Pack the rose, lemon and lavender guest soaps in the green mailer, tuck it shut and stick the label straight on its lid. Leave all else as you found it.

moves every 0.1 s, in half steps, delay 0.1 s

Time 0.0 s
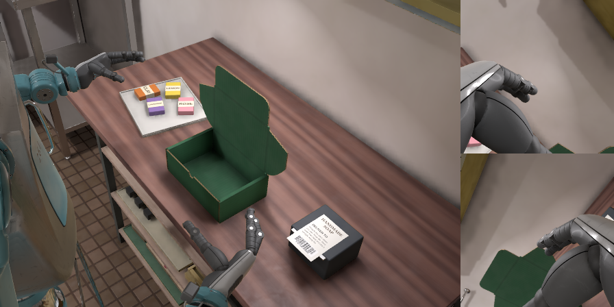C542 R501668389468483593593512535096t515488623i521606624m504606625e423681323 L439669515597492475475499403096t515512623i521394624m504394625e325664471

hold
B501501506
B504503520
B508505538
B510507551
B511508557
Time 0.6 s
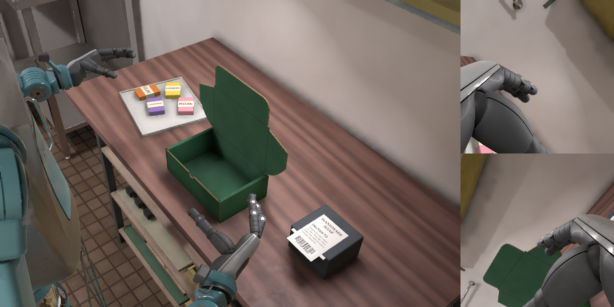C542 R504668403458483589589512544096t515488623i521606624m504606625e432681330 L429669522599492485485499401096t515512623i521394624m504394625e319664467

B511508555
B509506545
B505504529
hold
hold
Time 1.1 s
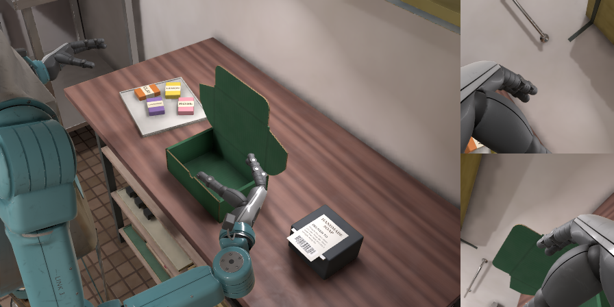C542 R504668423446483582582512556096t515488623i521606624m504606625e444682341 L413669531600492499499499400096t515512623i521394624m504394625e312664461

hold
hold
hold
hold
hold
R500502500 L500502500
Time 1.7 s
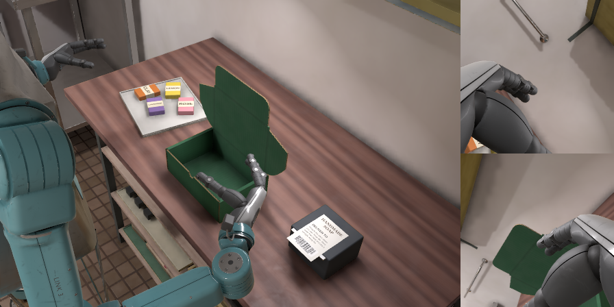C542 R504668422447483583582512556096t515488623i521606624m504606625e443681340 L414669530600492499498499400096t515512623i521394624m504394625e312664461

R500514500e501512497 L500514500e497508504
R500532500e504528494 L500530500e497522508
R501546502e504540494 L500546500e495534509
R501552502e501544497 L503554501e498536510
R500554500e499542498 L500556500e498534510
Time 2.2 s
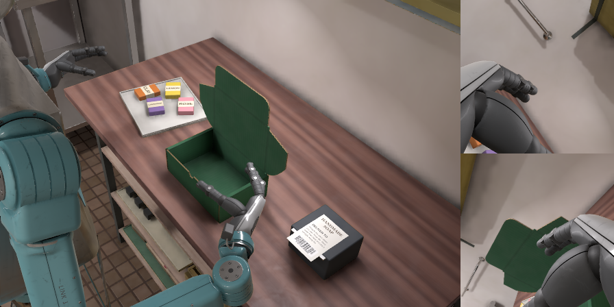C542 R504677423447483583582512556096t515488623i521606624m504606625e444689339 L414678531600493499499499400096t515512623i521394624m504394625e312670462

R499548498e501540497 L500546500e497532508
R502538499e503540496 L500538500e496530506
R502526499e504538494 L500526500e495530504
Re504522494 Le495516504
hold
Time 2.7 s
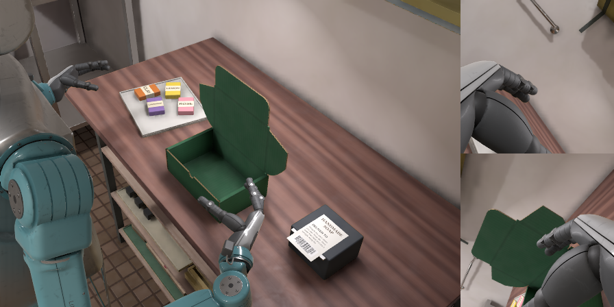C542 R504685422447483583582512556096t515488623i521606624m504606625e444698338 L414687531600492499499499400096t515512623i521394624m504394625e311677464

R497498499
hold
hold
hold
L504502503502504504500t500494501i500506501m500506500
L509506509505510506500t500489501i500511501m500512500
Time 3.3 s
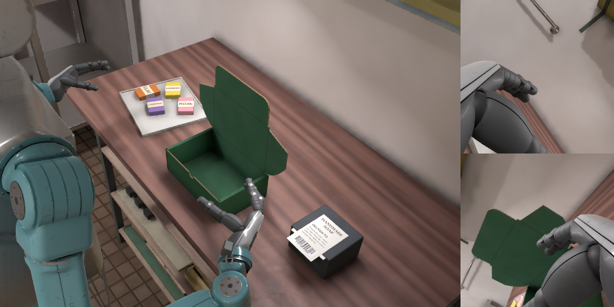C542 R504685422447483583582512556096t515488623i521606624m504606625e444698338 L414687531600493498498499400096t515512623i521395624m504394625e311677465

L515510517510516511500t500489501i500512501m500512500
L519514522514522515500t500488500i500512500m500512500
L526516525516526519500t500496500i500502500m500501500
L528518526517528521500t500487500i500507500m500504500
L529518528517528521500t500496500i500503500m500504500
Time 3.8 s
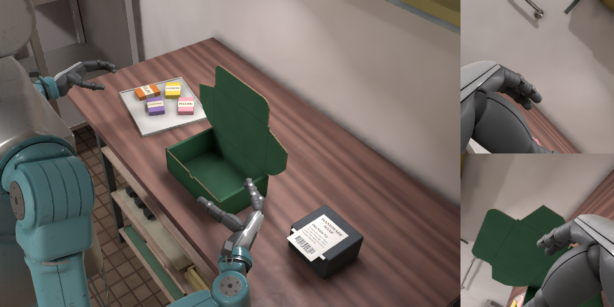C542 R504685422447483583582512556096t515488623i521606624m504606625e444698338 L419690535598506480480509402072t515497624i521410626m504408625e310667489

L528518526517528521500t500492500i500505500m500504500
L528518526517528521500t501482498i500512499m500508499
L528516526517528521500t500502500i500500499m500502500
L528516526517528521500i500496500
L528516526517528521500
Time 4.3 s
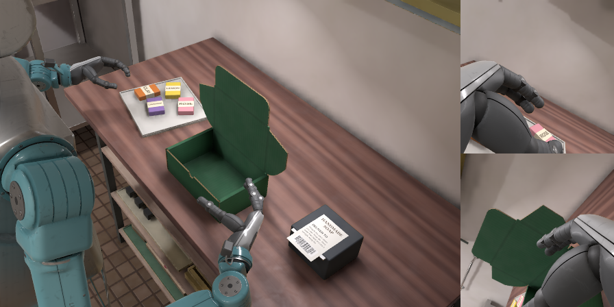C542 R504685422447483583582512556096t515488623i521606624m504606625e444698338 L426696541587528459453517413053t516485624i521418625m504415625e320652513

L527516527517528521500m500499500
L527518527518528523500
L528518526519528522500
L530518525519528520500
L532518524517528521500
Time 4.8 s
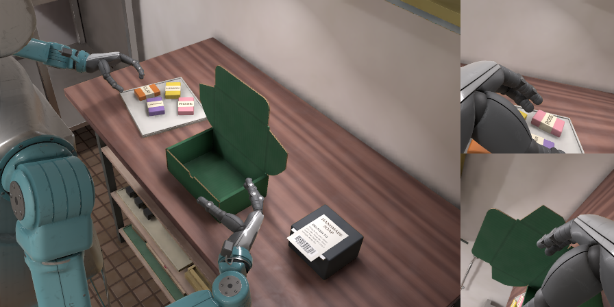C542 R504685422447483583582512556096t515488623i521606624m504606625e444698338 L432701547567550445429519432063t515492625i521414626m504414625e333650524

L532516524518528523500
L532516524518528523500
L533516522519528520500
L533518522519528520500
L531518523517528521500
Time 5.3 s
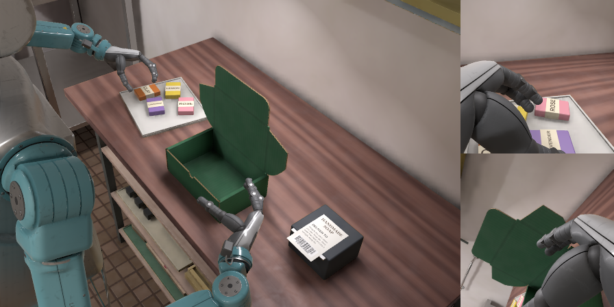C542 R504685422447483583582512556096t515488623i521606624m504606625e444698338 L440707553541569440412513455063t515492625i521414626m504414625e350653529

L530518521517526521500
L529516519516524519500
L522512514513520514500
L513508509509514509500
L506504504
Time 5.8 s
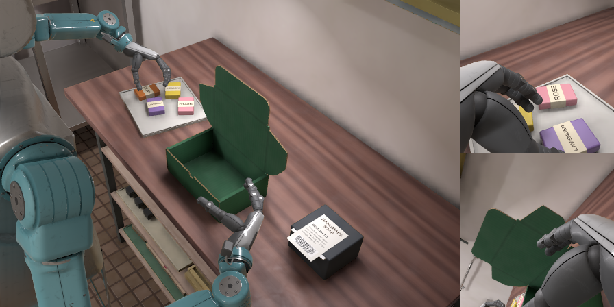C542 R504685422447483583582512556096t515488623i521606624m504606625e444698338 L445711557516581444403503476063t515492625i521414626m504414625e368653532

hold
hold
L502506490
L504514476
L506524462
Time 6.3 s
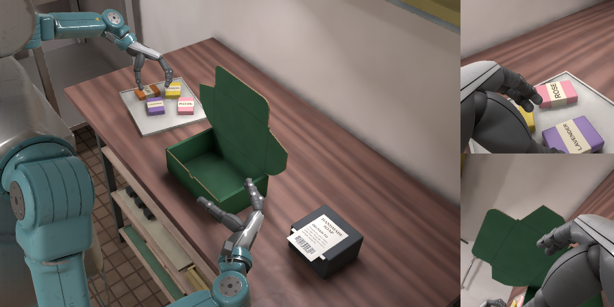C542 R504685422447483583582512556096t515488623i521606624m504606625e444698338 L446712556515582444403502477063t515492625i521414626m504414625e367654531

L508530456
L506534466500502500500
L502536481t500497500i500502500m500503500
L501530493t500495500i500504500m500505500
L501520497i500504500m500505500
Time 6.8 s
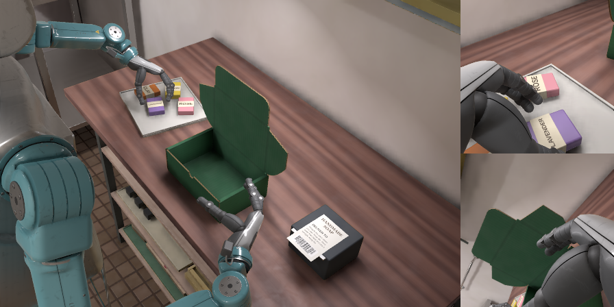C542 R504685422447483583582512556096t515488623i521606624m504606625e444698338 L447721548514582444402502478061t515491625i521415626m504415625e366657530

L500510500t500496500i500505500m500505500
Lt500496500i500505500m500505500
Li500505500m500505500
Lt500496500i500505500m500505500
Lt500496500i500505500m500505500
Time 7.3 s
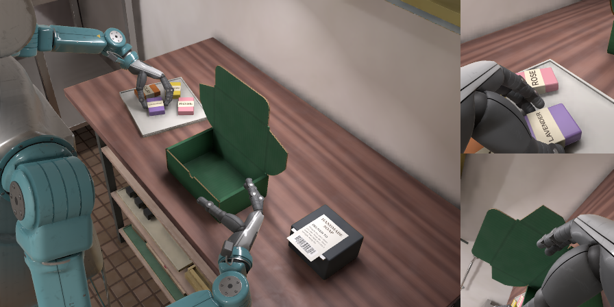C542 R504685422447483583582512556096t515488623i521606624m504606625e444698338 L448722549515582444402502478048t515485625i521422626m505422625e366658530

Lt500501500i500501500m499505500
Lt500500499i500501500m499500500
Lt500493499i500504499m500501499
Lt501486498i500509498m500503499
L498496501t501483498i500511498m500505499
L500484500
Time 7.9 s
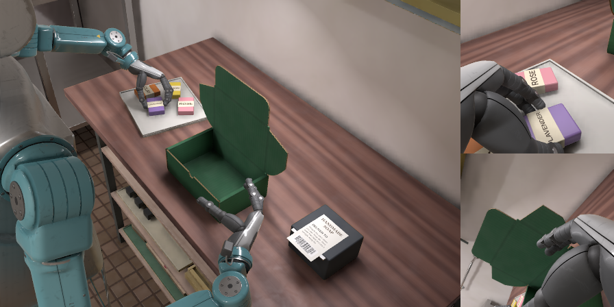C542 R504685422447483583582512556096t515488623i521606624m504606625e444698338 L448722548514582444402502478044t515483624i521425625m505424625e366658530

L505468491500498500500i499511498m500506499
L510456480500494500500
L517452461500490500500t501484497
L528456438500486500500
L527468431500486500500
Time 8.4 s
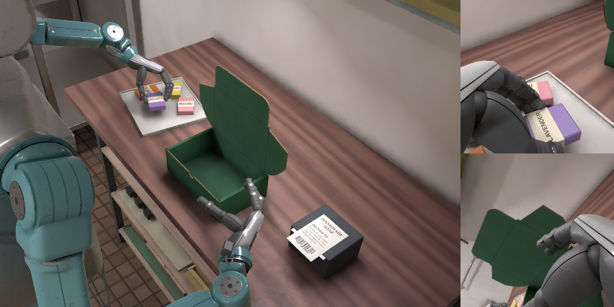C542 R504685422447483583582512556096t515488623i521606624m504606625e444698338 L450713543517582445404502473043t515483624i521425625m504425625e358652531

L521480447499490498500
L516488463499494498500
L517490467499496498500
L516492465500494500500
L515492466498494501500
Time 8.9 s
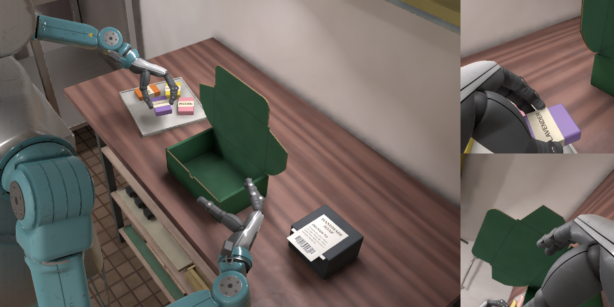C542 R504685422447483583582512556096t515488623i521606624m504606625e444698338 L456709530522582447406503466043t515483624i521425625m504425625e357645533

L513490467498492501500
L517490456498490501500
L518488451500490500500
L519486448501490502500
L525484437501486502500
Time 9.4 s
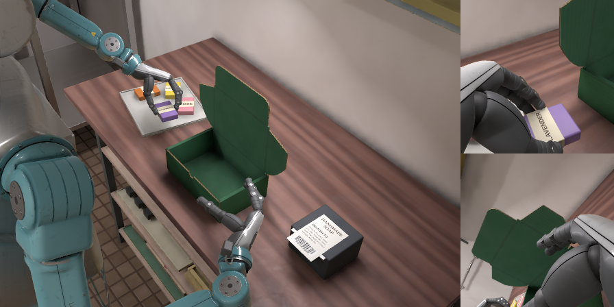C542 R504685422447483583582512556096t515488623i521606624m504606625e444698338 L460706519526581448409502458043t515483624i521425625m504425625e368625536

L532480424500484500500e575436490
L540482418500482500500e573460486
L546486416501480502500e573484485
L555488416501480502500e578502482
L562496417500480500500e578522482
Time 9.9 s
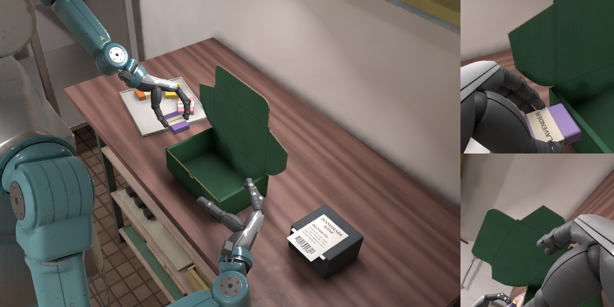C542 R504685422447483583582512556096t515488623i521606624m504606625e444697338 L471701499533582453417502444043t515483624i521425625m504425625e388616532

L568500420500480500500e578542478
L571498423500480500500e577556471
L571498423500480500500e575566466
L571500421499480498500e574568460
L568498425499480498500
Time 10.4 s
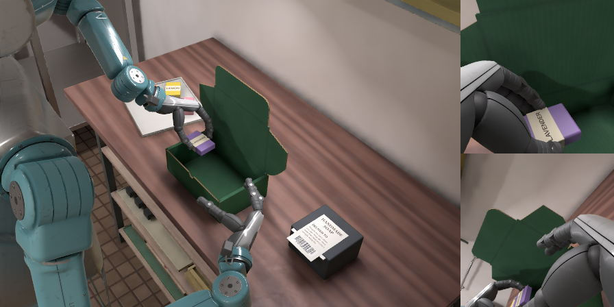C542 R504685422447483583582512556096t515488623i521606624m504606625e444698338 L489701478540582460428502431043t515483624i521425625m504425625e408629524

L563500429500482500500
L552498442500486500500
L536500460499490498500e537530462
L521500479499494498500e515528481
hold
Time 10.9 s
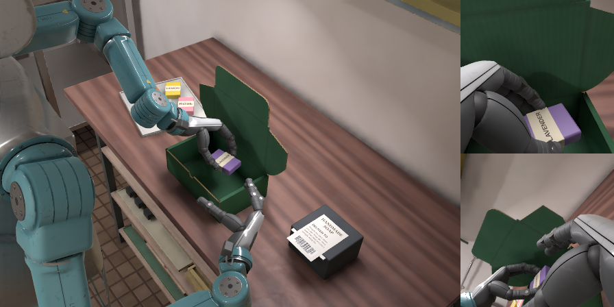C542 R504685422447483583582512556096t515488623i521606624m504606625e444698338 L502701464546582465438502422043t515483624i521425625m504425625e422637513

L502498499
hold
hold
L502512499
L503526496e497534495
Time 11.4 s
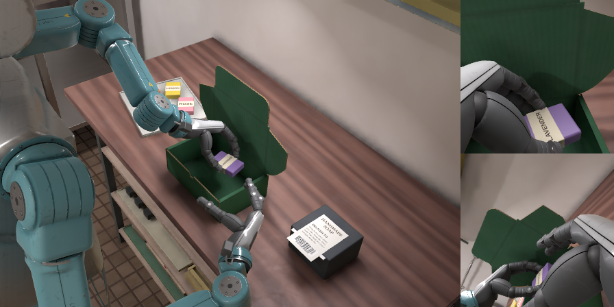C542 R504685422447483583582512556096t515488623i521606624m504606625e444698338 L503701463546582466438502422043t515483624i521425625m504425625e422638513

L504548494e491564491
L504564494e485580487
L503572496
L501568497
L499556498
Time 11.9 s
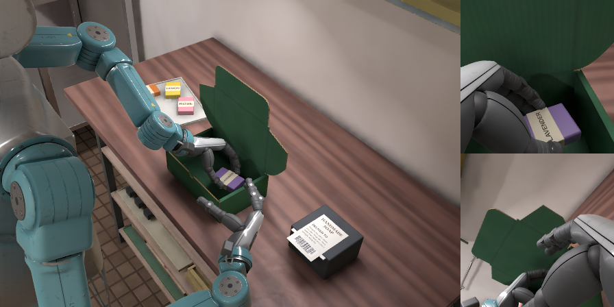C542 R504685422447483583582512556096t515488623i521606624m504606625e444698338 L504717462546582465438502422043t515483624i521425625m504425625e419654509

L500542500t501488498i500508499m500504499
L500526500t500496500i500503500m500501500
L500514500t500501500i500499500m500499500
Lt500501500i500499500m500499500
Lt500501500i500498500m500498500
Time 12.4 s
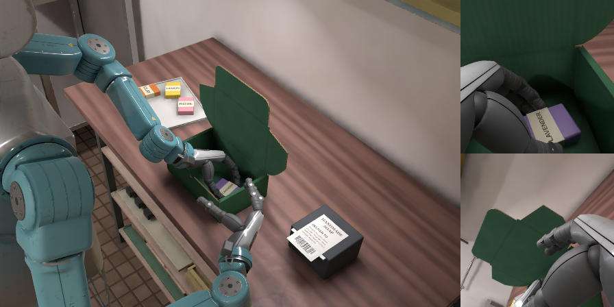C542 R504685422447483583582512556096t515488623i521606624m504606625e444698338 L504723462546582465438502422046t515485624i521424625m504424625e419659507

Lt500502500i500498500m500497500
Lt500504500i500496500m500495500
L500502500t500503500m500495500
Lm500495501
hold
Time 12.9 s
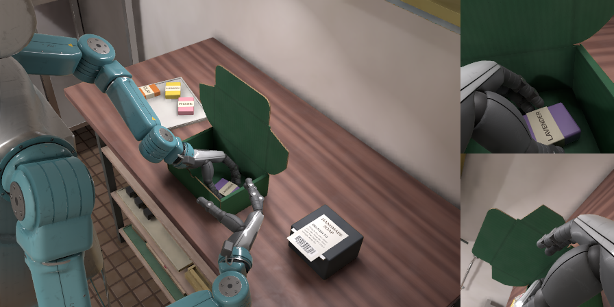C542 R504685422447483583582512556096t515488623i521606624m504606625e444698338 L504723462546582465438502422053t515488625i521419625m505420625e419659507

L498494501
L498484501
L496464506
L490440512m500501500
L481424520t500499500
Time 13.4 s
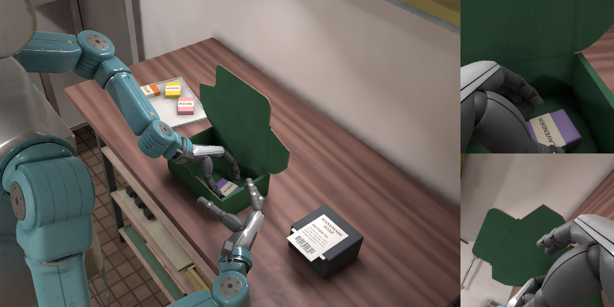C542 R504685422447483583582512556096t515488623i521606624m504606625e444698338 L503716463546582466438502422055t515488625i521419625m505417626e417655511

L472418529500498500500e477448544
L462430545500494500500t500505500i500494500m500495500e465452548
L454452560500490500500t500511500i500488500m500489500e452464548
L446474573500486500500t500516500i500484500m500485500e440480547
L440490583500484500500e430484548
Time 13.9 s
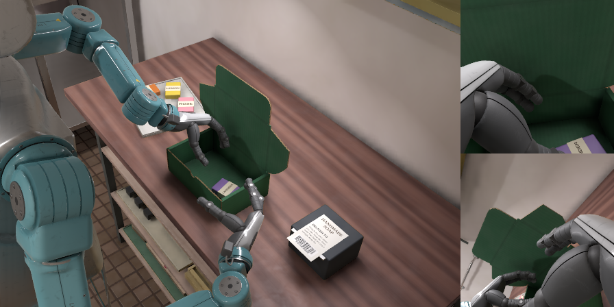C542 R504685422447483583582512556096t515488623i521606624m504606625e444698338 L492701476549582469444502418075t515498625i521407626m505408626e407645523

L438496588500482500500e425490543
L438498588501480502500e423490538
L438500588501480502500e420490532
L438500588500482500500e417490527
L438500588500482500500e417488522
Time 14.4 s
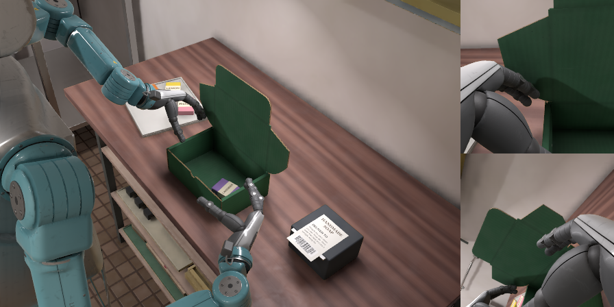C542 R504685422447483583582512556096t515488623i521606624m504606625e444698338 L476700500553582478458502409087t515505625i521402626m504402626e386643532

L441502589500480500500e422486518
L446504591500480500500e427486511
L454512593500480500500e435490507
L461516599500480500500e444492503
L467520601501480502500e453498500
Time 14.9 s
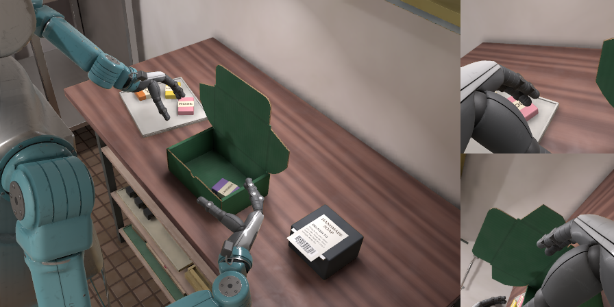C542 R504685422447483583582512556096t515488623i521606624m504606625e444698338 L463702524556582487475502403087t515505625i521402626m505402626e368640535

L469520600501482502500e462496499
L469522600500482500500e470496499
L467520601500480500500
L469520600500480500500
L469520597500480500500
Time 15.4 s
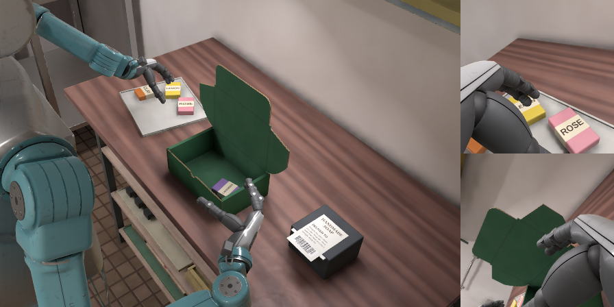C542 R504685422447483583582512556096t515488623i521606624m504606625e444698338 L455708551557582496492502400087t515505625i521402626m505402626e360639535

L472520594500482500500
L475518577500484500500e500500500
L482510555502488499500e503498501
L491504531
L497502512
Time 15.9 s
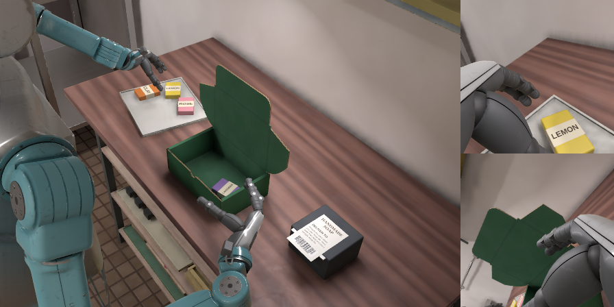C542 R504685422447483583582512556096t515488623i521606624m504606625e444698338 L450711569558582503503502400087t515505625i521402626m505402626e359640535

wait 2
L500500500
L502502499
L511506499
L522512500
L534522501
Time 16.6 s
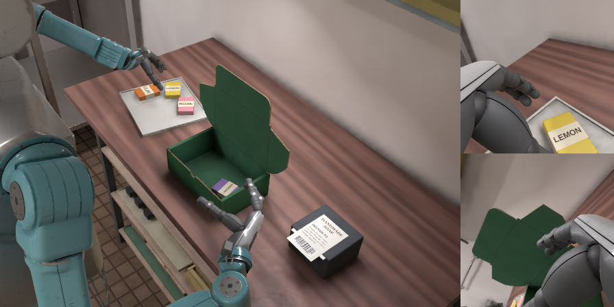C542 R504685422447483583582512556096t515488623i521606624m504606625e444698338 L451712569557582504504502400087t515505625i521402626m505402626e361641535

L540532500
L531538500
L516536501t500498500i500502500m500502500
L504528500t500496500i500504500m500504500
L502518499t500496500i500504500m500504500
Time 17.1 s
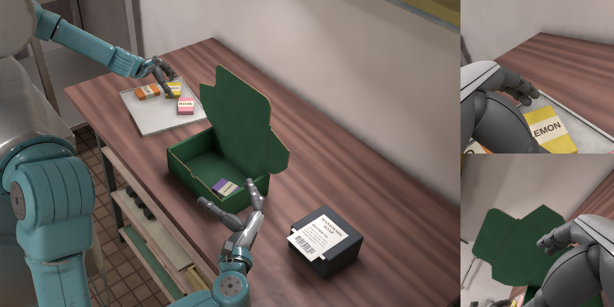C542 R504685422447483583582512556096t515488623i521606624m504606625e444698338 L458721569557582504504502400085t515503625i521403626m505403626e369646534

L500510500t500496500i500504500m500504500
Lt500496500i500504500m500504500
Lt500496500i500504500m499505500
Lt500496500i500504500
Lt500496500i500504500m499505500
Lt500499500i500504500m499505500
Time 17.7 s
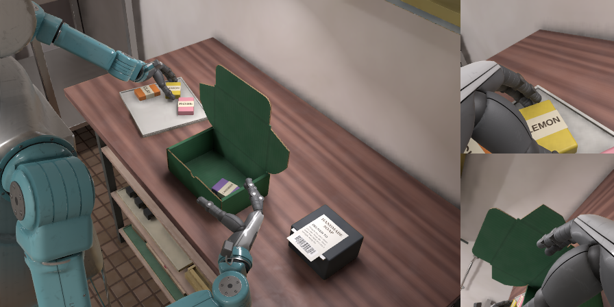C542 R504685422447483583582512556096t515488623i521606624m504606625e444698338 L458722569558582504504503400070t515496625i521411625m505410625e370647534

Lt500502500i500499500
Lm499505500
Lm500505500
L501496497m500505500
L501482497t500501500m500505500e500484504
L502466490t500495500i500503500m500501500
L505452473500504500500t501487500i500507500m500501499
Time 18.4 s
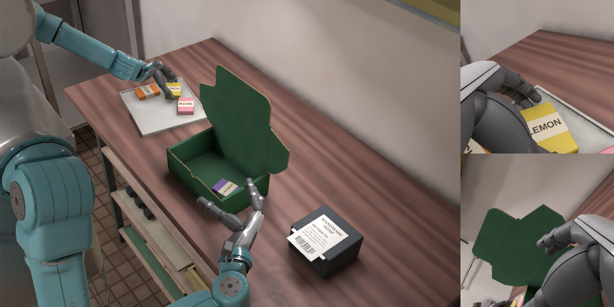C542 R504685422447483583582512556096t515488623i521606624m504606625e444698338 L458720569558582504504502400072t515499624i521410625m504415625e369644534

L512452447500512500500t501481500i500510500m500503499
L520458423498518501500t501485500m500506499
L524470404498522501500t500485500i500511500m500509500e499486503
L525474397500522500500m500510499e505490502
L524476395500522500500m500509499e512494501
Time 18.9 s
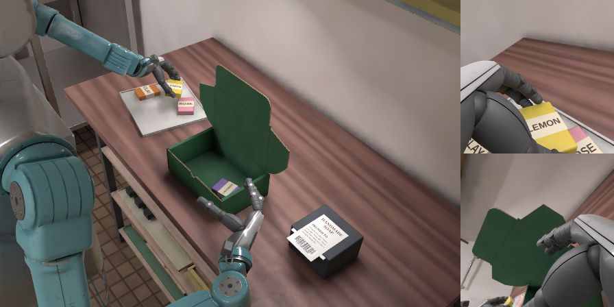C542 R504685422447483583582512556096t515488623i521606624m504606625e444698338 L462710551557582496490502400066t515495625i521414626m504413625e367640535

L526476394500522500500t500484500i499509500e518498500
L526476394500524500500e524498499
L526476394500524500500e529500499
L525476392500524500500e535500499
L525476392498522501500e542502495
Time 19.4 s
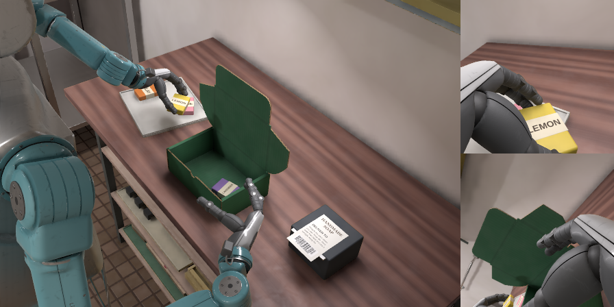C542 R504685422447483583582512556096t515488623i521606624m504606625e444698338 L469703522555582485470502405066t515495625i521415626m504414625e374640535

L529478395498522501500e550500493
L532480396500524500500e557502490
L539488401500524500500e566506486
L552496406499522498500e574508479
L560504413497522499500e579512470
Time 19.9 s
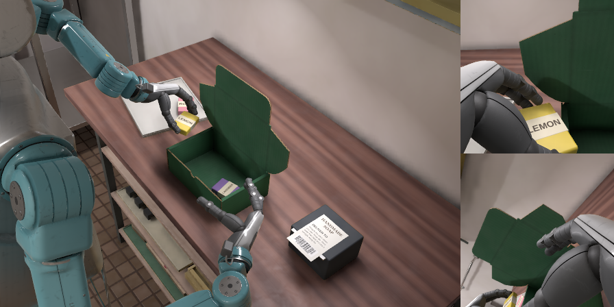C542 R504685422447483583582512556096t515488623i521606624m504606625e444698338 L477699495551582474451502413066t515495625i521415626m504414625e390641531

L564508418500522500500e577512467
L555510431500518500500e565510468
L541506451500514500500
L523504473
L508502489
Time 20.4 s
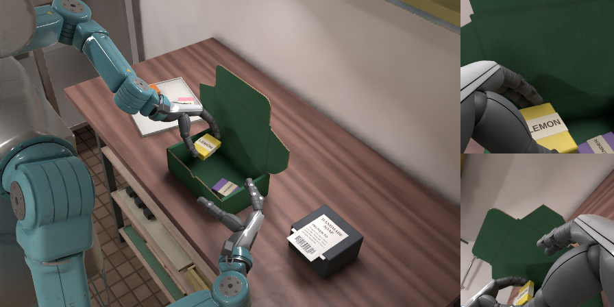C542 R504685422447483583582512556096t515488623i521606624m504606625e444698338 L491700477546582466438502421066t515495625i521415626m504414625e405644525

hold
hold
L502510499
L506526499
L508548498t499483499m501508499
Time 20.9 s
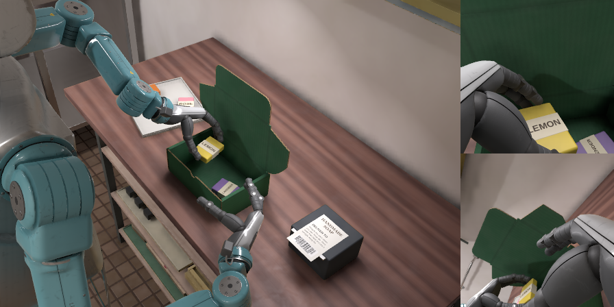C542 R504685422447483583582512556096t515488623i521606624m504606625e444698338 L491702476546582466438502422066t515495625i521415626m504414625e405646524

L508564498500498500500e509536482
L505572497e508540480
L504570498e505540482
L500556500e501534484
L500540500t500488500i500506500m500506500e499524489
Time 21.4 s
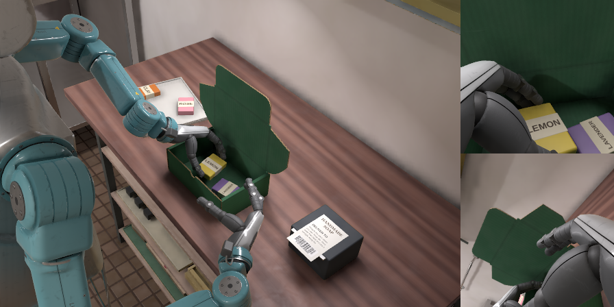C542 R504685422447483583582512556096t515488623i521606624m504606625e444698338 L493719476546582466439502421066t514495625i521415626m504414625e407655519

L500524500t500496500i500502500m500502500e500514491
L500516500t500501500i500499500m500499500
Lt500501500i500499500
Lt500501500i500498500m500498500
Lt500502500i500498500m500497500
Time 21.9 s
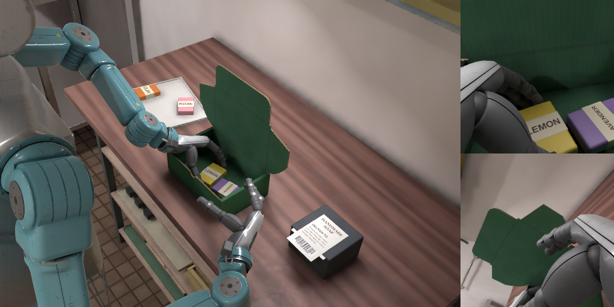C542 R504685422447483583582512556096t515488623i521606624m504606625e444698338 L493723476547582466439502421070t514498624i521413626m504412626e406657518

Lt500503500i500497500m500496500
Lt500502500m500496500
L498496501t500499500m500496500
L498486501t500499500
L497464504i500499500m499497500
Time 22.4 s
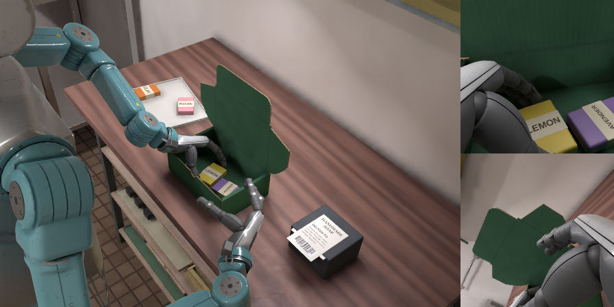C542 R504685422447483583582512556096t515488623i521606624m504606625e444698338 L493722476546582466439502421076t514499624i521409626m505407625e406657519

L495438504t501500500i500498500m499499500e496464520
L490422512500498500500e491452527
L482418518500496500500e484448530
L469430533500492500500t501505500i500494500m500495500e469454533
L458450551500486500500e456466533
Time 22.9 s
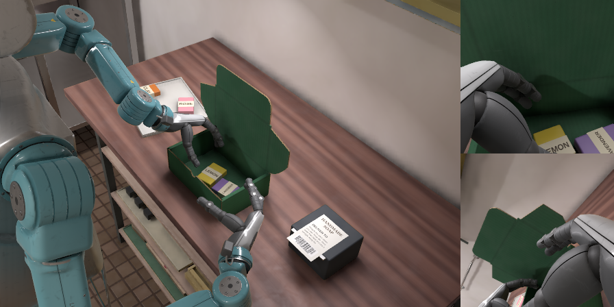C542 R504685422447483583582512556096t515488623i521606624m504606625e444698338 L489704480547582468441502419080t515501624i521406626m504405626e402646525

L448472567500480500500e442480531
L443488579500476500500e434490528
L438498583500474500500e428492526
L439500585500474500500e426492522
L445502587500474500500e431492518
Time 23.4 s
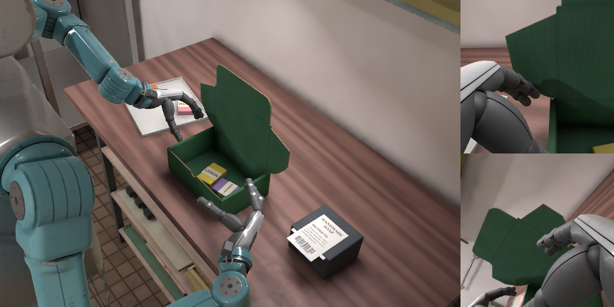C542 R504685422447483583582512556096t515488623i521606624m504606625e444698338 L474700501553582478460502409088t515504624i521402626m504402625e385642533

L452508588500474500500e437494513
L462516592500472500500e448498507
L473522595500472500500e462500503
L478528597500474500500e472502502
L481530598501474502500
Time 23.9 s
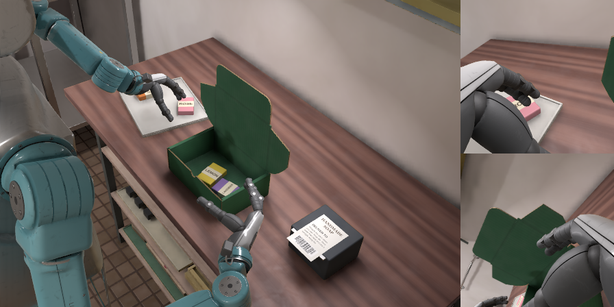C542 R504685422447483583582512556096t515488623i521606624m504606625e444698338 L465705525557582491483502402088t515504624i521402626m504402625e372641535

L483530597501474502500
L484526590500474500500
L488522575500478500500
L492516553500486500500
L496510529500492500500e504498500
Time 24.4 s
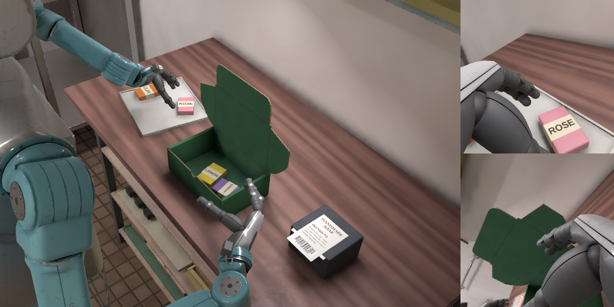C542 R504685422447483583582512556096t515488623i521606624m504606625e444698338 L462711547557582502502501400087t515504624i521402626m504402625e370644534

L497504512
hold
hold
hold
L511506499
L522514500
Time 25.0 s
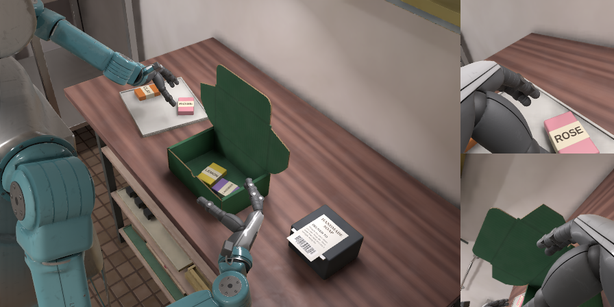C542 R504685422447483583582512556096t515488623i521606624m504606625e444698338 L462712549557582503504502400088t515504624i521402626m504402625e371643534

L537524502
L541532502
L532536502
L518536500t500497500i500502500m500502500
L507528501t500495500i500504500m500505500
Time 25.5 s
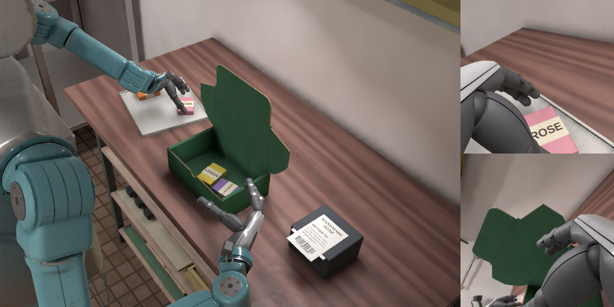C542 R504685422447483583582512556096t515488623i521606624m504606625e444698338 L470720549557582503504501400086t515504624i521403626m504402625e380649532

L500520500t500495500
L500510500t500495500i500503500m500505500
Lt500495500i500503500m500505500
L499504498500500500500t500495500i500503500m500505500
Lt500495500i500503500m500505500
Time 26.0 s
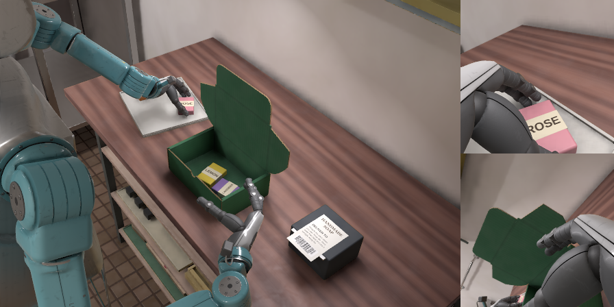C542 R504685422447483583582512556096t515488623i521606624m504606625e444698338 L470722549557582504504502400073t516496624i521408626m505407625e380650532

Lt500495500i500503500m500505500
L499504498t499500500i500499500m499505500
Lm499501500
Lt500494500i500503500m499502500
Lt501487500i500508500m499504500
Rt500505501i500495501m500494500 L499496498t501482499i499510500m499506500e504490503
Rt500511501i500489501m500489500 L499484498t501484499
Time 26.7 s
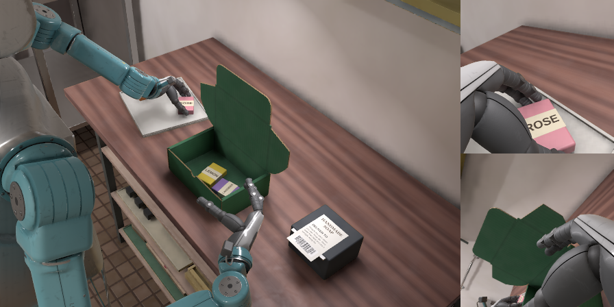C542 R504685422447483583582512556096t515489623i521604625m504605625e444698338 L470722549557582504504502400067t515492624i521410626m504409625e380650532

Rt500511501i500488501m500488500 L499468489498502501500t501484499i500511500m500507500
Rt500512500i500489500m500488500 L495452476500506500500i500511500
Rt500512500i500489500m500488500 L491448453500512500500
Rt500512500i500489500m500488500 L486452429500518500500
Rt500502500i500499500m500497500 L483462410500522500500e478482506
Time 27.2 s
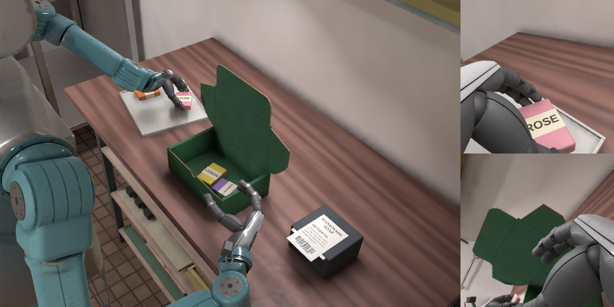C542 R504685422447483583582512556061t515509624i521584626m504585625e444698338 L468711539557582499496502400067t515492624i521410625m504410625e376645534

Rt500508500i500496500m500498500 L481466402500524500500e482486504
Rt500501500i500498500m500498500 L480468401500526500500e488488503
Rt500504500i500496500m500495500 L481470398500526500500e495492503
Rt500503500i500497500m500498500 L494472401498526501500e509496500
Rt501516498i500490499m500495499 L512478405498526501500e527504496
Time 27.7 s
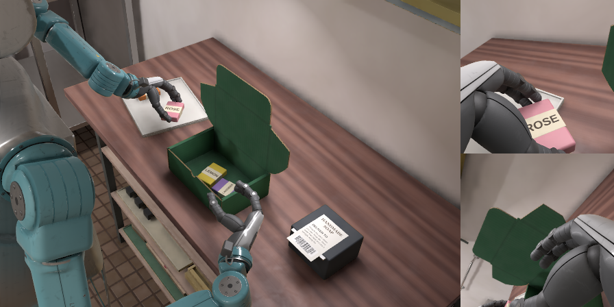C542 R504685422447483583582512556052t515514625i521580626m504580625e444698338 L464703513556582487474502404067t515492624i521410625m504410625e374642534

Rt500500499i500499500m500499500 L535486412500526500500e550504493
Rt500497500i500501500m500499500 L555494417500526500500e569508486
L571498421498526501500e580504481
L579498424498524501500e583504475
L578496427499524498500e580502472
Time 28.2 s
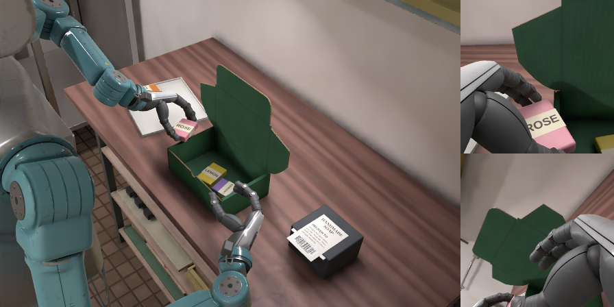C542 R504685422447483583582512556048t515515624i521578626m504579625e444698338 L478701491551582474452502412067t515492624i521410625m504410625e392644530

L572498429499524498500e572502469
L560500440500520500500e559502471
L543498457500514500500e542500477
L524500477500508500500
L510500493
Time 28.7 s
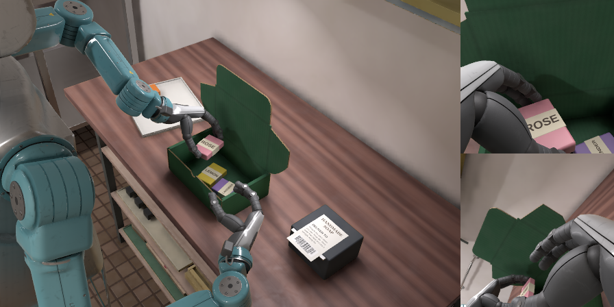C542 R504685422447483583582512556048t515515624i521578626m504579625e444698338 L492701477546582467439502420067t515492624i521410625m504410625e405644524

L502500499
Lt500484499
hold
R501498502t500503500i500497500m500497500 L500502500
R507490510498500496500t500509500i500491500m500492500 L502514499
R517476521494500492500t500501500i500498500m500498500 L505530497
R530458539489498486500t500508499i500495499m500498499 L507552496500502500500
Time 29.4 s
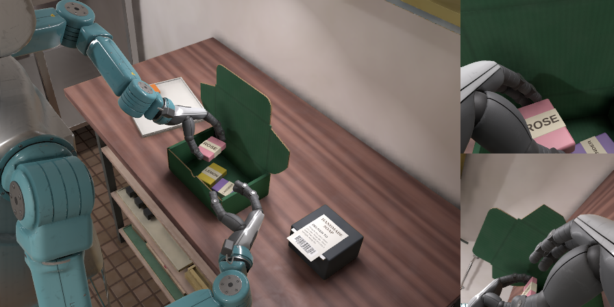C542 R505684424446484583582511556038t515520624i521573626m504574625e447698338 L492703477546582466439502421067t515492624i521410625m504410625e406646523

R541442553486498480500t500501500i500497500m500498500 L507568496e506538484
R547430564481498476500t500503500i500495500m500496500 L504566498e506534484
R547428564481498476500t500503500i500496500m500496500 L502552499t500488499i500508500m500505499e503528488
R540438554485500478500m500496500 L500534500t500496500i500503500m500502500
R530456539489500486500t500501500m500500501 L500520500t500501500i500499500m500499500
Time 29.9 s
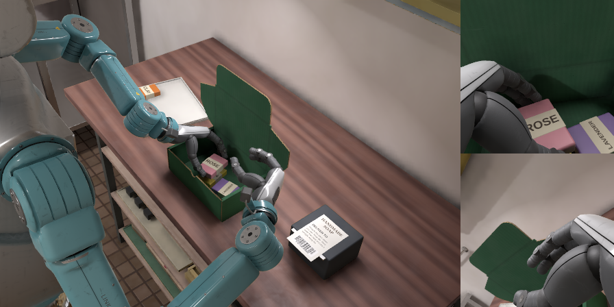C542 R515669438443507582582503557030t515524624i521568625m504570625e473693342 L493718476546582466438502421067t515493624i521410625m504410625e407654520

R517476521494500492500t501511498i500492498m500497499 Lt500501500i500498500m500498500
Rt500501500i500499500m500498500 Lt500501500i500498500m500498500
Rt500503500i500498500 Lt500502500i500498500m500497500
R500500500500502500500t500509498i500495499m500496499 Lt500503500i500497500m500497500
Rt499498501i500503501m500500501 Lt500504500i500498500m500499500
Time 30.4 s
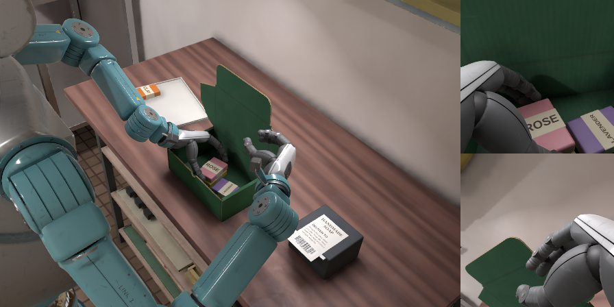C542 R518665442444513582583501556021t516529624i521564625m504567625e477691344 L493719476546582466439502421073t515495624i521407625m504407625e407655519

Rm500501500 Li500501500
R498494505499500498500t499495502i500503501m500500501 Lt500502500i500501500
R498484514497498495500t500499500m500499500
R496466529492498488500i500499500
R495448545487498482500
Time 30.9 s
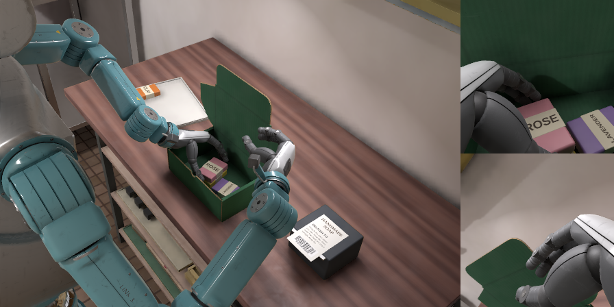C542 R518662444444516581582500557022t515528624i521565625m504566625e481689346 L493719476546582466439502421077t515499624i521407625m504406625e407655519

R495434558481498476500
R495428567480498472500
R494438574480498472500
R493458581480498472500
R492484584480498472500
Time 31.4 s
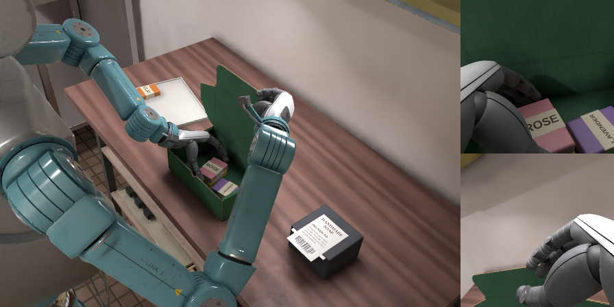C542 R517648461449541575580491559022t515529624i521565626m504566625e500677361 L494719476546582466439502421077t515499624i521407625m504406625e407655519

R490508585481498474500
R491518573485500478500
R494516552490500485500
R496510529495500489500
R499504512 L500500500
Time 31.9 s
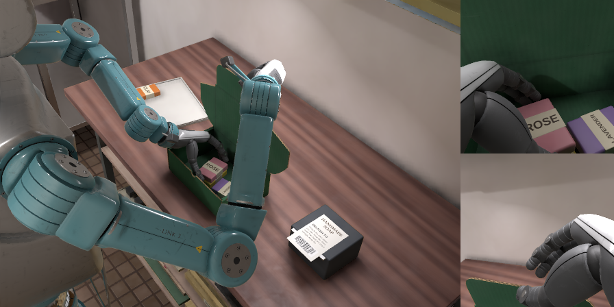C542 R515650478458560568577485562022t515529624i521565626m504566625e503672375 L493719476546582466439502421077t515499624i521407625m504406625e407655519

hold
hold
hold
R500508500499500503500i500499500 L500494500
R500516500t501506499i500495499m500498499 L500486500
R501528502497500504500t500501500i500497500m500498500 L500480500500496500500
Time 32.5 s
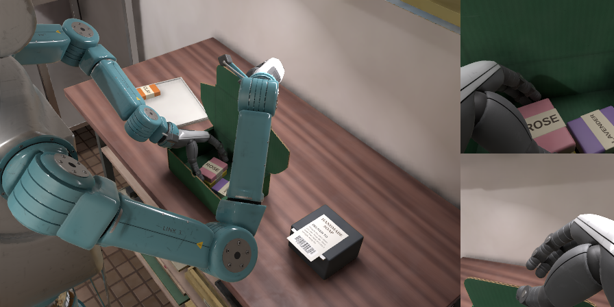C542 R515652479458561567577485562021t515529624i521565625m504566625e503672375 L493718476546582466439502421077t515499624i521407625m504406625e407654520

R503536501497500504500t500503499i500497499 L498478501500492500500
R503542501497500504500t501510497i500493498m500496499 L497482499500482500500
R503540501497500504500t500502501i500498500m500496500 L496490500500476500500e515506486
R503532501497500504500i500498501m500496500 L494498496500472500500e518512482
R501522502t499498502m500496501 L491502495500474500500
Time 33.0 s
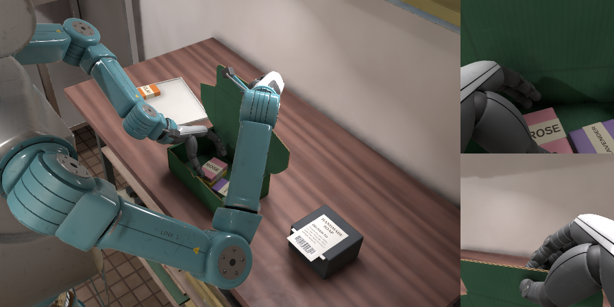C542 R516661479456561566577489562009t516536623i521558625m504561625e500676374 L493714476550582473450502413077t515499624i521407625m504406625e409655518

R501512502t500503500i500496500m500496500 L487502491500480500500
Rt500505500i500495500m500495500 L486500489502488499500
Rt500505500i500495500m500495500 L488500490
Rt500504500i500495500m500495500 L492502493500498500500
Rt500504499i500497499m500499499 L496502495t500501500
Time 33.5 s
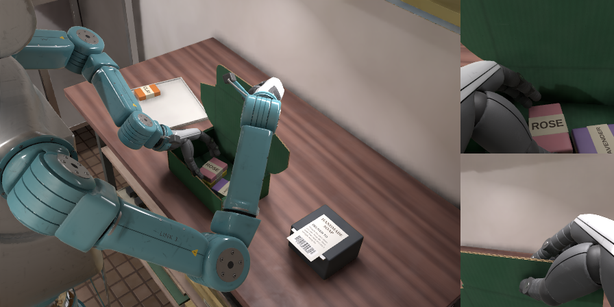C542 R516663480456561565578490562001t515538625i521554626m504554625e500676374 L490714474554582480462502408077t515499624i521407625m504406625e410658515

Rt501515494i499490495m500497497
Rt503525488i498484492m500494496
Rt503528486i498482491m500492496
Rt503526487i500481491
Lm500501500
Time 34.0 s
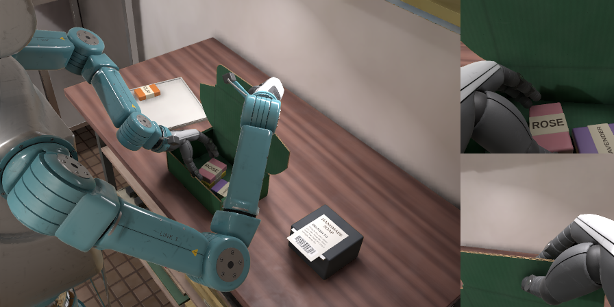C542 R516663480456561565578490562000t515541623i520553625m504552624e500676374 L490715474554582480462502408077t515499624i521407625m504406625e410658515

Lt500501500
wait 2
R498498496503498496500
R496498495506498490500 Lt499501500m499500501
R495500494514500482500 Lt499500500
R492502493520500477500
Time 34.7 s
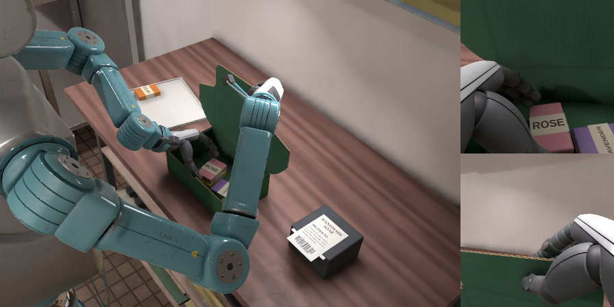C542 R515663479458561567577484562000t516541623i521553625m503552624e499678371 L490714474554582480462502408078t515500625i521407625m504407625e410658515

R489502492524500473500 Lt500499500
R488504490525500470500
R489506492524500468500
R492508493525500470500t501525488i498479490
R494510496525500470500
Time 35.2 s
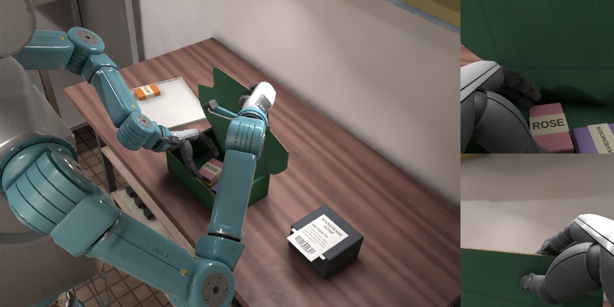C542 R513664477474554580568452555000t517541623i521554626m504551624e491685363 L490714474554582480462502408077t515499625i521407625m504407626e410658515

R494512496524500471500i498478489m501495498 Lm500500499
R496518495523500469500
R496522497523500469500 Lt500501499
R496528500523500469500
R496536500524500471500t498524488
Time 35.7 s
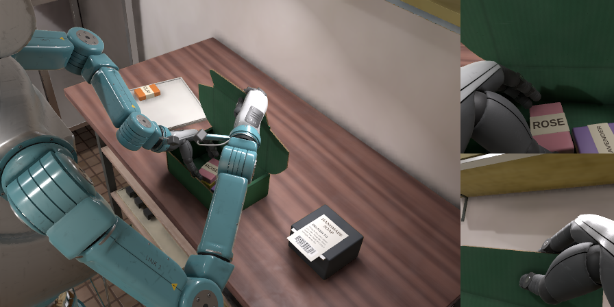C542 R512665476487540591551425541000t518542623i522555626m504551624e490686356 L490715474554582480462502408076t516498624i521407625m504407625e410658515

R497542499524500471500
R497548499521500470500t497522489i497475488 Lt499503500
R500552500517500472500
R501552502516500474500t498521490i497476488m501491495 Lt499503500
R504550505515500480500
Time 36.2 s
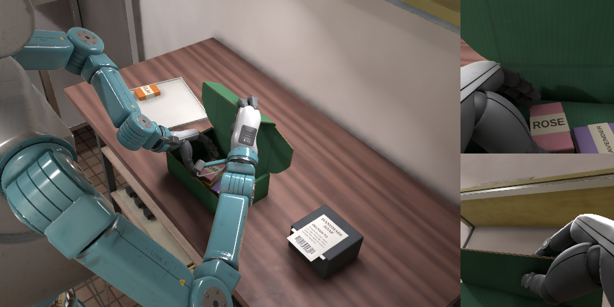C542 R511671476495521598528407522000t516542623i522553625m504555626e493682355 L490715474554582480462502408078t515500624i521407625m504407625e410658515

R505546506510500484500t501523489i497480490m500488494
R504538505504500489500
R504532503t502519492i498487494m500489496
R503518501490500507500t502506498i499496498m501495498 Lt499500500
R499502498482500518500t501499500i500501500m501499500
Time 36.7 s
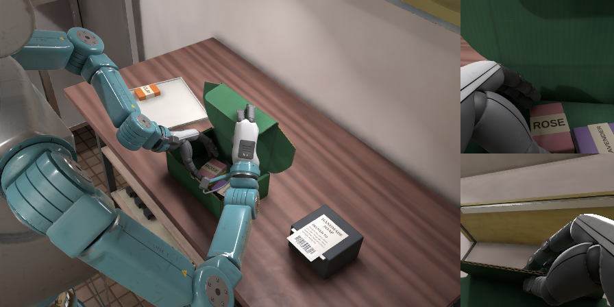C542 R512676476498512599517402512000t513541623i522552625m504559626e493683358 L490715474554582480462502408078t515500624i521407625m504407625e410658515

R493484495475498526500t501499500i500501500
R489470492473498531500t501498500i500501500m500500499 L500496500
R486462485475500530500t500498500i500501500m500501500 L496484502
R485458474476500529500t500494500i500506499m500505499 L491468504t500497500i500503500m500503500e495478513
R484452452482502527500t501489501i500514500m500510500 L485444514499502498500t501491500i500508500m500509500e488464526
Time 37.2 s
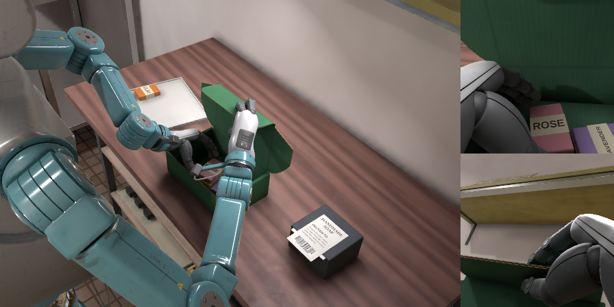C542 R509670473493530595538413530005t514538624i522556626m505560626e489685350 L489712474554582480462502408078t514500624i521407625m504407625e410657516

R486452434485506525500i499512500m499507500 L477426527t501488500i500512500m500512500e475454539
R497466426487510524500t501493500i499506500 L471422545497504495500t500488500i500512500m500512500e449452551
R512482429487510524500 L467426565494506492500t500489500i500512500m500512500e423452557
R529504441485512529500e467510478 L465432579492506488500t500490500i500512500m500512500e402452559
R543522452484514532500e476508487 L464436586491506486500t500490500i500512500m500511500e389454552
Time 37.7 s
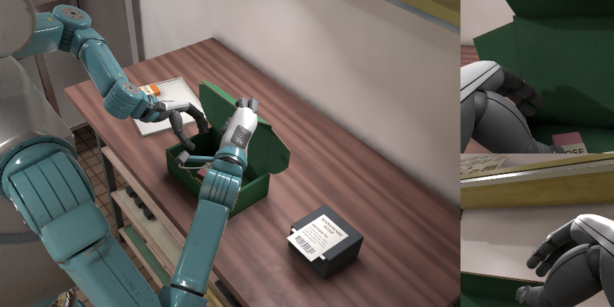C542 R509661456491540591559429538026t515527624i521567625m504568626e474692343 L482694485557578475459501409045t515484624i521424625m504425625e394644529

R551530458484514532500e488502490 L463440589493508486500t500491500i500505500m500504500e382456540
R556532459484514532500 L468442589493508486500t500492500i500505500m500504500e383460528
R556534459483514533500 L478458587491508486500t500496499i500505499e398470514
R556534459483514533500 L488480586492508488500t500499500i500502500m500501500
R556534459484514532500 L507510583492508488500t500498500i500502500m500501500
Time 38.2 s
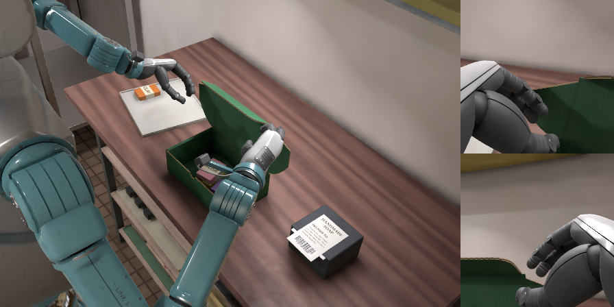C542 R522670445488550586581455538026t515526624i521567625m504568626e474691340 L475680508564569466453500412023t515473624i521436625m504434625e367635536

R557534461484514532500t500502500i500499500m500498499 L522532576494506487500t501489497i500506498m500503499
R555536471483514533500 L524536557496504491500t500499500i500501500m500501500
R552538484482514531500t501508499i500496499m500496499 L518526538496504493500i500497501
R546540507484514530500t500501500i500501500m500499500 L509514518
R540542527484514528500t500505499i500497500m500498500 Li500498500
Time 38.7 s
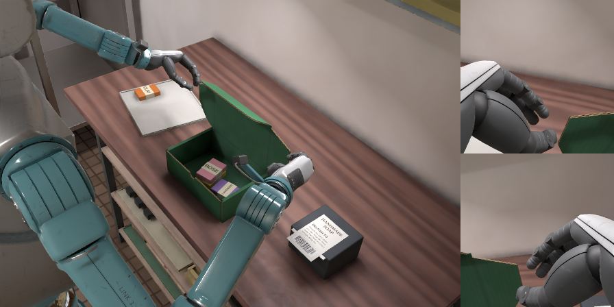C542 R536679437482558580594487531019t515531624i521565624m504565625e481688341 L480686523568562459448500414020t515471624i521436625m504435625e365639535

R529534533488510521500t500497501i500501501m500501501
R519522526492506515500t500497501
R509510514496504506500m500501500
R503504505
hold
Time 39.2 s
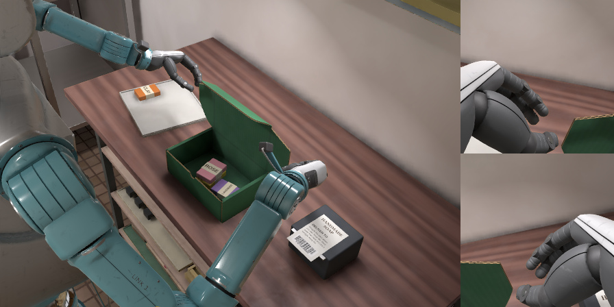C542 R541686443479561576597503525022t515529624i521566625m504565625e485688349 L480686523568561459448500414022t515472624i521435625m504435625e365639535

R500500500
hold
R503500505500496500500
R508500512499490498500 L500500496498498501500
R508500521499488498500t500502500i500499500 L505500487
R501500529499488498500t500507498i500496499m500498499 L512500479499498503500t500494499i500503499m500501500
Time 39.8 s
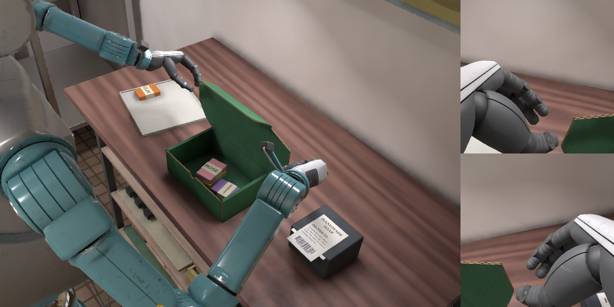C542 R542686445476561575596502529022t515529624i521566625m504565625e487686351 L479686522568561460449499414022t515472624i521435625m504435625e366640535

R488500535499490498500t500503500i500498500m500498500 L518500473499498503500t500498500i500501500e527500500
R476500534t500503499i500498499m500499500 L523498469t500496500i500502500e533502499
R474498528t501507498i500495498m500498499 L523500469t501492498i500505499m500503499e530506499
R479498521t500502500i500496500m500496500 L520500477t500497500i500503500m500504500e521508498
R489500514i500499501 L511500486t500498501i500503501e517502498
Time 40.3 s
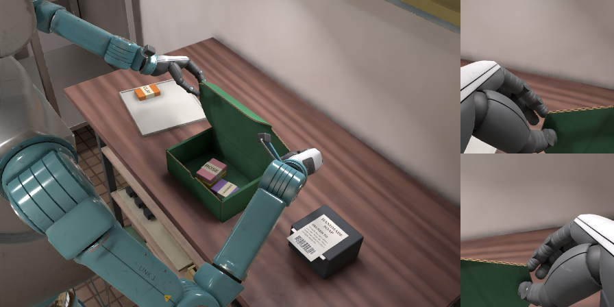C542 R538686453472562573594501534010t516536623i521560624m504563624e488687356 L484686515567562460450498413011t516464623i521439624m504437625e373641535

Rt499499502i500500502m500497501 Lm500503501
R498500501t500501501i500497501m500496501 L502500499t499498500i500504500m500504500
Rt500503500i500495500m500495500 Lt500496500i500506500m500505500
R497500499499502503500t500505500i500493500m500494500 L500500500500496500500t500496500i500506500m500505500
R497500499499508503500i500494500m500494500 L497500499497492499500t500498500i500506500m500505500
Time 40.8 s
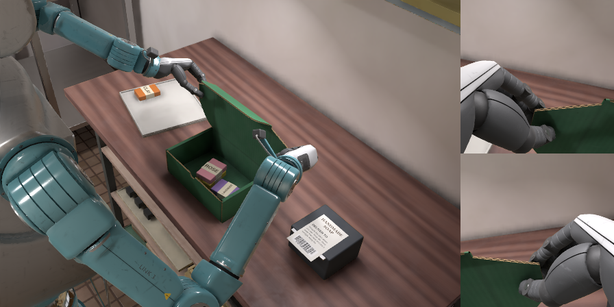C542 R537686454473562573594501534005t515537624i521556626m504556626e488688357 L486686514568562460450498413004t515463624i521444626m504443625e374641535

R494500496500516504500t500503499i500497499m500498499 L496500495496484500500t500495498i500503498m500502499
R490502494499524507500t501511496i499494497m500496497 L494500492492476502500t501487495i499507496m500504497
R488502493501530511500t502519492i499490495m501494496 L493500490490470503500t502479491i499511494m500506496
R488500493501534511500t503521491i499489494m501492495 L492502488490466503500t503479491m501507496
R485500492499536512500i499488494m501490495 L489500487490462503500m501509496
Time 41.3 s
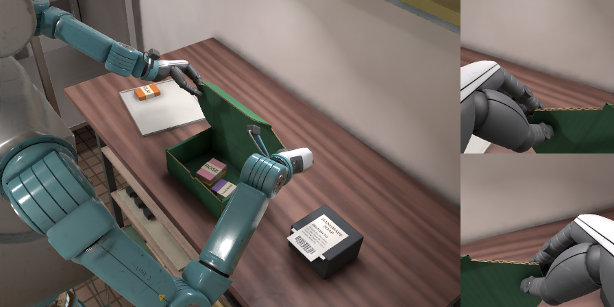C542 R535686453483561578598508516000t515539624i521551625m504556626e481692359 L484686513574561470468492406000t514460623i521449624m504443625e377645534

R483500493499538512500i499489495m500489495 L489500486489462501500t504481492
R480500492501538511500 L489500481489462501500e533540482
R476502492501538511500 L489500478489462501500m500510495e537552475
R471502494501538511500e465516533 L490502471489464501500e541556469
R468502498501536511500e476510527 L493502468489464501500e547556464
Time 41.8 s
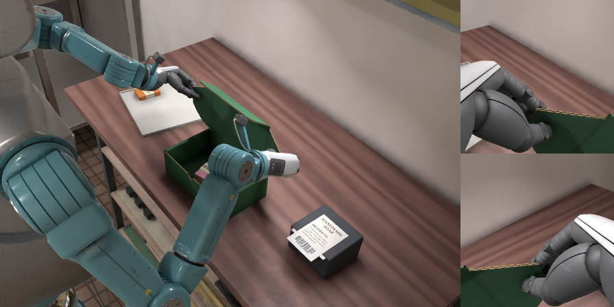C542 R531686450504560580597517482000t513540623i520551624m504557626e471697367 L482686509580560491501483401000t513460623i522449624m505442626e386655529

R462504500501534511500e485506520 L495504462489464501500e552556457
R460506504503532510500e488504517 L498504459490466498500e552558450
R459508507505528506500e489504510 L499508456494472496500e544558445
R458510509505522502500e491502500 L500510455497478495500t506481493m500510496e535554445
R456512510506514499500e494502492 L502512454501484493500e527550447
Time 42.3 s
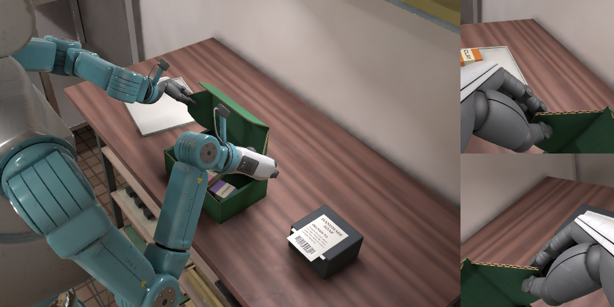C542 R522686450524558578586524455000t514539624i520551624m504555625e468698370 L480686500580559510529476407000t514460623i522449624m505443624e397669516

R460512513507508496500t505521492i500490496e491504491 L508514456504490489500e520546450
R463514516508504494500e482508491 L510516462505496491500e511544455
R466516517508500494500e477508489 L510516466506500490500e504540458
R467520514509498491500 L507522468508504489500e492538461
R469528509512498488500 L502528468511506486500e479540466
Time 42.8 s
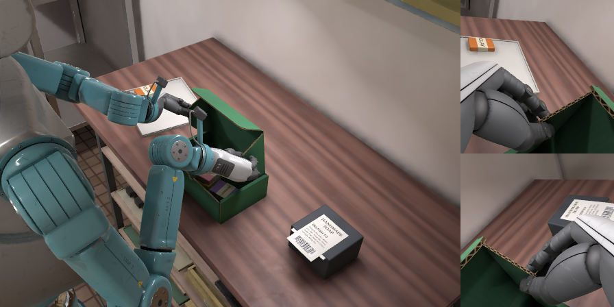C542 R514689452534551579584522450000t516539624i521553625m504555625e463700367 L480689492584551520535477409000t517461624i522447625m504445624e399680505

R470534501513498485500 L497534470512508483500e467542469
R472538498512500483500 L492538475513510480500t502480491m500507497e456540474
R476540496509502482500 L490540480512512483500e448536481
R479540494507506483500 L490540485510514484500e446530484
R486536494506510486500 L490536489507514488500e448524490
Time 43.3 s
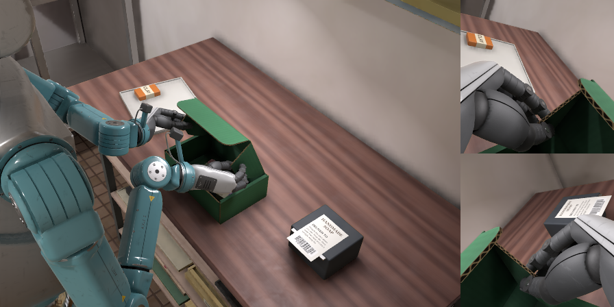C542 R509695449547536581583512446000t516539624i521554625m504554625e454702358 L476695488591534524531484406000t516461624i523446625m504444625e389689499

R491530495504510489500 L492530493506512490500e456516492
R496524495501508493500 L496524495504510494500t502490497i498506498m500504498e466510494
R498518496498506496500t502520491i499486494m500493496 L498518496t501500500i500499500m500501500e475508494
R500512500497504499500 L501514497500506500500t501501500i500498501m500499500e482506495
Lt501501500i501497501m500498500
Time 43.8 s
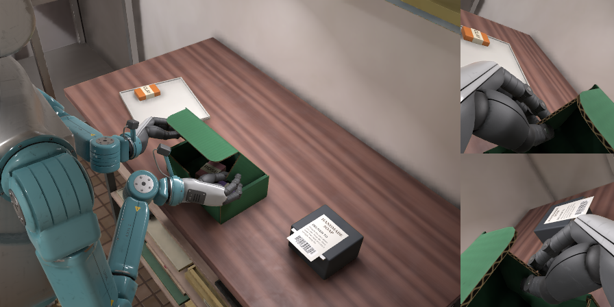C542 R508699446559528576578507438000t516540624i522552625m504553625e449702357 L474699487594525522526486404002t515463624i522447624m504444625e381693496

R500506504 Lt501501499i501496500m500498499
L504506498t501502499i500496500m500497499
Lt500509500i500489501m500492500
Lt500508501i500488501
Ri497488495 Li499489501
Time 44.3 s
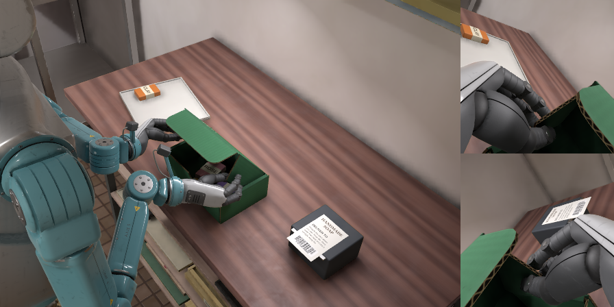C542 R508699446559528576577507437000t516539624i522552625m503553625e449702358 L474700487594526521525486404016t516468624i523438625m504437625e380693496

Li498496500
Rt503524489i498487494m501492496 Lt500501500i498501500
Rt504527487i499484493m501491495 Lm500499500
Rm501490495 L498498501i500502500e491508491
L492498497e484512486
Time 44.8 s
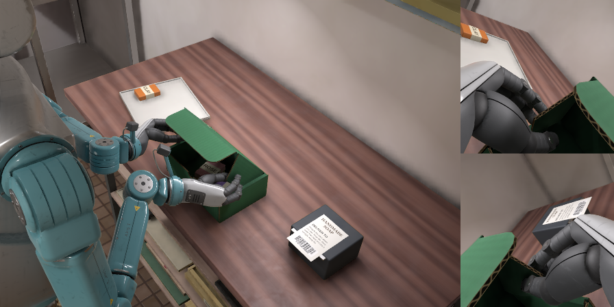C542 R508699447559528576578507437000t516540624i524551625m504553625e449702358 L474700487594526520524487404023t516472624i521433625m504434625e380693496

Rt503528486m501491495 L484500490e478512482
L472502478e470516475
L461504475501502502500t499504500i500497500m500497500e458518469
L455500484500504504500t499510500i500491500m500491500e446514480
L454492507501508506500t500515500i500486500m500486500e435502498
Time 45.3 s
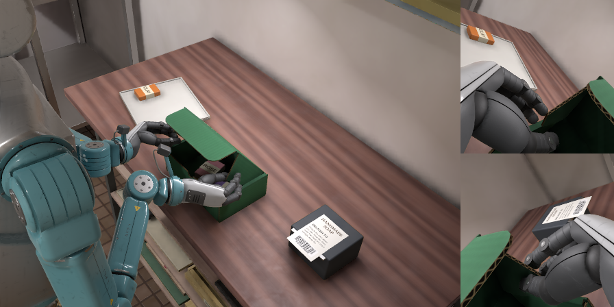C542 R508699447559528576578507437000t517539624i526550625m504552625e449702358 L467700483594527519523487404027t515474624i521432625m504432625e370697490

L459480540503516510500t500517500i500483500m500483500e422484527
L465466566504524513500t500514500i500487500m500487500e425460565
Ri494485492 L480446574505528515500e447440592
L499430567506530517500e477430598
L520418546506530517500e508434585
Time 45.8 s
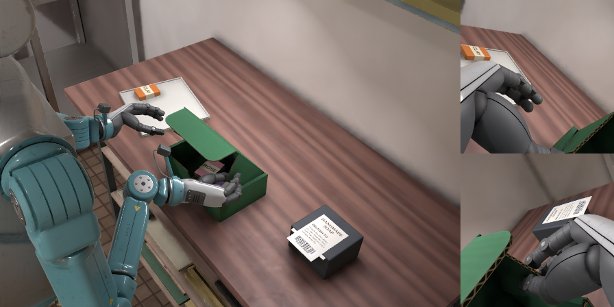C542 R508699447559528576578507437000t516539624i522551625m504553625e449702358 L459692495593537503506491401066t515494624i521412625m504412625e356686507

L538416524504530518500e538446568
L557426494504532518500e569462546
L568444471505532520500e591476527
R500504500498498501500 L576462450505530520500e605484511
L579474435504530518500e610486498
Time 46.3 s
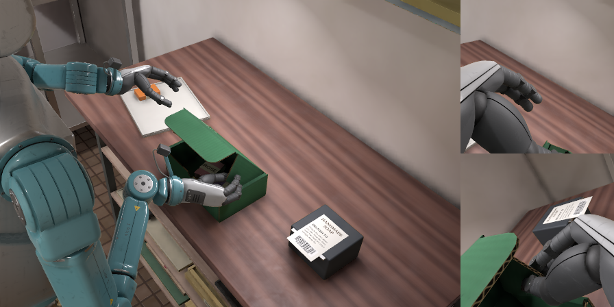C542 R508699447559528576578506438000t515540624i520551625m504553625e449702358 L471674494583552480479495402068t515495624i521412625m504412625e374676518

L576486423504532518500e607488486
L571496417506532517500e599488479
L567504414506532517500e592486473
Rt503520491i500489495m501493496 L563510414504530518500e584484468
Rt501506498i500497499m500498499 L553518421503526516500e568488467
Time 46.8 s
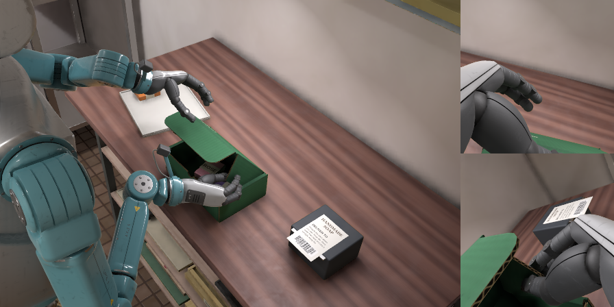C542 R507699447558528576578506438000t515540624i520551625m504553625e449702357 L490673473565566462454495412068t515495624i521412625m504412625e400673512

Rt500499500i500501500m500501500 L542526435503522512500e550492471
Rt500499500i500501500m500501500 L526530458502516508500
Rt500499500i500502500m500502500 L512530479
Rt500498500i500502500m500502500 L503524492501502502500
Rt500494500i500507500m500507500 L501516497
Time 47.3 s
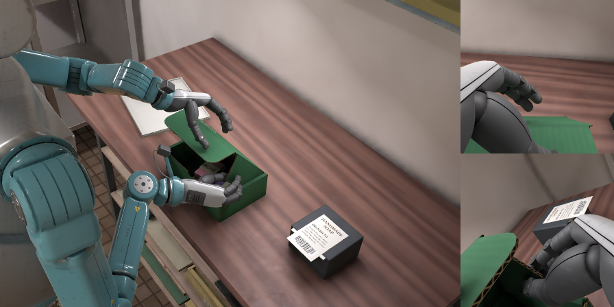C542 R507700447558529576578506438003t515537624i520554625m504555625e449702357 L497679460553572455442492419068t515495624i521412625m504412625e407673507

Rt500493500i500510500m500508500 L500508500
Rt500496500i501508500
Ri501504501
hold
Rt501499500
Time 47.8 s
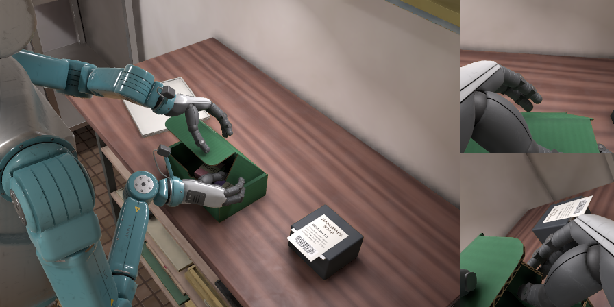C542 R507700447558529576578506438018t515531624i521564626m504563625e449702357 L497681460553572455442492419068t516495624i521412625m504412625e406673507

R499500498t500497500i500503500m500503500
R495500494
R484500486
R473502477 Lt499499500
R468504467
R469504459498496501500
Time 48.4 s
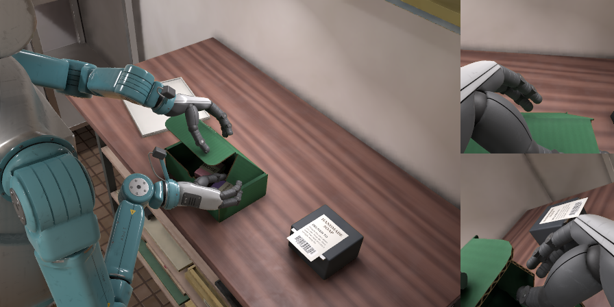C542 R504700443558529576578506438023t515528624i521567625m504566625e446702352 L497681460553572455442492419068t516495624i521412625m504412625e406673507

R488504452496490502500t500494500i500505500m501506500
R513502449494482501500t500488500i500511500m501511500e536472418
R540498454492476502500t501484500i500516500m500516500e567460414 Lt498499500
R559496465488470503500t501487500i500513500m500512500
R571494490488466503500t500492500m500507500
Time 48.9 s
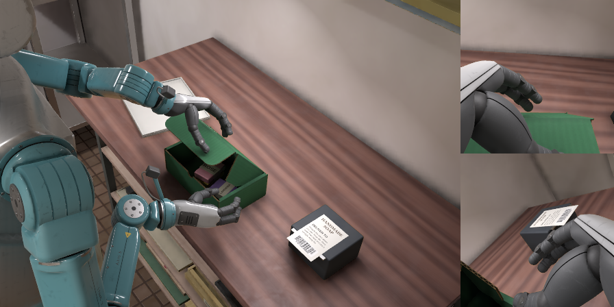C542 R505701432546534582586505450050t515515624i521580626m504580625e457694332 L497681460553572455442492419067t515495624i521412625m504412625e406673507

R573496518488466503500
R572496538487466504500e599458498 Lt499500500
R572496552487466504500e601458515
R572498556487466504500e595456525
R573498558488466503500e586454531
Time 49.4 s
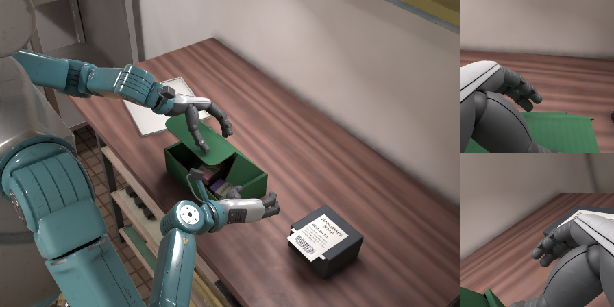C542 R523700439518544588598504478060t515509624i521584626m504584625e482682332 L497681460553572455442492419067t515495624i521412625m504412625e406673507

R571498559488464503500e583450538
R572498561487464504500e582448545
R566502562487466504500e575446554
R556506564487466504500
R536512569487466502500
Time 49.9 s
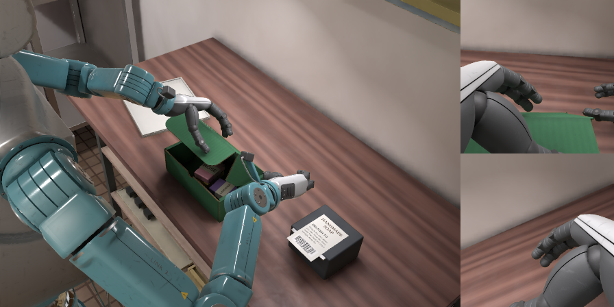C542 R540700455489554583599506509060t515509624i521584626m504584625e502669344 L497681460553572455442492419067t515495624i521412625m504412625e406673507

R513522576487466502500
R495532580487464504500
R486534580487464504500
R479538575487466504500
R473544569486466503500
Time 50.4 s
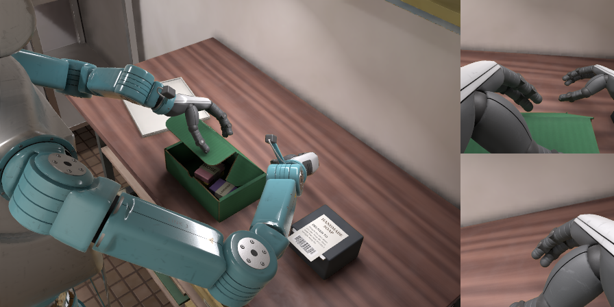C542 R540707474463562569591512539060t515509624i521584626m504584625e511658367 L497681460553572455442492419067t515495624i521412625m504412625e406673507

R468548558487468502500
R462550545490468503500
R464546531490474503500
R473532522494482501500
R486520511496490500500
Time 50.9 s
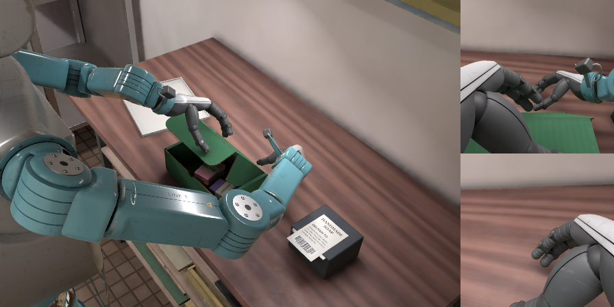C542 R532719486445567551578519560060t515509624i521584626m504584625e506663386 L497681460553572455442492419067t515495624i521412625m504412625e406673507

hold
hold
Lt500501500
R500500500
R499500498
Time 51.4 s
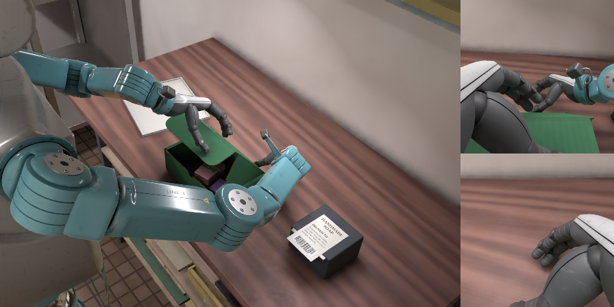C542 R530721486444567548576519562060t515509624i521584626m504584625e506663387 L497681460553572455442492419068t515495624i521412625m504412625e406673507

R496500495 L503504501498502501500
R494500492 L503506501497502504500t500497500i500503500m500503500
R489500487 L501510502497502504500t500495500i500505500m500505500
R485500483 L502514504499502503500t500492500i500505500m500505500
R488500484 L503520505503502496500t500495500i500505500m500501500
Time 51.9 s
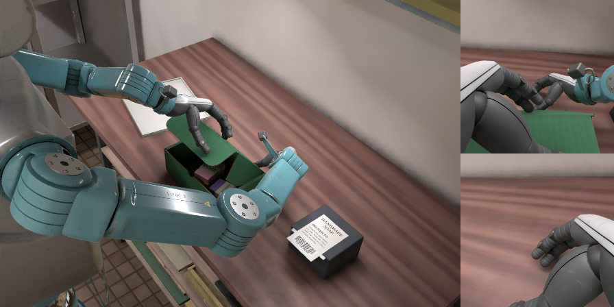C542 R528721484444567548576519562060t515509624i521584626m504584625e507663383 L497682460551572453441490420062t516493624i521417625m504416625e406673507

R490500489 L504524505508502489500t499495500i500505500m500499500
L504524503515500481500t499495500i500505500
L504524503520500477500t499500500i500501500m500500501
R497502499 L502526499521500474500t499493500i500503500m500503500
Rt500497500 L498530496520500477500m500503500e477522493
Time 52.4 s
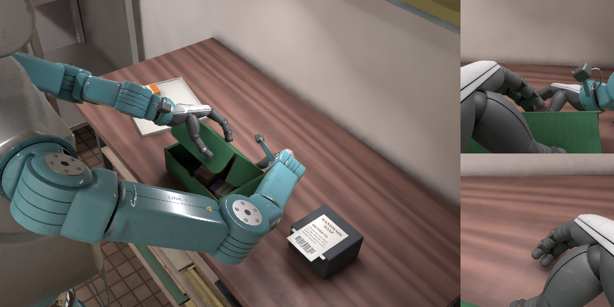C542 R527720483444567548576519562058t515511624i521584626m504584625e508663380 L498687461562568461440510421057t517491624i521422625m504416625e400678506

L494534492515500481500
Rt500496500 L490534489513500485500
Rt500495500 L488536488511498486500
L488536490514498487500
L488536490513500485500
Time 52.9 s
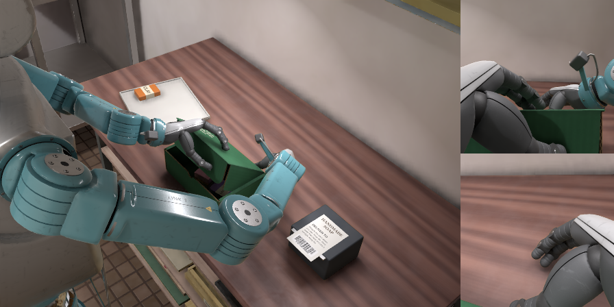C542 R527720482444567548576519562058t515511625i521584626m504584625e508663380 L496694459572563470443528423051t516487625i521424625m505418625e394684503

Rt501494500 L488536490513500485500
L488536490513500485500t500497500e480518485
L492534493513498485500e483514488
Rt500494499 L493528495508500489500
L496520495505500496500
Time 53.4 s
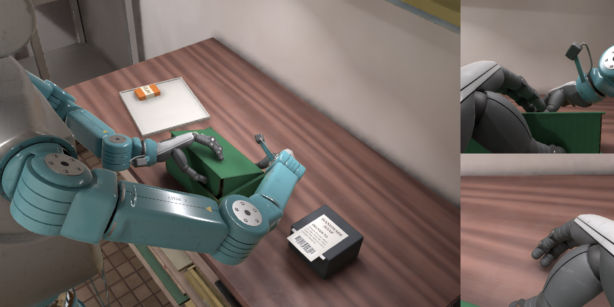C542 R527720482444567548576519562058t515511625i521584626m504584625e508663380 L493701457580555476448543427054t515489625i521424625m505416625e389688500

Rt500493499 L499512498502500499500
Lt502496500m498503500
hold
Rt500492500
hold
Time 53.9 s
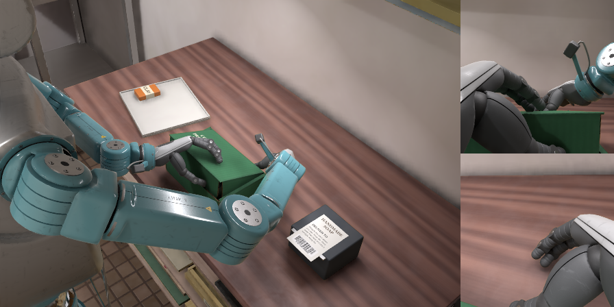C542 R527720483444567548576519562060t515509625i521584626m504584625e508663380 L493702456580555476448545428055t516489625i521424625m505415625e388689500

Lt501498500m499501500
R500500500 L501506502495498504500t500499500m500499500
R505496497t501493499 L501508502491498509500t500501500i500499500
R515488495501502497500t501494499m500499500 L501506502487496515500t500501500i500498500m500498500
R531472485501504493500t500505500i500494500m500494500 L498506501486496518500t500501500i500497500
R546454471501504488500t499512500i500489500m500488500e524466466 L497508499486498518500
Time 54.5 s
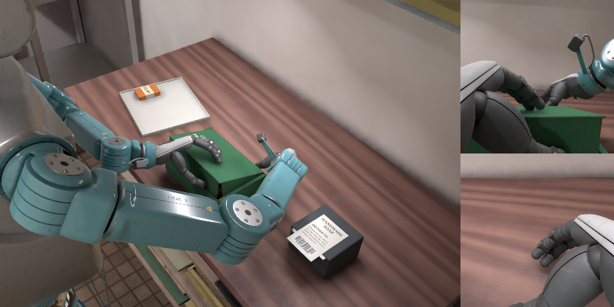C542 R530718481446568549577518561061t516506624i521583626m504582625e509662379 L493702456576559474446536424058t515491625i521422625m507413625e389689499

R551444458501504484500i500488500m500488500 L495508498486498516500m498500500
R547444446501504479500t500511500i500488500m500488500 L494506496486498516500
R531454436500506473500t500510500i500494500m500495500 L491506495487498515500
R511468430502508468500t500510500i500494500m500495500 L490506494489500514500m498502501
R489484427504508467500t500502499i500495499m500497499 L490506494486500513500e503494505
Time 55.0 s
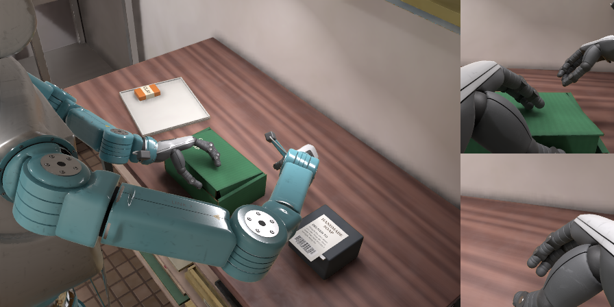C542 R540706467464578552582500557028t515525624i521568626m504567626e514651361 L491704455568565468443520420060t515491625i521421625m506410625e390688500

R478492426504508467500t501511497i500488497m500493498e473530404 L490506494484502512500e502494508
R478494426502510463500t500501500i500499500m500499500 L488506490479504512500m498504500e497496508
R481494425501510462500t500507499i500497499m500499500 L486506489477504511500m498504500e493498508
R481494425504510462500t499497501i500505501m500503501 L488508490478504511500m499504499
R479496426504510462500t500498501 L491510491484504508500m499504499
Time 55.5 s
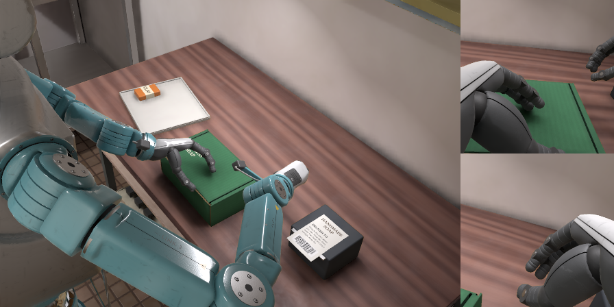C542 R536704447495583556582471549017t515531623i521562624m504564625e505659337 L488705453561565455440501420060t515491625i521421625m505412625e389687502

R479496426502510463500t500497501 L495512494489502505500
R479496426501508462500 L496516495m499503500
R479498426501508462500 L497520499
R479500426502510463500 Lm498502501
R486504427502510463500e466486452 L498520496497502504500
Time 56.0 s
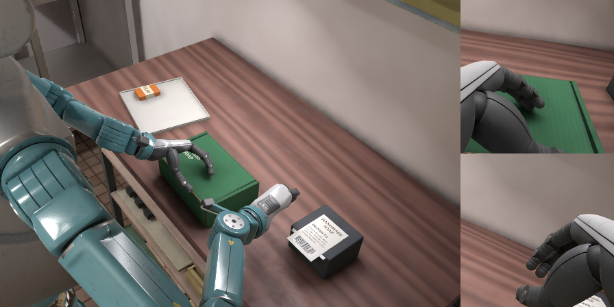C542 R531703427528578557572444541022t515528624i521565625m504566625e493660320 L487705452560564452439498421059t515491625i521421625m507413624e388687502

R494510427501510462500 Lm496501502
R504516431503510461500
R514524433504510462500
R522528436502508463500 Lm495501502
R522530440501508466500 L501518497496500506500
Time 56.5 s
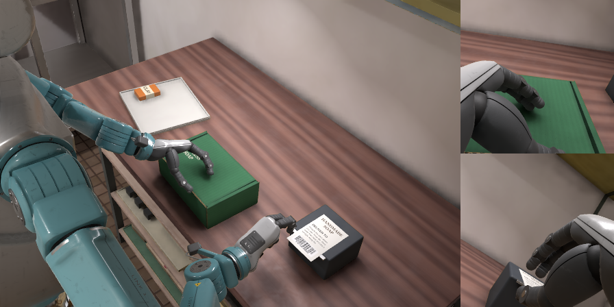C542 R534706409556562555552422534022t515528624i521565625m504566625e486659313 L487705452561563452439499421059t515491625i521421625m507413624e388687502

R519524453502508472500
R515516466501506479500 Lm495500502
R509510482499504489500 Lm495500502
R505506493 Lm494499502
R504502498499500498500
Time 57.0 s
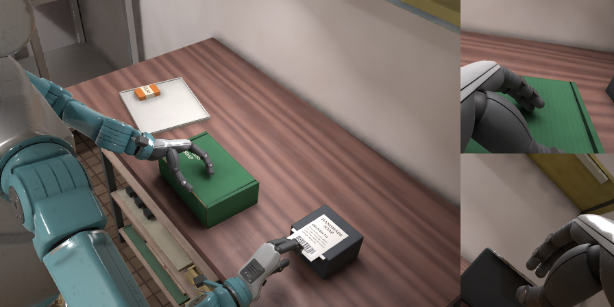C542 R537710401567552553541414532022t515528624i521565625m504566625e484662313 L487705452561563452439499421059t515491625i521421625m506414625e388687502

hold
R503500501500500500500 L498522496m495498501
hold
Lm495498501
hold
R502502504
Lm494499502
R503502501
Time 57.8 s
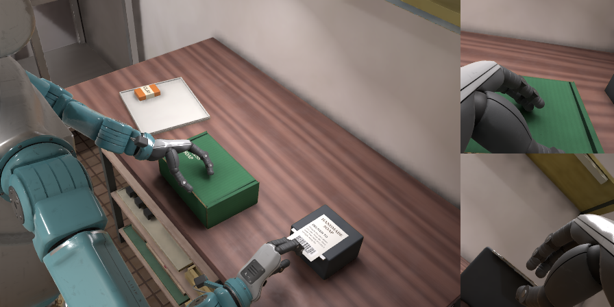C542 R537710401568551553541414532022t515528624i521565625m504566625e484662313 L487705452561563452439499421059t515491625i521421625m505413625e388687502

hold
Lm495498502
R504502503t500503500i500498500m500497500
R510500506i500499500m500499500
R517500512t500507498i500496499m500498499 Lm495498501
R527500518t500501500i500501500m500499500
R531500523t500503500i500498500m500498500
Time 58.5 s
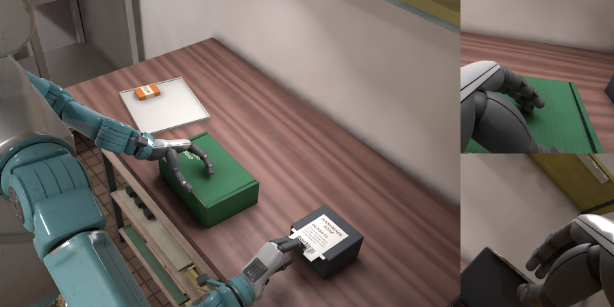C542 R540710403568551553540414532015t515533623i521562625m504564625e484663314 L487705452561563452439499421059t515491625i521421625m505413625e388687502

R528500520t500498501i500500501
R520502515t500502500i500497500m500495500
Rt500503500i500496500
Ri500495500m500495500 Lm495498501
Rt500503500i500496500m500495500
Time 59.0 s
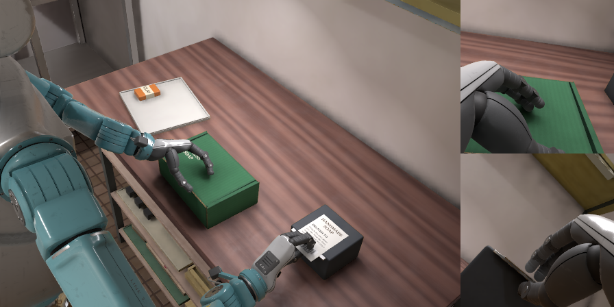C542 R545710406568551553541414532009t515535624i521560625m504559625e485666316 L487705452561563452439499421060t515491625i521421625m505412625e388687502

Rt500503500i500495500m500495500
Ri500495500m499500500 Lm495498502
R503502501t500503500i500495500m500501499
Rt500504500i500500499
Rt500499500i500497499m500499500
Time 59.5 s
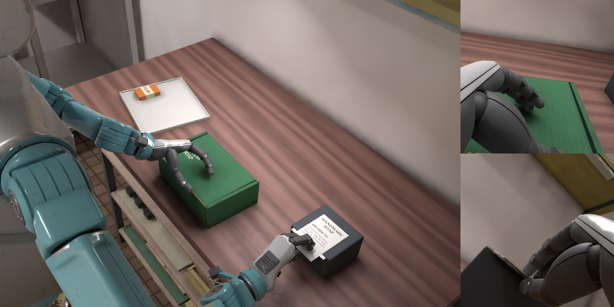C542 R545709406568551553540414532003t515538624i521555626m504557625e485666316 L487705452561563452439499421060t515491625i521421625m505412625e388687502

Rt500504498i500494498m500497499
Rt501509497i499490497m500496499
Rt501512496i499490496m500496498
R500496500 L500516500
R500490500i499490496 L500510500
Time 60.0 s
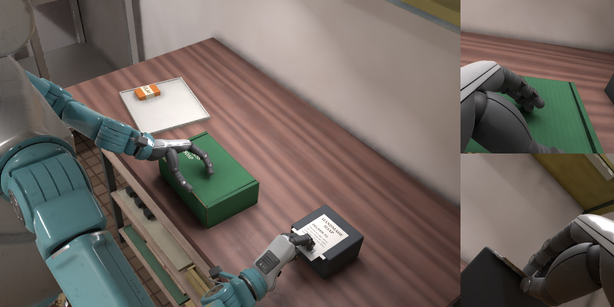C542 R545709406568551553540414531000t515540623i521554626m504555625e485665316 L487705452561563452439499421060t515491625i521421625m505412625e388687502

R499478498t501508497 L500498500
R496464497m501496499 L502488504497500504500m496497501
R488448495i500490496e516452483 L503484514501502502500
R483436497 L503480525504506498500m500499499
R472428507 L506484535506508495500t500499500i500495500m503503499
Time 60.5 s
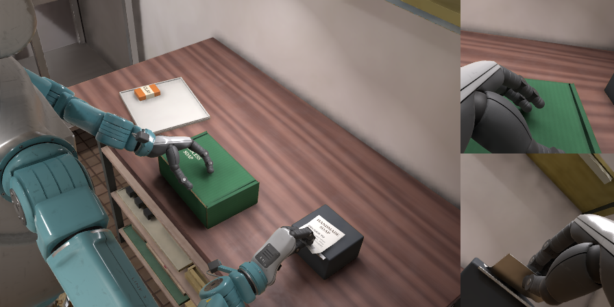C542 R543700406568552553541414532000t515542623i521552625m505554625e488656313 L487702453559565451438498422061t515491625i521421625m501410627e388685505

R460428517 L507490541507508492500m503505499e486474536
R446440535 L506494544507510492500m502505500
R437458553 L507494546508510494500m501503500
R429478568502502499500 L507494546510510493500
R425492574 L507492546510510493500
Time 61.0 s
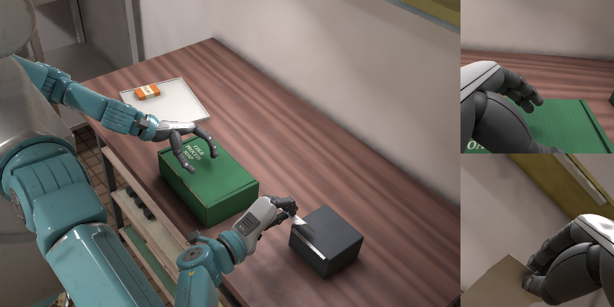C542 R530685414568552552541414532000t516542623i522552625m505554625e487659314 L489699464559564451431507428060t515491625i521416625m504415626e384679514

R422498578e472604556 L505494547509510491500
R422500578500500500500e470598566 L507494546509510491500
R422500578e463594576 L507494546507510492500
R422500578500500500500e458588583 L507494546508510494500
R422502578500502500500i499492497m500496498e454580589 L506494544508508494500
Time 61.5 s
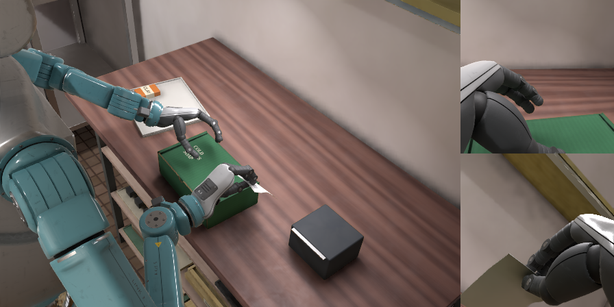C542 R510684434568551552541414531000t516542623i522552625m505554625e478685332 L491698476559564450426518435060t515491625i521416625m504415626e380672520

R424502577 L506494539508508494500
R427500573 L503496530506506495500
R434500565500500500500 L502498519505504496500
R451500550
R469502533e482514540
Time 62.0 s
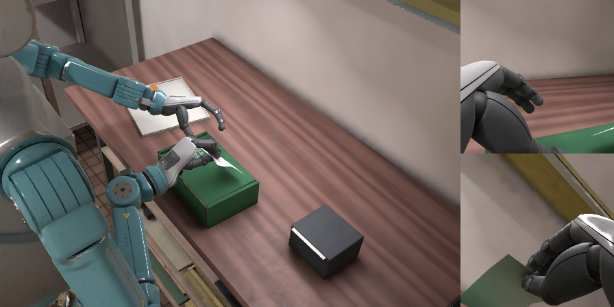C542 R491685453569551550542414530000t516542623i522552625m505554625e465698353 L492697484559564451424525441060t515491625i521416625m504415626e378669523

R485502514e495504518
hold
R500500500
hold
hold
R500508500 L500500500
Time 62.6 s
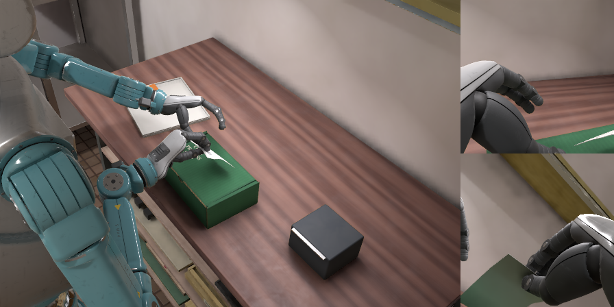C542 R488685456569551551542414530000t516542623i522552625m505554625e465699355 L492697484559564451424525441060t515491625i521416625m504415626e378669523

R500520500501502497500
R497534499503504496500
R495546498503504496500
R492552497503502496500t502507498m500495497 L504500494
R491552495 L510500484
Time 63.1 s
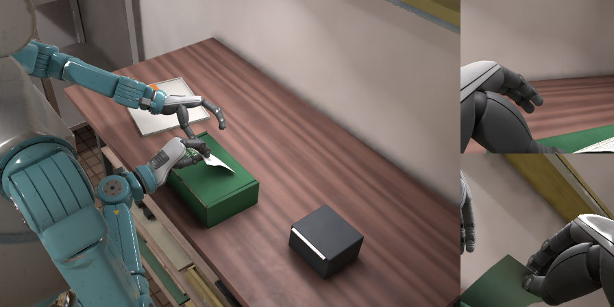C542 R488692456572549550540413528000t516542623i522552625m505554625e462699354 L492697484559564451424525441060t515491625i521416625m504415626e378669523

R490548494 L520502468500502500500
R491542491 L533504453
R492534493 L538506441e553518472
R494526496i499493497m500496498 L538510441
R497514499t501503499i499497499m500498499 L528514453500502500500
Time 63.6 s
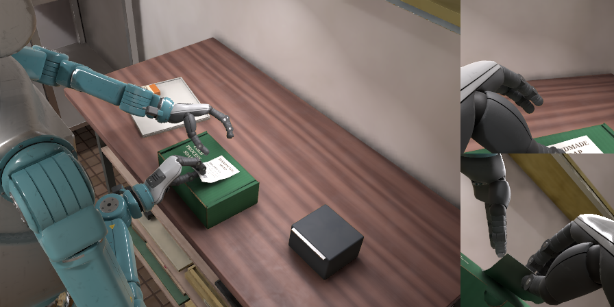C542 R486703454572548550540412527000t516541623i522552625m504553624e460700352 L499697473559564450423525441060t515491625i521416625m504415626e389674517

Rt500499500i500501500m500501500 L514524469
R501498502 L504532485
R503496501t500498500i500502500m500502500 L496536491
R500494500t500497500i500502500m500502500 L495532498
R496494497t500497500i500503500m500503500 L496524497
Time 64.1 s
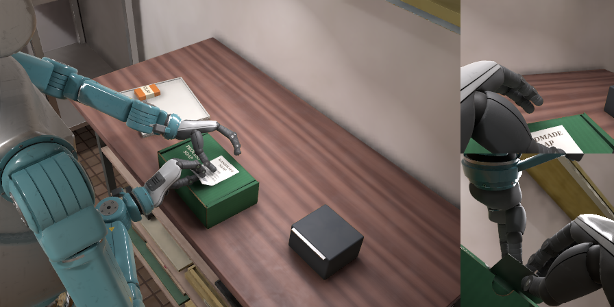C542 R486704454572548550540412527000t516539623i522554625m504555624e460700352 L501704467558564450422525442059t517490625i521416625m504415626e390679512

R494494496t501499500 L499520498t497501500
R491494495t502501499 L499516498t494502500
Lt492503500
Rt502504498 L500512500503498501500t490503500
Rt503505498 L501512502t488503500
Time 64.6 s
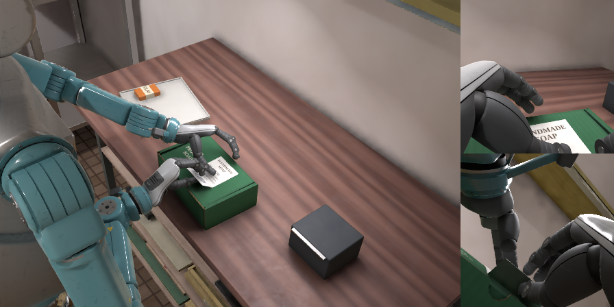C542 R485703454572548550540412528009t515533624i522556625m504558624e460700351 L501705467558563449422524442058t522489625i521416625m504415626e389679511

Rt503506498 Lt487503499
Lt486503499
Rt503506499 Lt485503499
R496496500 Lt485503499
R495496498499500503500t502506499e504500500 Lt484503499
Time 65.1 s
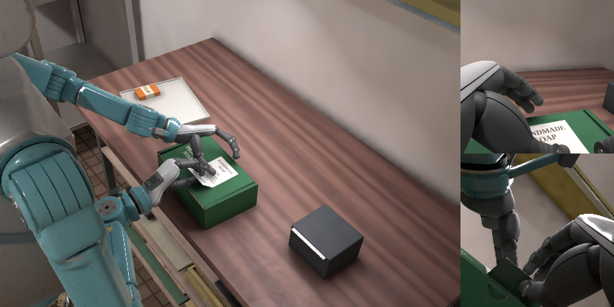C542 R485703453572548550540412528006t516536623i522556625m504558624e460700351 L501705466558563449422524442059t520490624i521416625m504415626e390679511

R492496497 Lt483503499
R492494497497500504500 Lt482503498
R492494497t502506498 Lt482503498
R492494497 Lt482503498
R494496496499500503500 Lt481503498
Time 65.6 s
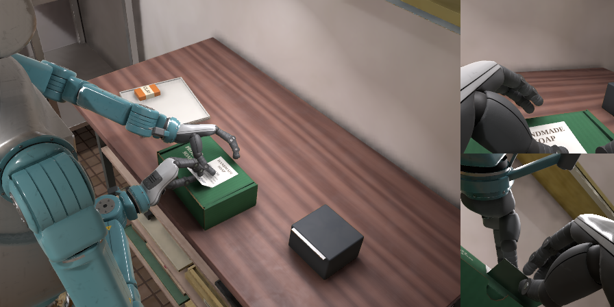C542 R484703453571551549542414529006t517536624i522556625m504558624e460700351 L501705466558563448422524442060t518491624i521416625m504415626e390679511

R494496496t500502499i500502500
R496498497497500504500t498496501i500503500m500501500 Lt481503498
R496500497t498494502m500502501 Lt481503498
R494500492497500504500t498495502 Lt480503497
R492500488497500504500
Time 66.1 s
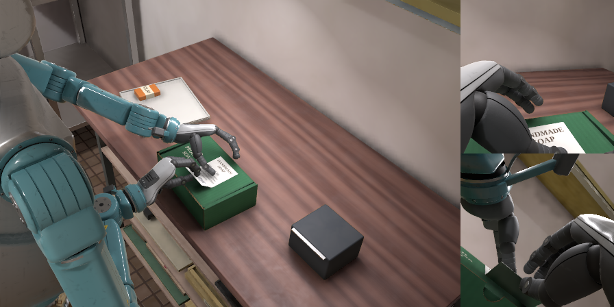C542 R482702452570553548544415530008t516536624i522559625m504559625e459700350 L501705466558563448422524442059t517490624i521416625m504415626e390679511

R492502488497500504500i499501500 Lt479503497
R494502492497500504500t500499500
hold
R500500500 Lt479503497
hold
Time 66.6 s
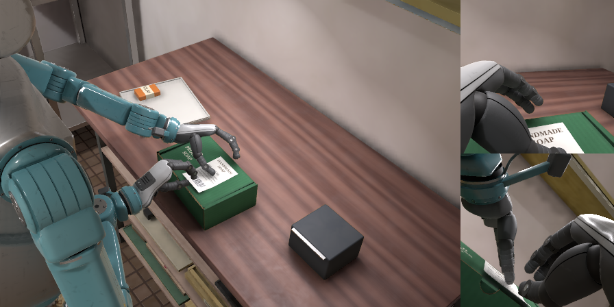C542 R480702449568556547546417532011t515534624i521560625m504559625e458699348 L501704466558563448422524441060t516491624i521416625m504415626e390679511

hold
R510500493498496501500
R522500481497490504500 Lt479503497
R536498465495484504500
R547498455496482506500 Lt478503497
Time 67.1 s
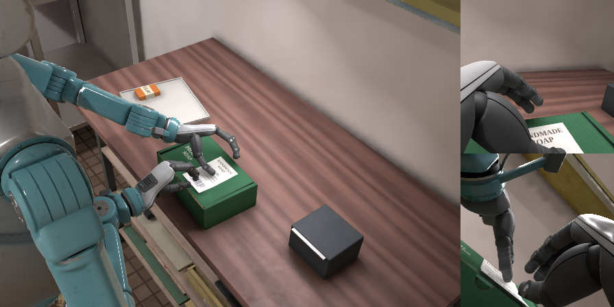C542 R483702446565557550546418535011t515534624i521560625m504559625e463696341 L501704466558563448422524441060t516491624i521416625m504415626e390679511

R545500460496482506500
R539506470495486504500
R526514485496492502500e533472477 Lt479503497
R515522499e515488495 L497520508t480503497
R509520505e504500503 L492516502
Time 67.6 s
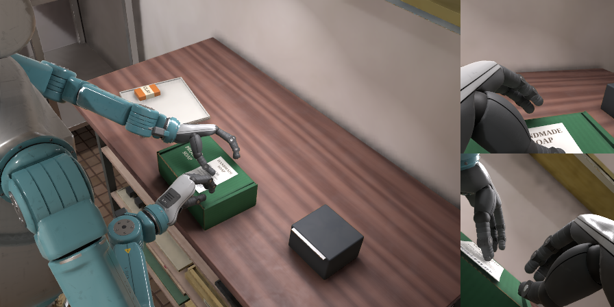C542 R491704439557561555544421543011t515534624i521560625m504559625e474687331 L501704466558563448422524441059t515490624i521416625m504415626e390679511

R507514505 L483512493506502499500t480504497
R504510503 L471512485504504500500
L462514481t484508498e476508501
Rt499495501 L453516472t487512498e470512497
Rt499494502 L450514466t489514498
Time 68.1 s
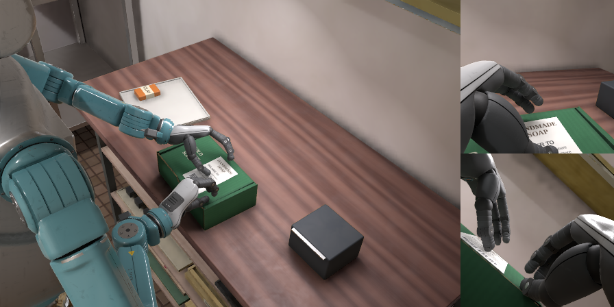C542 R492706439557561555544421543007t516538623i521560625m504559625e474687331 L495704462558563448422525443052t509482624i521416625m504415626e386680512

L466504472t490517498
Rt499493502 L489496477t492521499
Rt499492502 L510500471t495520499
Rt500491502 L521510461t498517499
Rt501490502 L517524467t501513499
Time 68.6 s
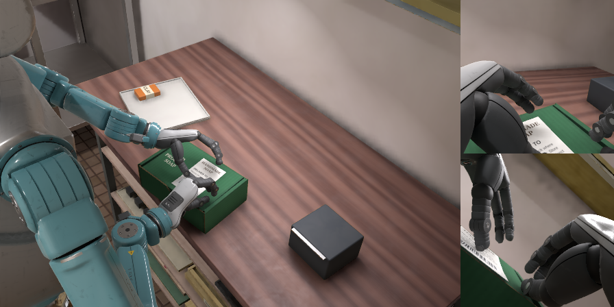C542 R492706439557561555544421543007t513538623i521560625m504559625e474687331 L492702455558564449422525443062t503493623i521416625m504415626e387683509

Rt502489502 L510532480t504509500
L509532491t506507500
Rt503489502 L516526501t504506500
Rt504488503 L534518515t501504499e520498495
R501508502 L553514526t498501500e532490498
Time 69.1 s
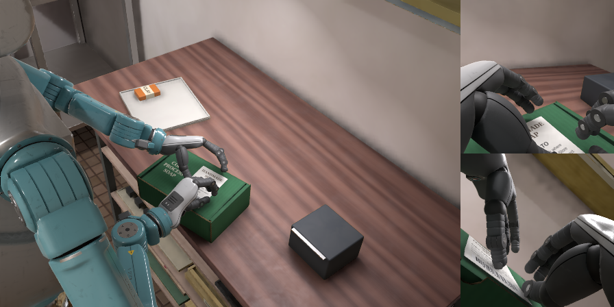C542 R492705439557561555543421543008t513537623i521560625m504559625e474687331 L495704454556564448421523444069t517500624i521416625m504415626e390682508

Rt504487503 L567512541t495495500e540484496
Rt504487503 L573510554t493491500e543480497
Rt505486503 L570508553t491486500e542482495
Rt506485503 L559510547t490485500e533486495
L523510551t489486500e504490507
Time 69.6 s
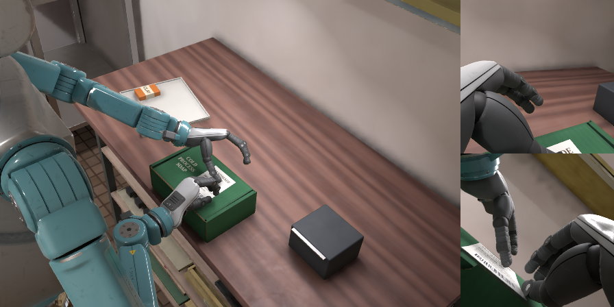C542 R493705439558560555543420542008t514537624i521560625m504559625e474687332 L510705464556564447421523444069t520500624i521416625m504415626e400676509

Rt505484503 L486510558t488486499e473494522
L463508565t487489499
Rt503484502 L457508559t487494499
Rt501483502 L456508528t488499499
L449506487t492504500
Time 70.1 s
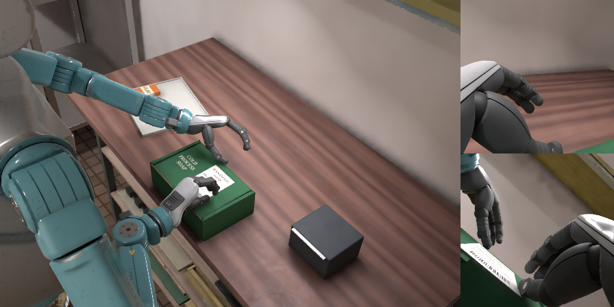C542 R493705439557560556543420542009t518535624i521560625m504559625e474687331 L505705477557564449422524443050t511481623i521416625m504415626e391674516

Rt499484503 L432504455t497508500
R503512501498500501500 L417506440t499513501e441528493
Rt499485503 L424506439t503521502
L442510446t505526503
Rt505486503 L468512462t506530503
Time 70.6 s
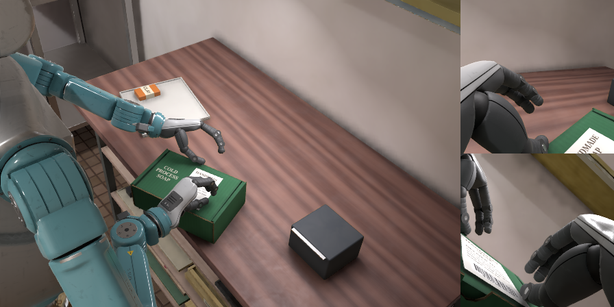C542 R492704439557561555543421543011t512533624i521560625m504559625e474687331 L488704467558564449422526443044t510475622i521416625m504415626e378679515

Rt505486503 Lt502527501
R503514505t505485502 L497510499t499521499
Rt506485502
Lt494510499
Rt506485503 Lt493508499
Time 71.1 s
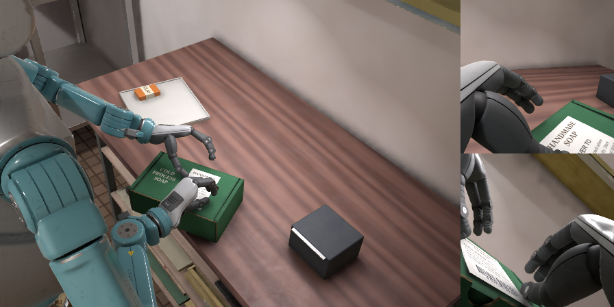C542 R492705439557561555543421543011t513534624i521560625m504559625e474687331 L486705464558564449422525443065t520496624i521416625m504415626e377680514

Rt506485503 Lt492505499
Rt507485503 Lt492504499
Lt491503498
R502512508 L501510502t491502498
R503512510t507485503 L504510505t491501499
R505510511 L510512511t491499499
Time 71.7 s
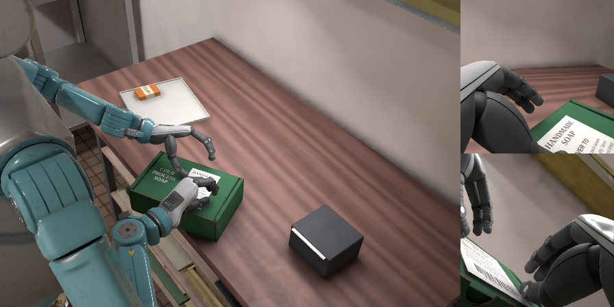C542 R493705439557561555543421543011t515534624i521560625m504559625e474687331 L486704464557563448421524443064t518495623i521416625m504415626e377680514

R507510514 L515514517t492497500
R508508516 L521516521t492495499
R509508518t505485502 L525516524t491495500
R511510517 L526514525t491495500
R511510517t504486502 L524514526t490495500
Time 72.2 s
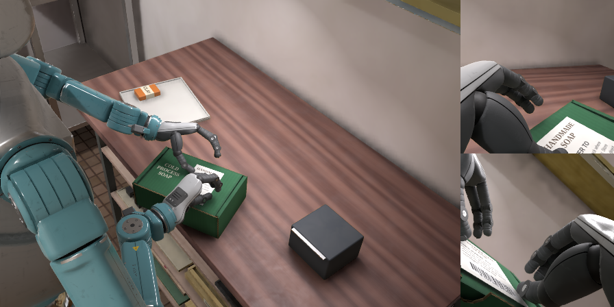C542 R495704442557561555543420542012t517533625i521560625m504559625e475688334 L490705468557563447421524443061t518492623i521416625m504415626e380678515

R509510518t503487502 L525514524t490494500
R509510518t502487502 L525514524t489494499
R507510514t501487502 L521514521
R505510511 L517514516t488495500
R504510507t500487502 L510512511t488497500
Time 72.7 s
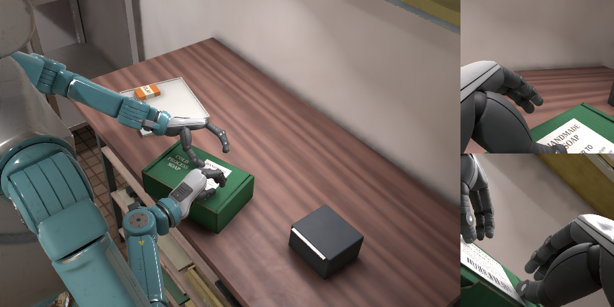C542 R497704446557561555543420542012t518533625i521560625m504559625e475689337 L495705473557563447421524443056t518487623i521416625m504415626e383677516

Rt499488501 Lt488498500
Rt498488501 L504514507504498500500t488499500
Lt487500500
Rt498489502
Rt497489502 Lt487501499
R504510503t497490502 L506516508e504500498
R507510505 L512516510t486502499
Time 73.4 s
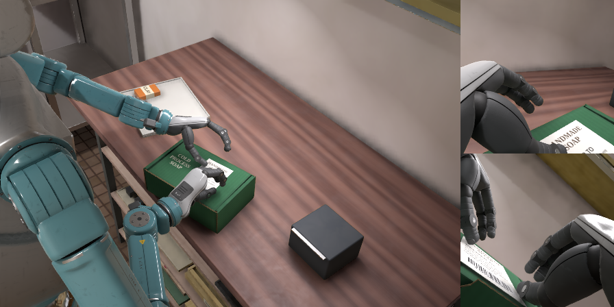C542 R497704446557561556543421542012t517533624i521560625m504559625e475689337 L495705473557563448421524443057t518488624i521416625m504415626e384676516

R512510510t497490502 L519516515
R513510514t497491502 L524516522t486501499
R514508515 L525516524
R515508517 L527516524
R516508519 L529518524
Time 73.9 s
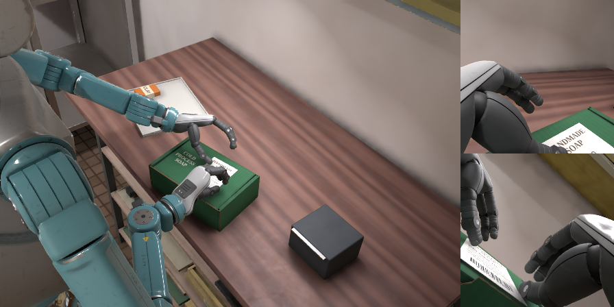C542 R499704448557561556543421542011t515533624i521560625m504559625e476690340 L500704476557563448421524443061t517492624i521416625m504415626e388674517

R515508517 L529518524t485499499
R513508518t499491502 L527518524
R513508518t500491502 L527518523t485497499
R511510514 L523518520t485495498
R507508510t502491502 L516520514t485493498
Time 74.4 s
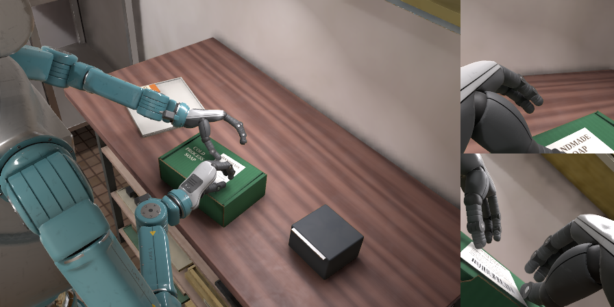C542 R502704452557561555543421543011t513534624i521560625m504559625e477691343 L506704480557563447421523443064t517495625i521416625m504415626e393671517

hold
Rt502490502 L504518507t485494499
hold
hold
R501496502t502490501 L503500505
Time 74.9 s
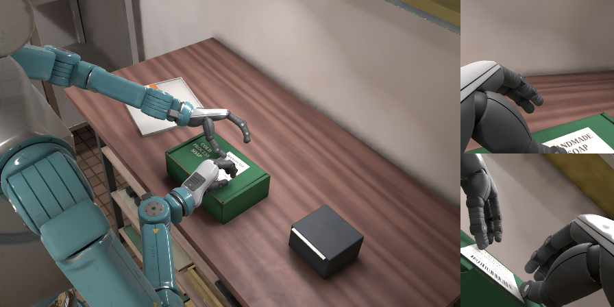C542 R503705453557561555543420542010t514534625i521560625m504559625e477691344 L508704481557563447421523443060t517491625i521416625m504415626e393671517

R497484499499498503500e512492497 L506486504504496500500
R479484493499488503500 L529486495504486498500t487498498e524510481
R464496486500478500500 L548496484504478498500t494500499
R474516488500482500500t500504500 L539514483502482499500t498501499
R491528495t500507499 L516528492t500501500
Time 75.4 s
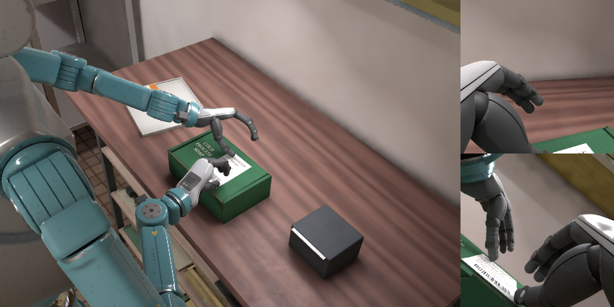C542 R498703451550561561539421547016t516528625i521560625m504559625e480688339 L515702479562564455428524435056t505487623i521416625m504415626e399674512

R499526503t500506499 L503530501t501503500
R502514504 Lt501506501
R504494500t500498501 L504506498t499509501
R508478503500500500500t500496502 L500490500502500499500t499510501
R524478522t500497501 L483486519t498510500
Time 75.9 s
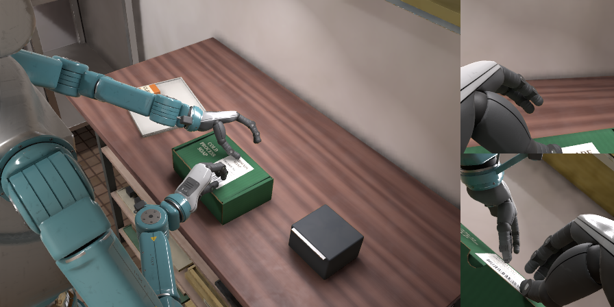C542 R498704452550562561539421548010t515535624i521560625m504559625e479688339 L515703479562564455428524435058t512489624i521416625m504415626e399674511

R536492538 L465492537t500506500
R530512530 L471512532t503500500
R512526512e502502513 L489526514t503497500
R502524499 L500522500
R501512497 Lt499497500
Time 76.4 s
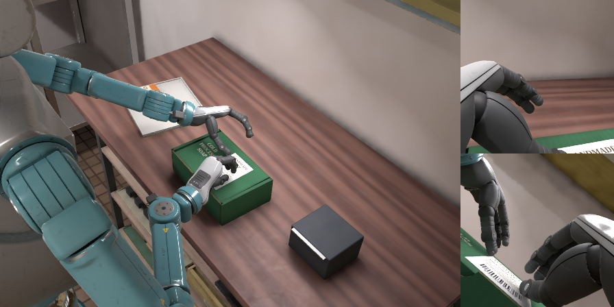C542 R503705457550561562538421547007t515538623i521560625m504559625e481688343 L510704485563564455428525435060t518491624i521416625m504415626e393675514

R503494501 L502498499t496499500e504494505
R507480505t500494501 L500482496
R527480524t500494501 L480478477t495500500
R545492543t500498500 L454484456t499500500
R537512535t500501500 L441498447
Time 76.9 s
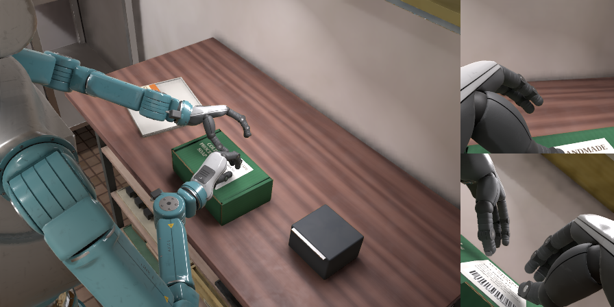C542 R508703461550561561539421547012t515532624i521560625m504559625e484688347 L505702480563564456428525435059t514490624i521416625m504415626e391675515

R516526514 L446506448t501500500e465524492
R500524500 L465518466
R499514498 L487528486
R500494500t499493502 L500524500
R504480505t499491502
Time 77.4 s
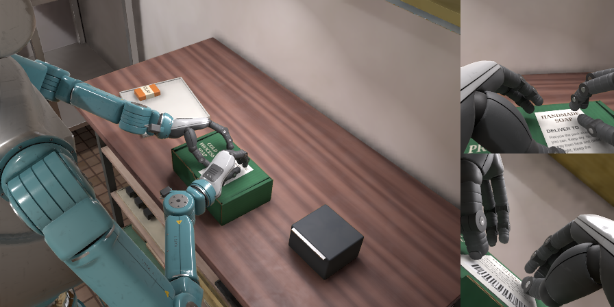C542 R510705463550561561539421547007t515538623i521560625m504559625e483689349 L498705473563564456429525435059t518490624i521416625m504415626e385680512

R521480521t500492502e519490520 L503494501t497501500
R536494533t500499500e520492532 L498480496
R531512527 L481478480t497502500
R510526511 L463492465t499501500
R500522500t500501500 L470512470
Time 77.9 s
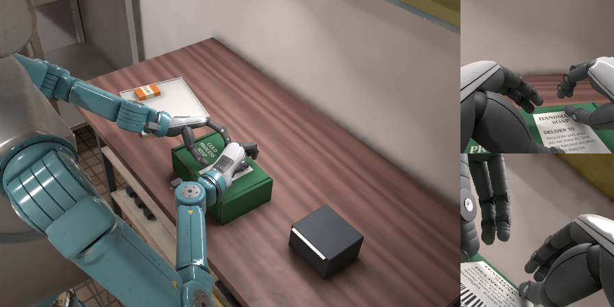C542 R516705468550561561539421547008t515537623i521560625m504559625e486688354 L494702469563564456428525435060t515491624i521416625m504415626e383680512

Rt500497501 L488526490
R501496502t500493502 L501524502
R501480497t500488502i500503500m500503500 Lt501500500
R502474481500498500500t500481502i500508500m500509500 L500494500t498500500e506492508
R505474460500494500500t500483500i500513500m500514500 L505478496
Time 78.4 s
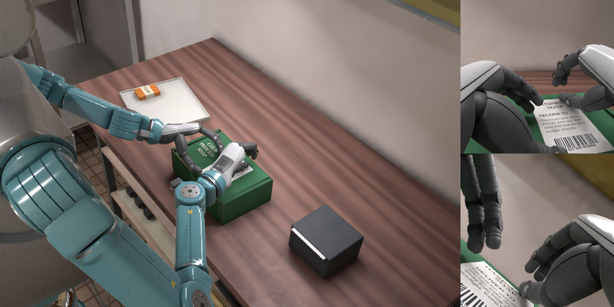C542 R516702467550561562539421548020t515529625i521563625m504563625e487687352 L492705468563564455428524435060t517491624i521416625m504415626e382682511

R509470436500490500500t500485500i500516500m500517500 L523478480
R512462414500486500500t500489500i500515500m500514500 L535492463
R513458403500486500500t500493500i500509500m500509500e523422396 L529512468
R513458403500486500500e517410398 L511526486
R512458405500486500500e508402403 L500524500
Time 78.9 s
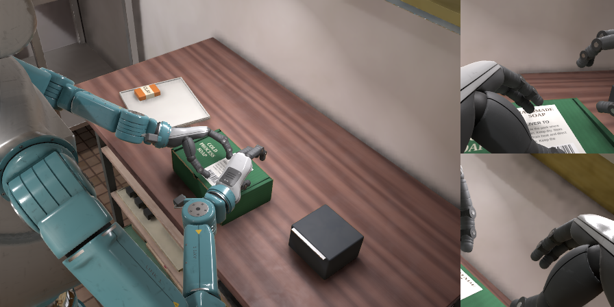C542 R519693446542561566533421552055t515512625i521582625m504582625e492671329 L498705462563564456428525435059t515490624i521416625m504415626e388683507

R512460410500486500500e502398412
R511468426500488500500e502408435 L500494500
R508478447500492500500 L500478500
R503488474 L501478502
R501496493500498500500
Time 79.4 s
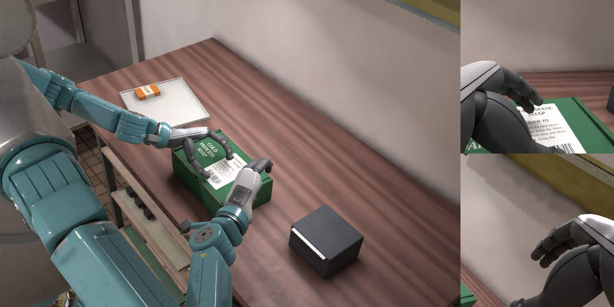C542 R520685429536562570528421555056t515512625i521582625m504582625e492650314 L497702463563564456428525435059t515490624i521416625m504415626e388683508

hold
R502500499
hold
R500500500
hold
hold
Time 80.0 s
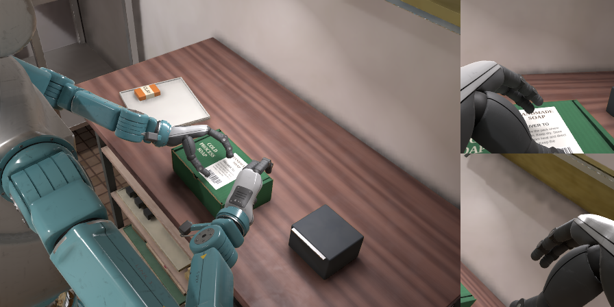C542 R520685429536562570528421555056t515512625i521582625m504582625e492650314 L497702463563564456428525435059t515490624i521416625m504415626e388683508

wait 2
L498494501
L497486504
L489474514e495482522
L477466527
R498500501 L463462543
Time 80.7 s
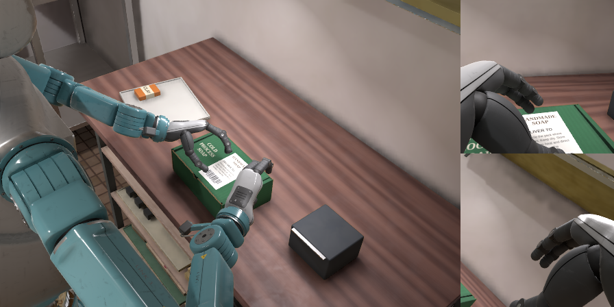C542 R520685429536562570528421555056t515512625i521582625m504582625e492650314 L495697466563564456429525435059t515490624i521416625m504415626e387680512

L451460555
L447458564e439454552
L445460565e435446549
L447462561e436448542
L455466553e441454533
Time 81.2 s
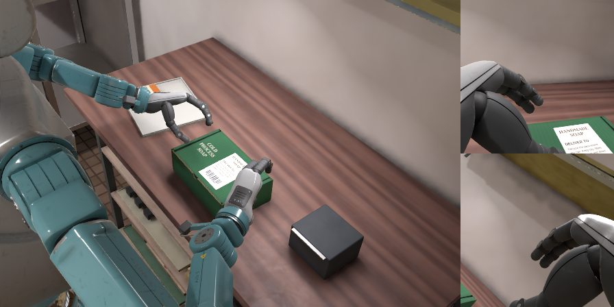C542 R520685429536562570528421555056t515512625i521582625m504582625e492650314 L481687481563564456429525435059t515490624i521416625m504415626e371668524

L466476539e455464522
L477484527
L490492512
L497498504
hold
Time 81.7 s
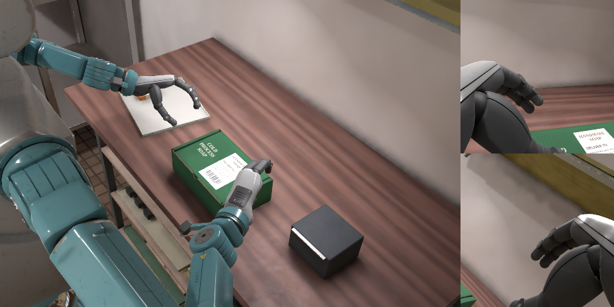C542 R520685429536562570528421555056t515512625i521582625m504582625e492650314 L476683487563564456428525435059t515490624i521416625m504415626e364663527

hold
hold
hold
hold
hold
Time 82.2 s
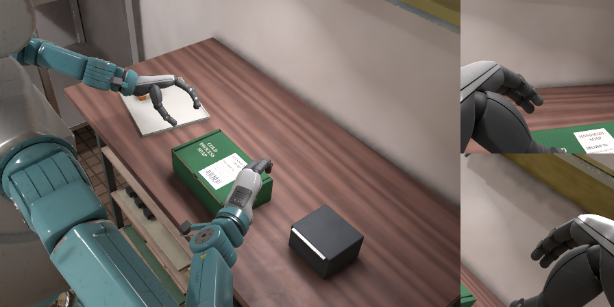C542 R520685429536562570528421555056t515512625i521582625m504582625e492650314 L476683487563564456428525435059t515490624i521416625m504415626e364663527

hold
hold
hold
hold
hold
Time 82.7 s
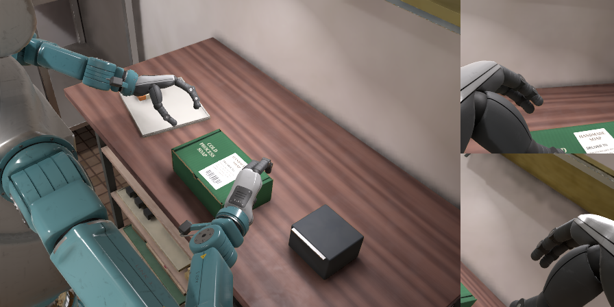C542 R520685429536562570528421555056t515512625i521582625m504582625e492650314 L476683487563564456428525435059t515490624i521416625m504415626e364663527

done
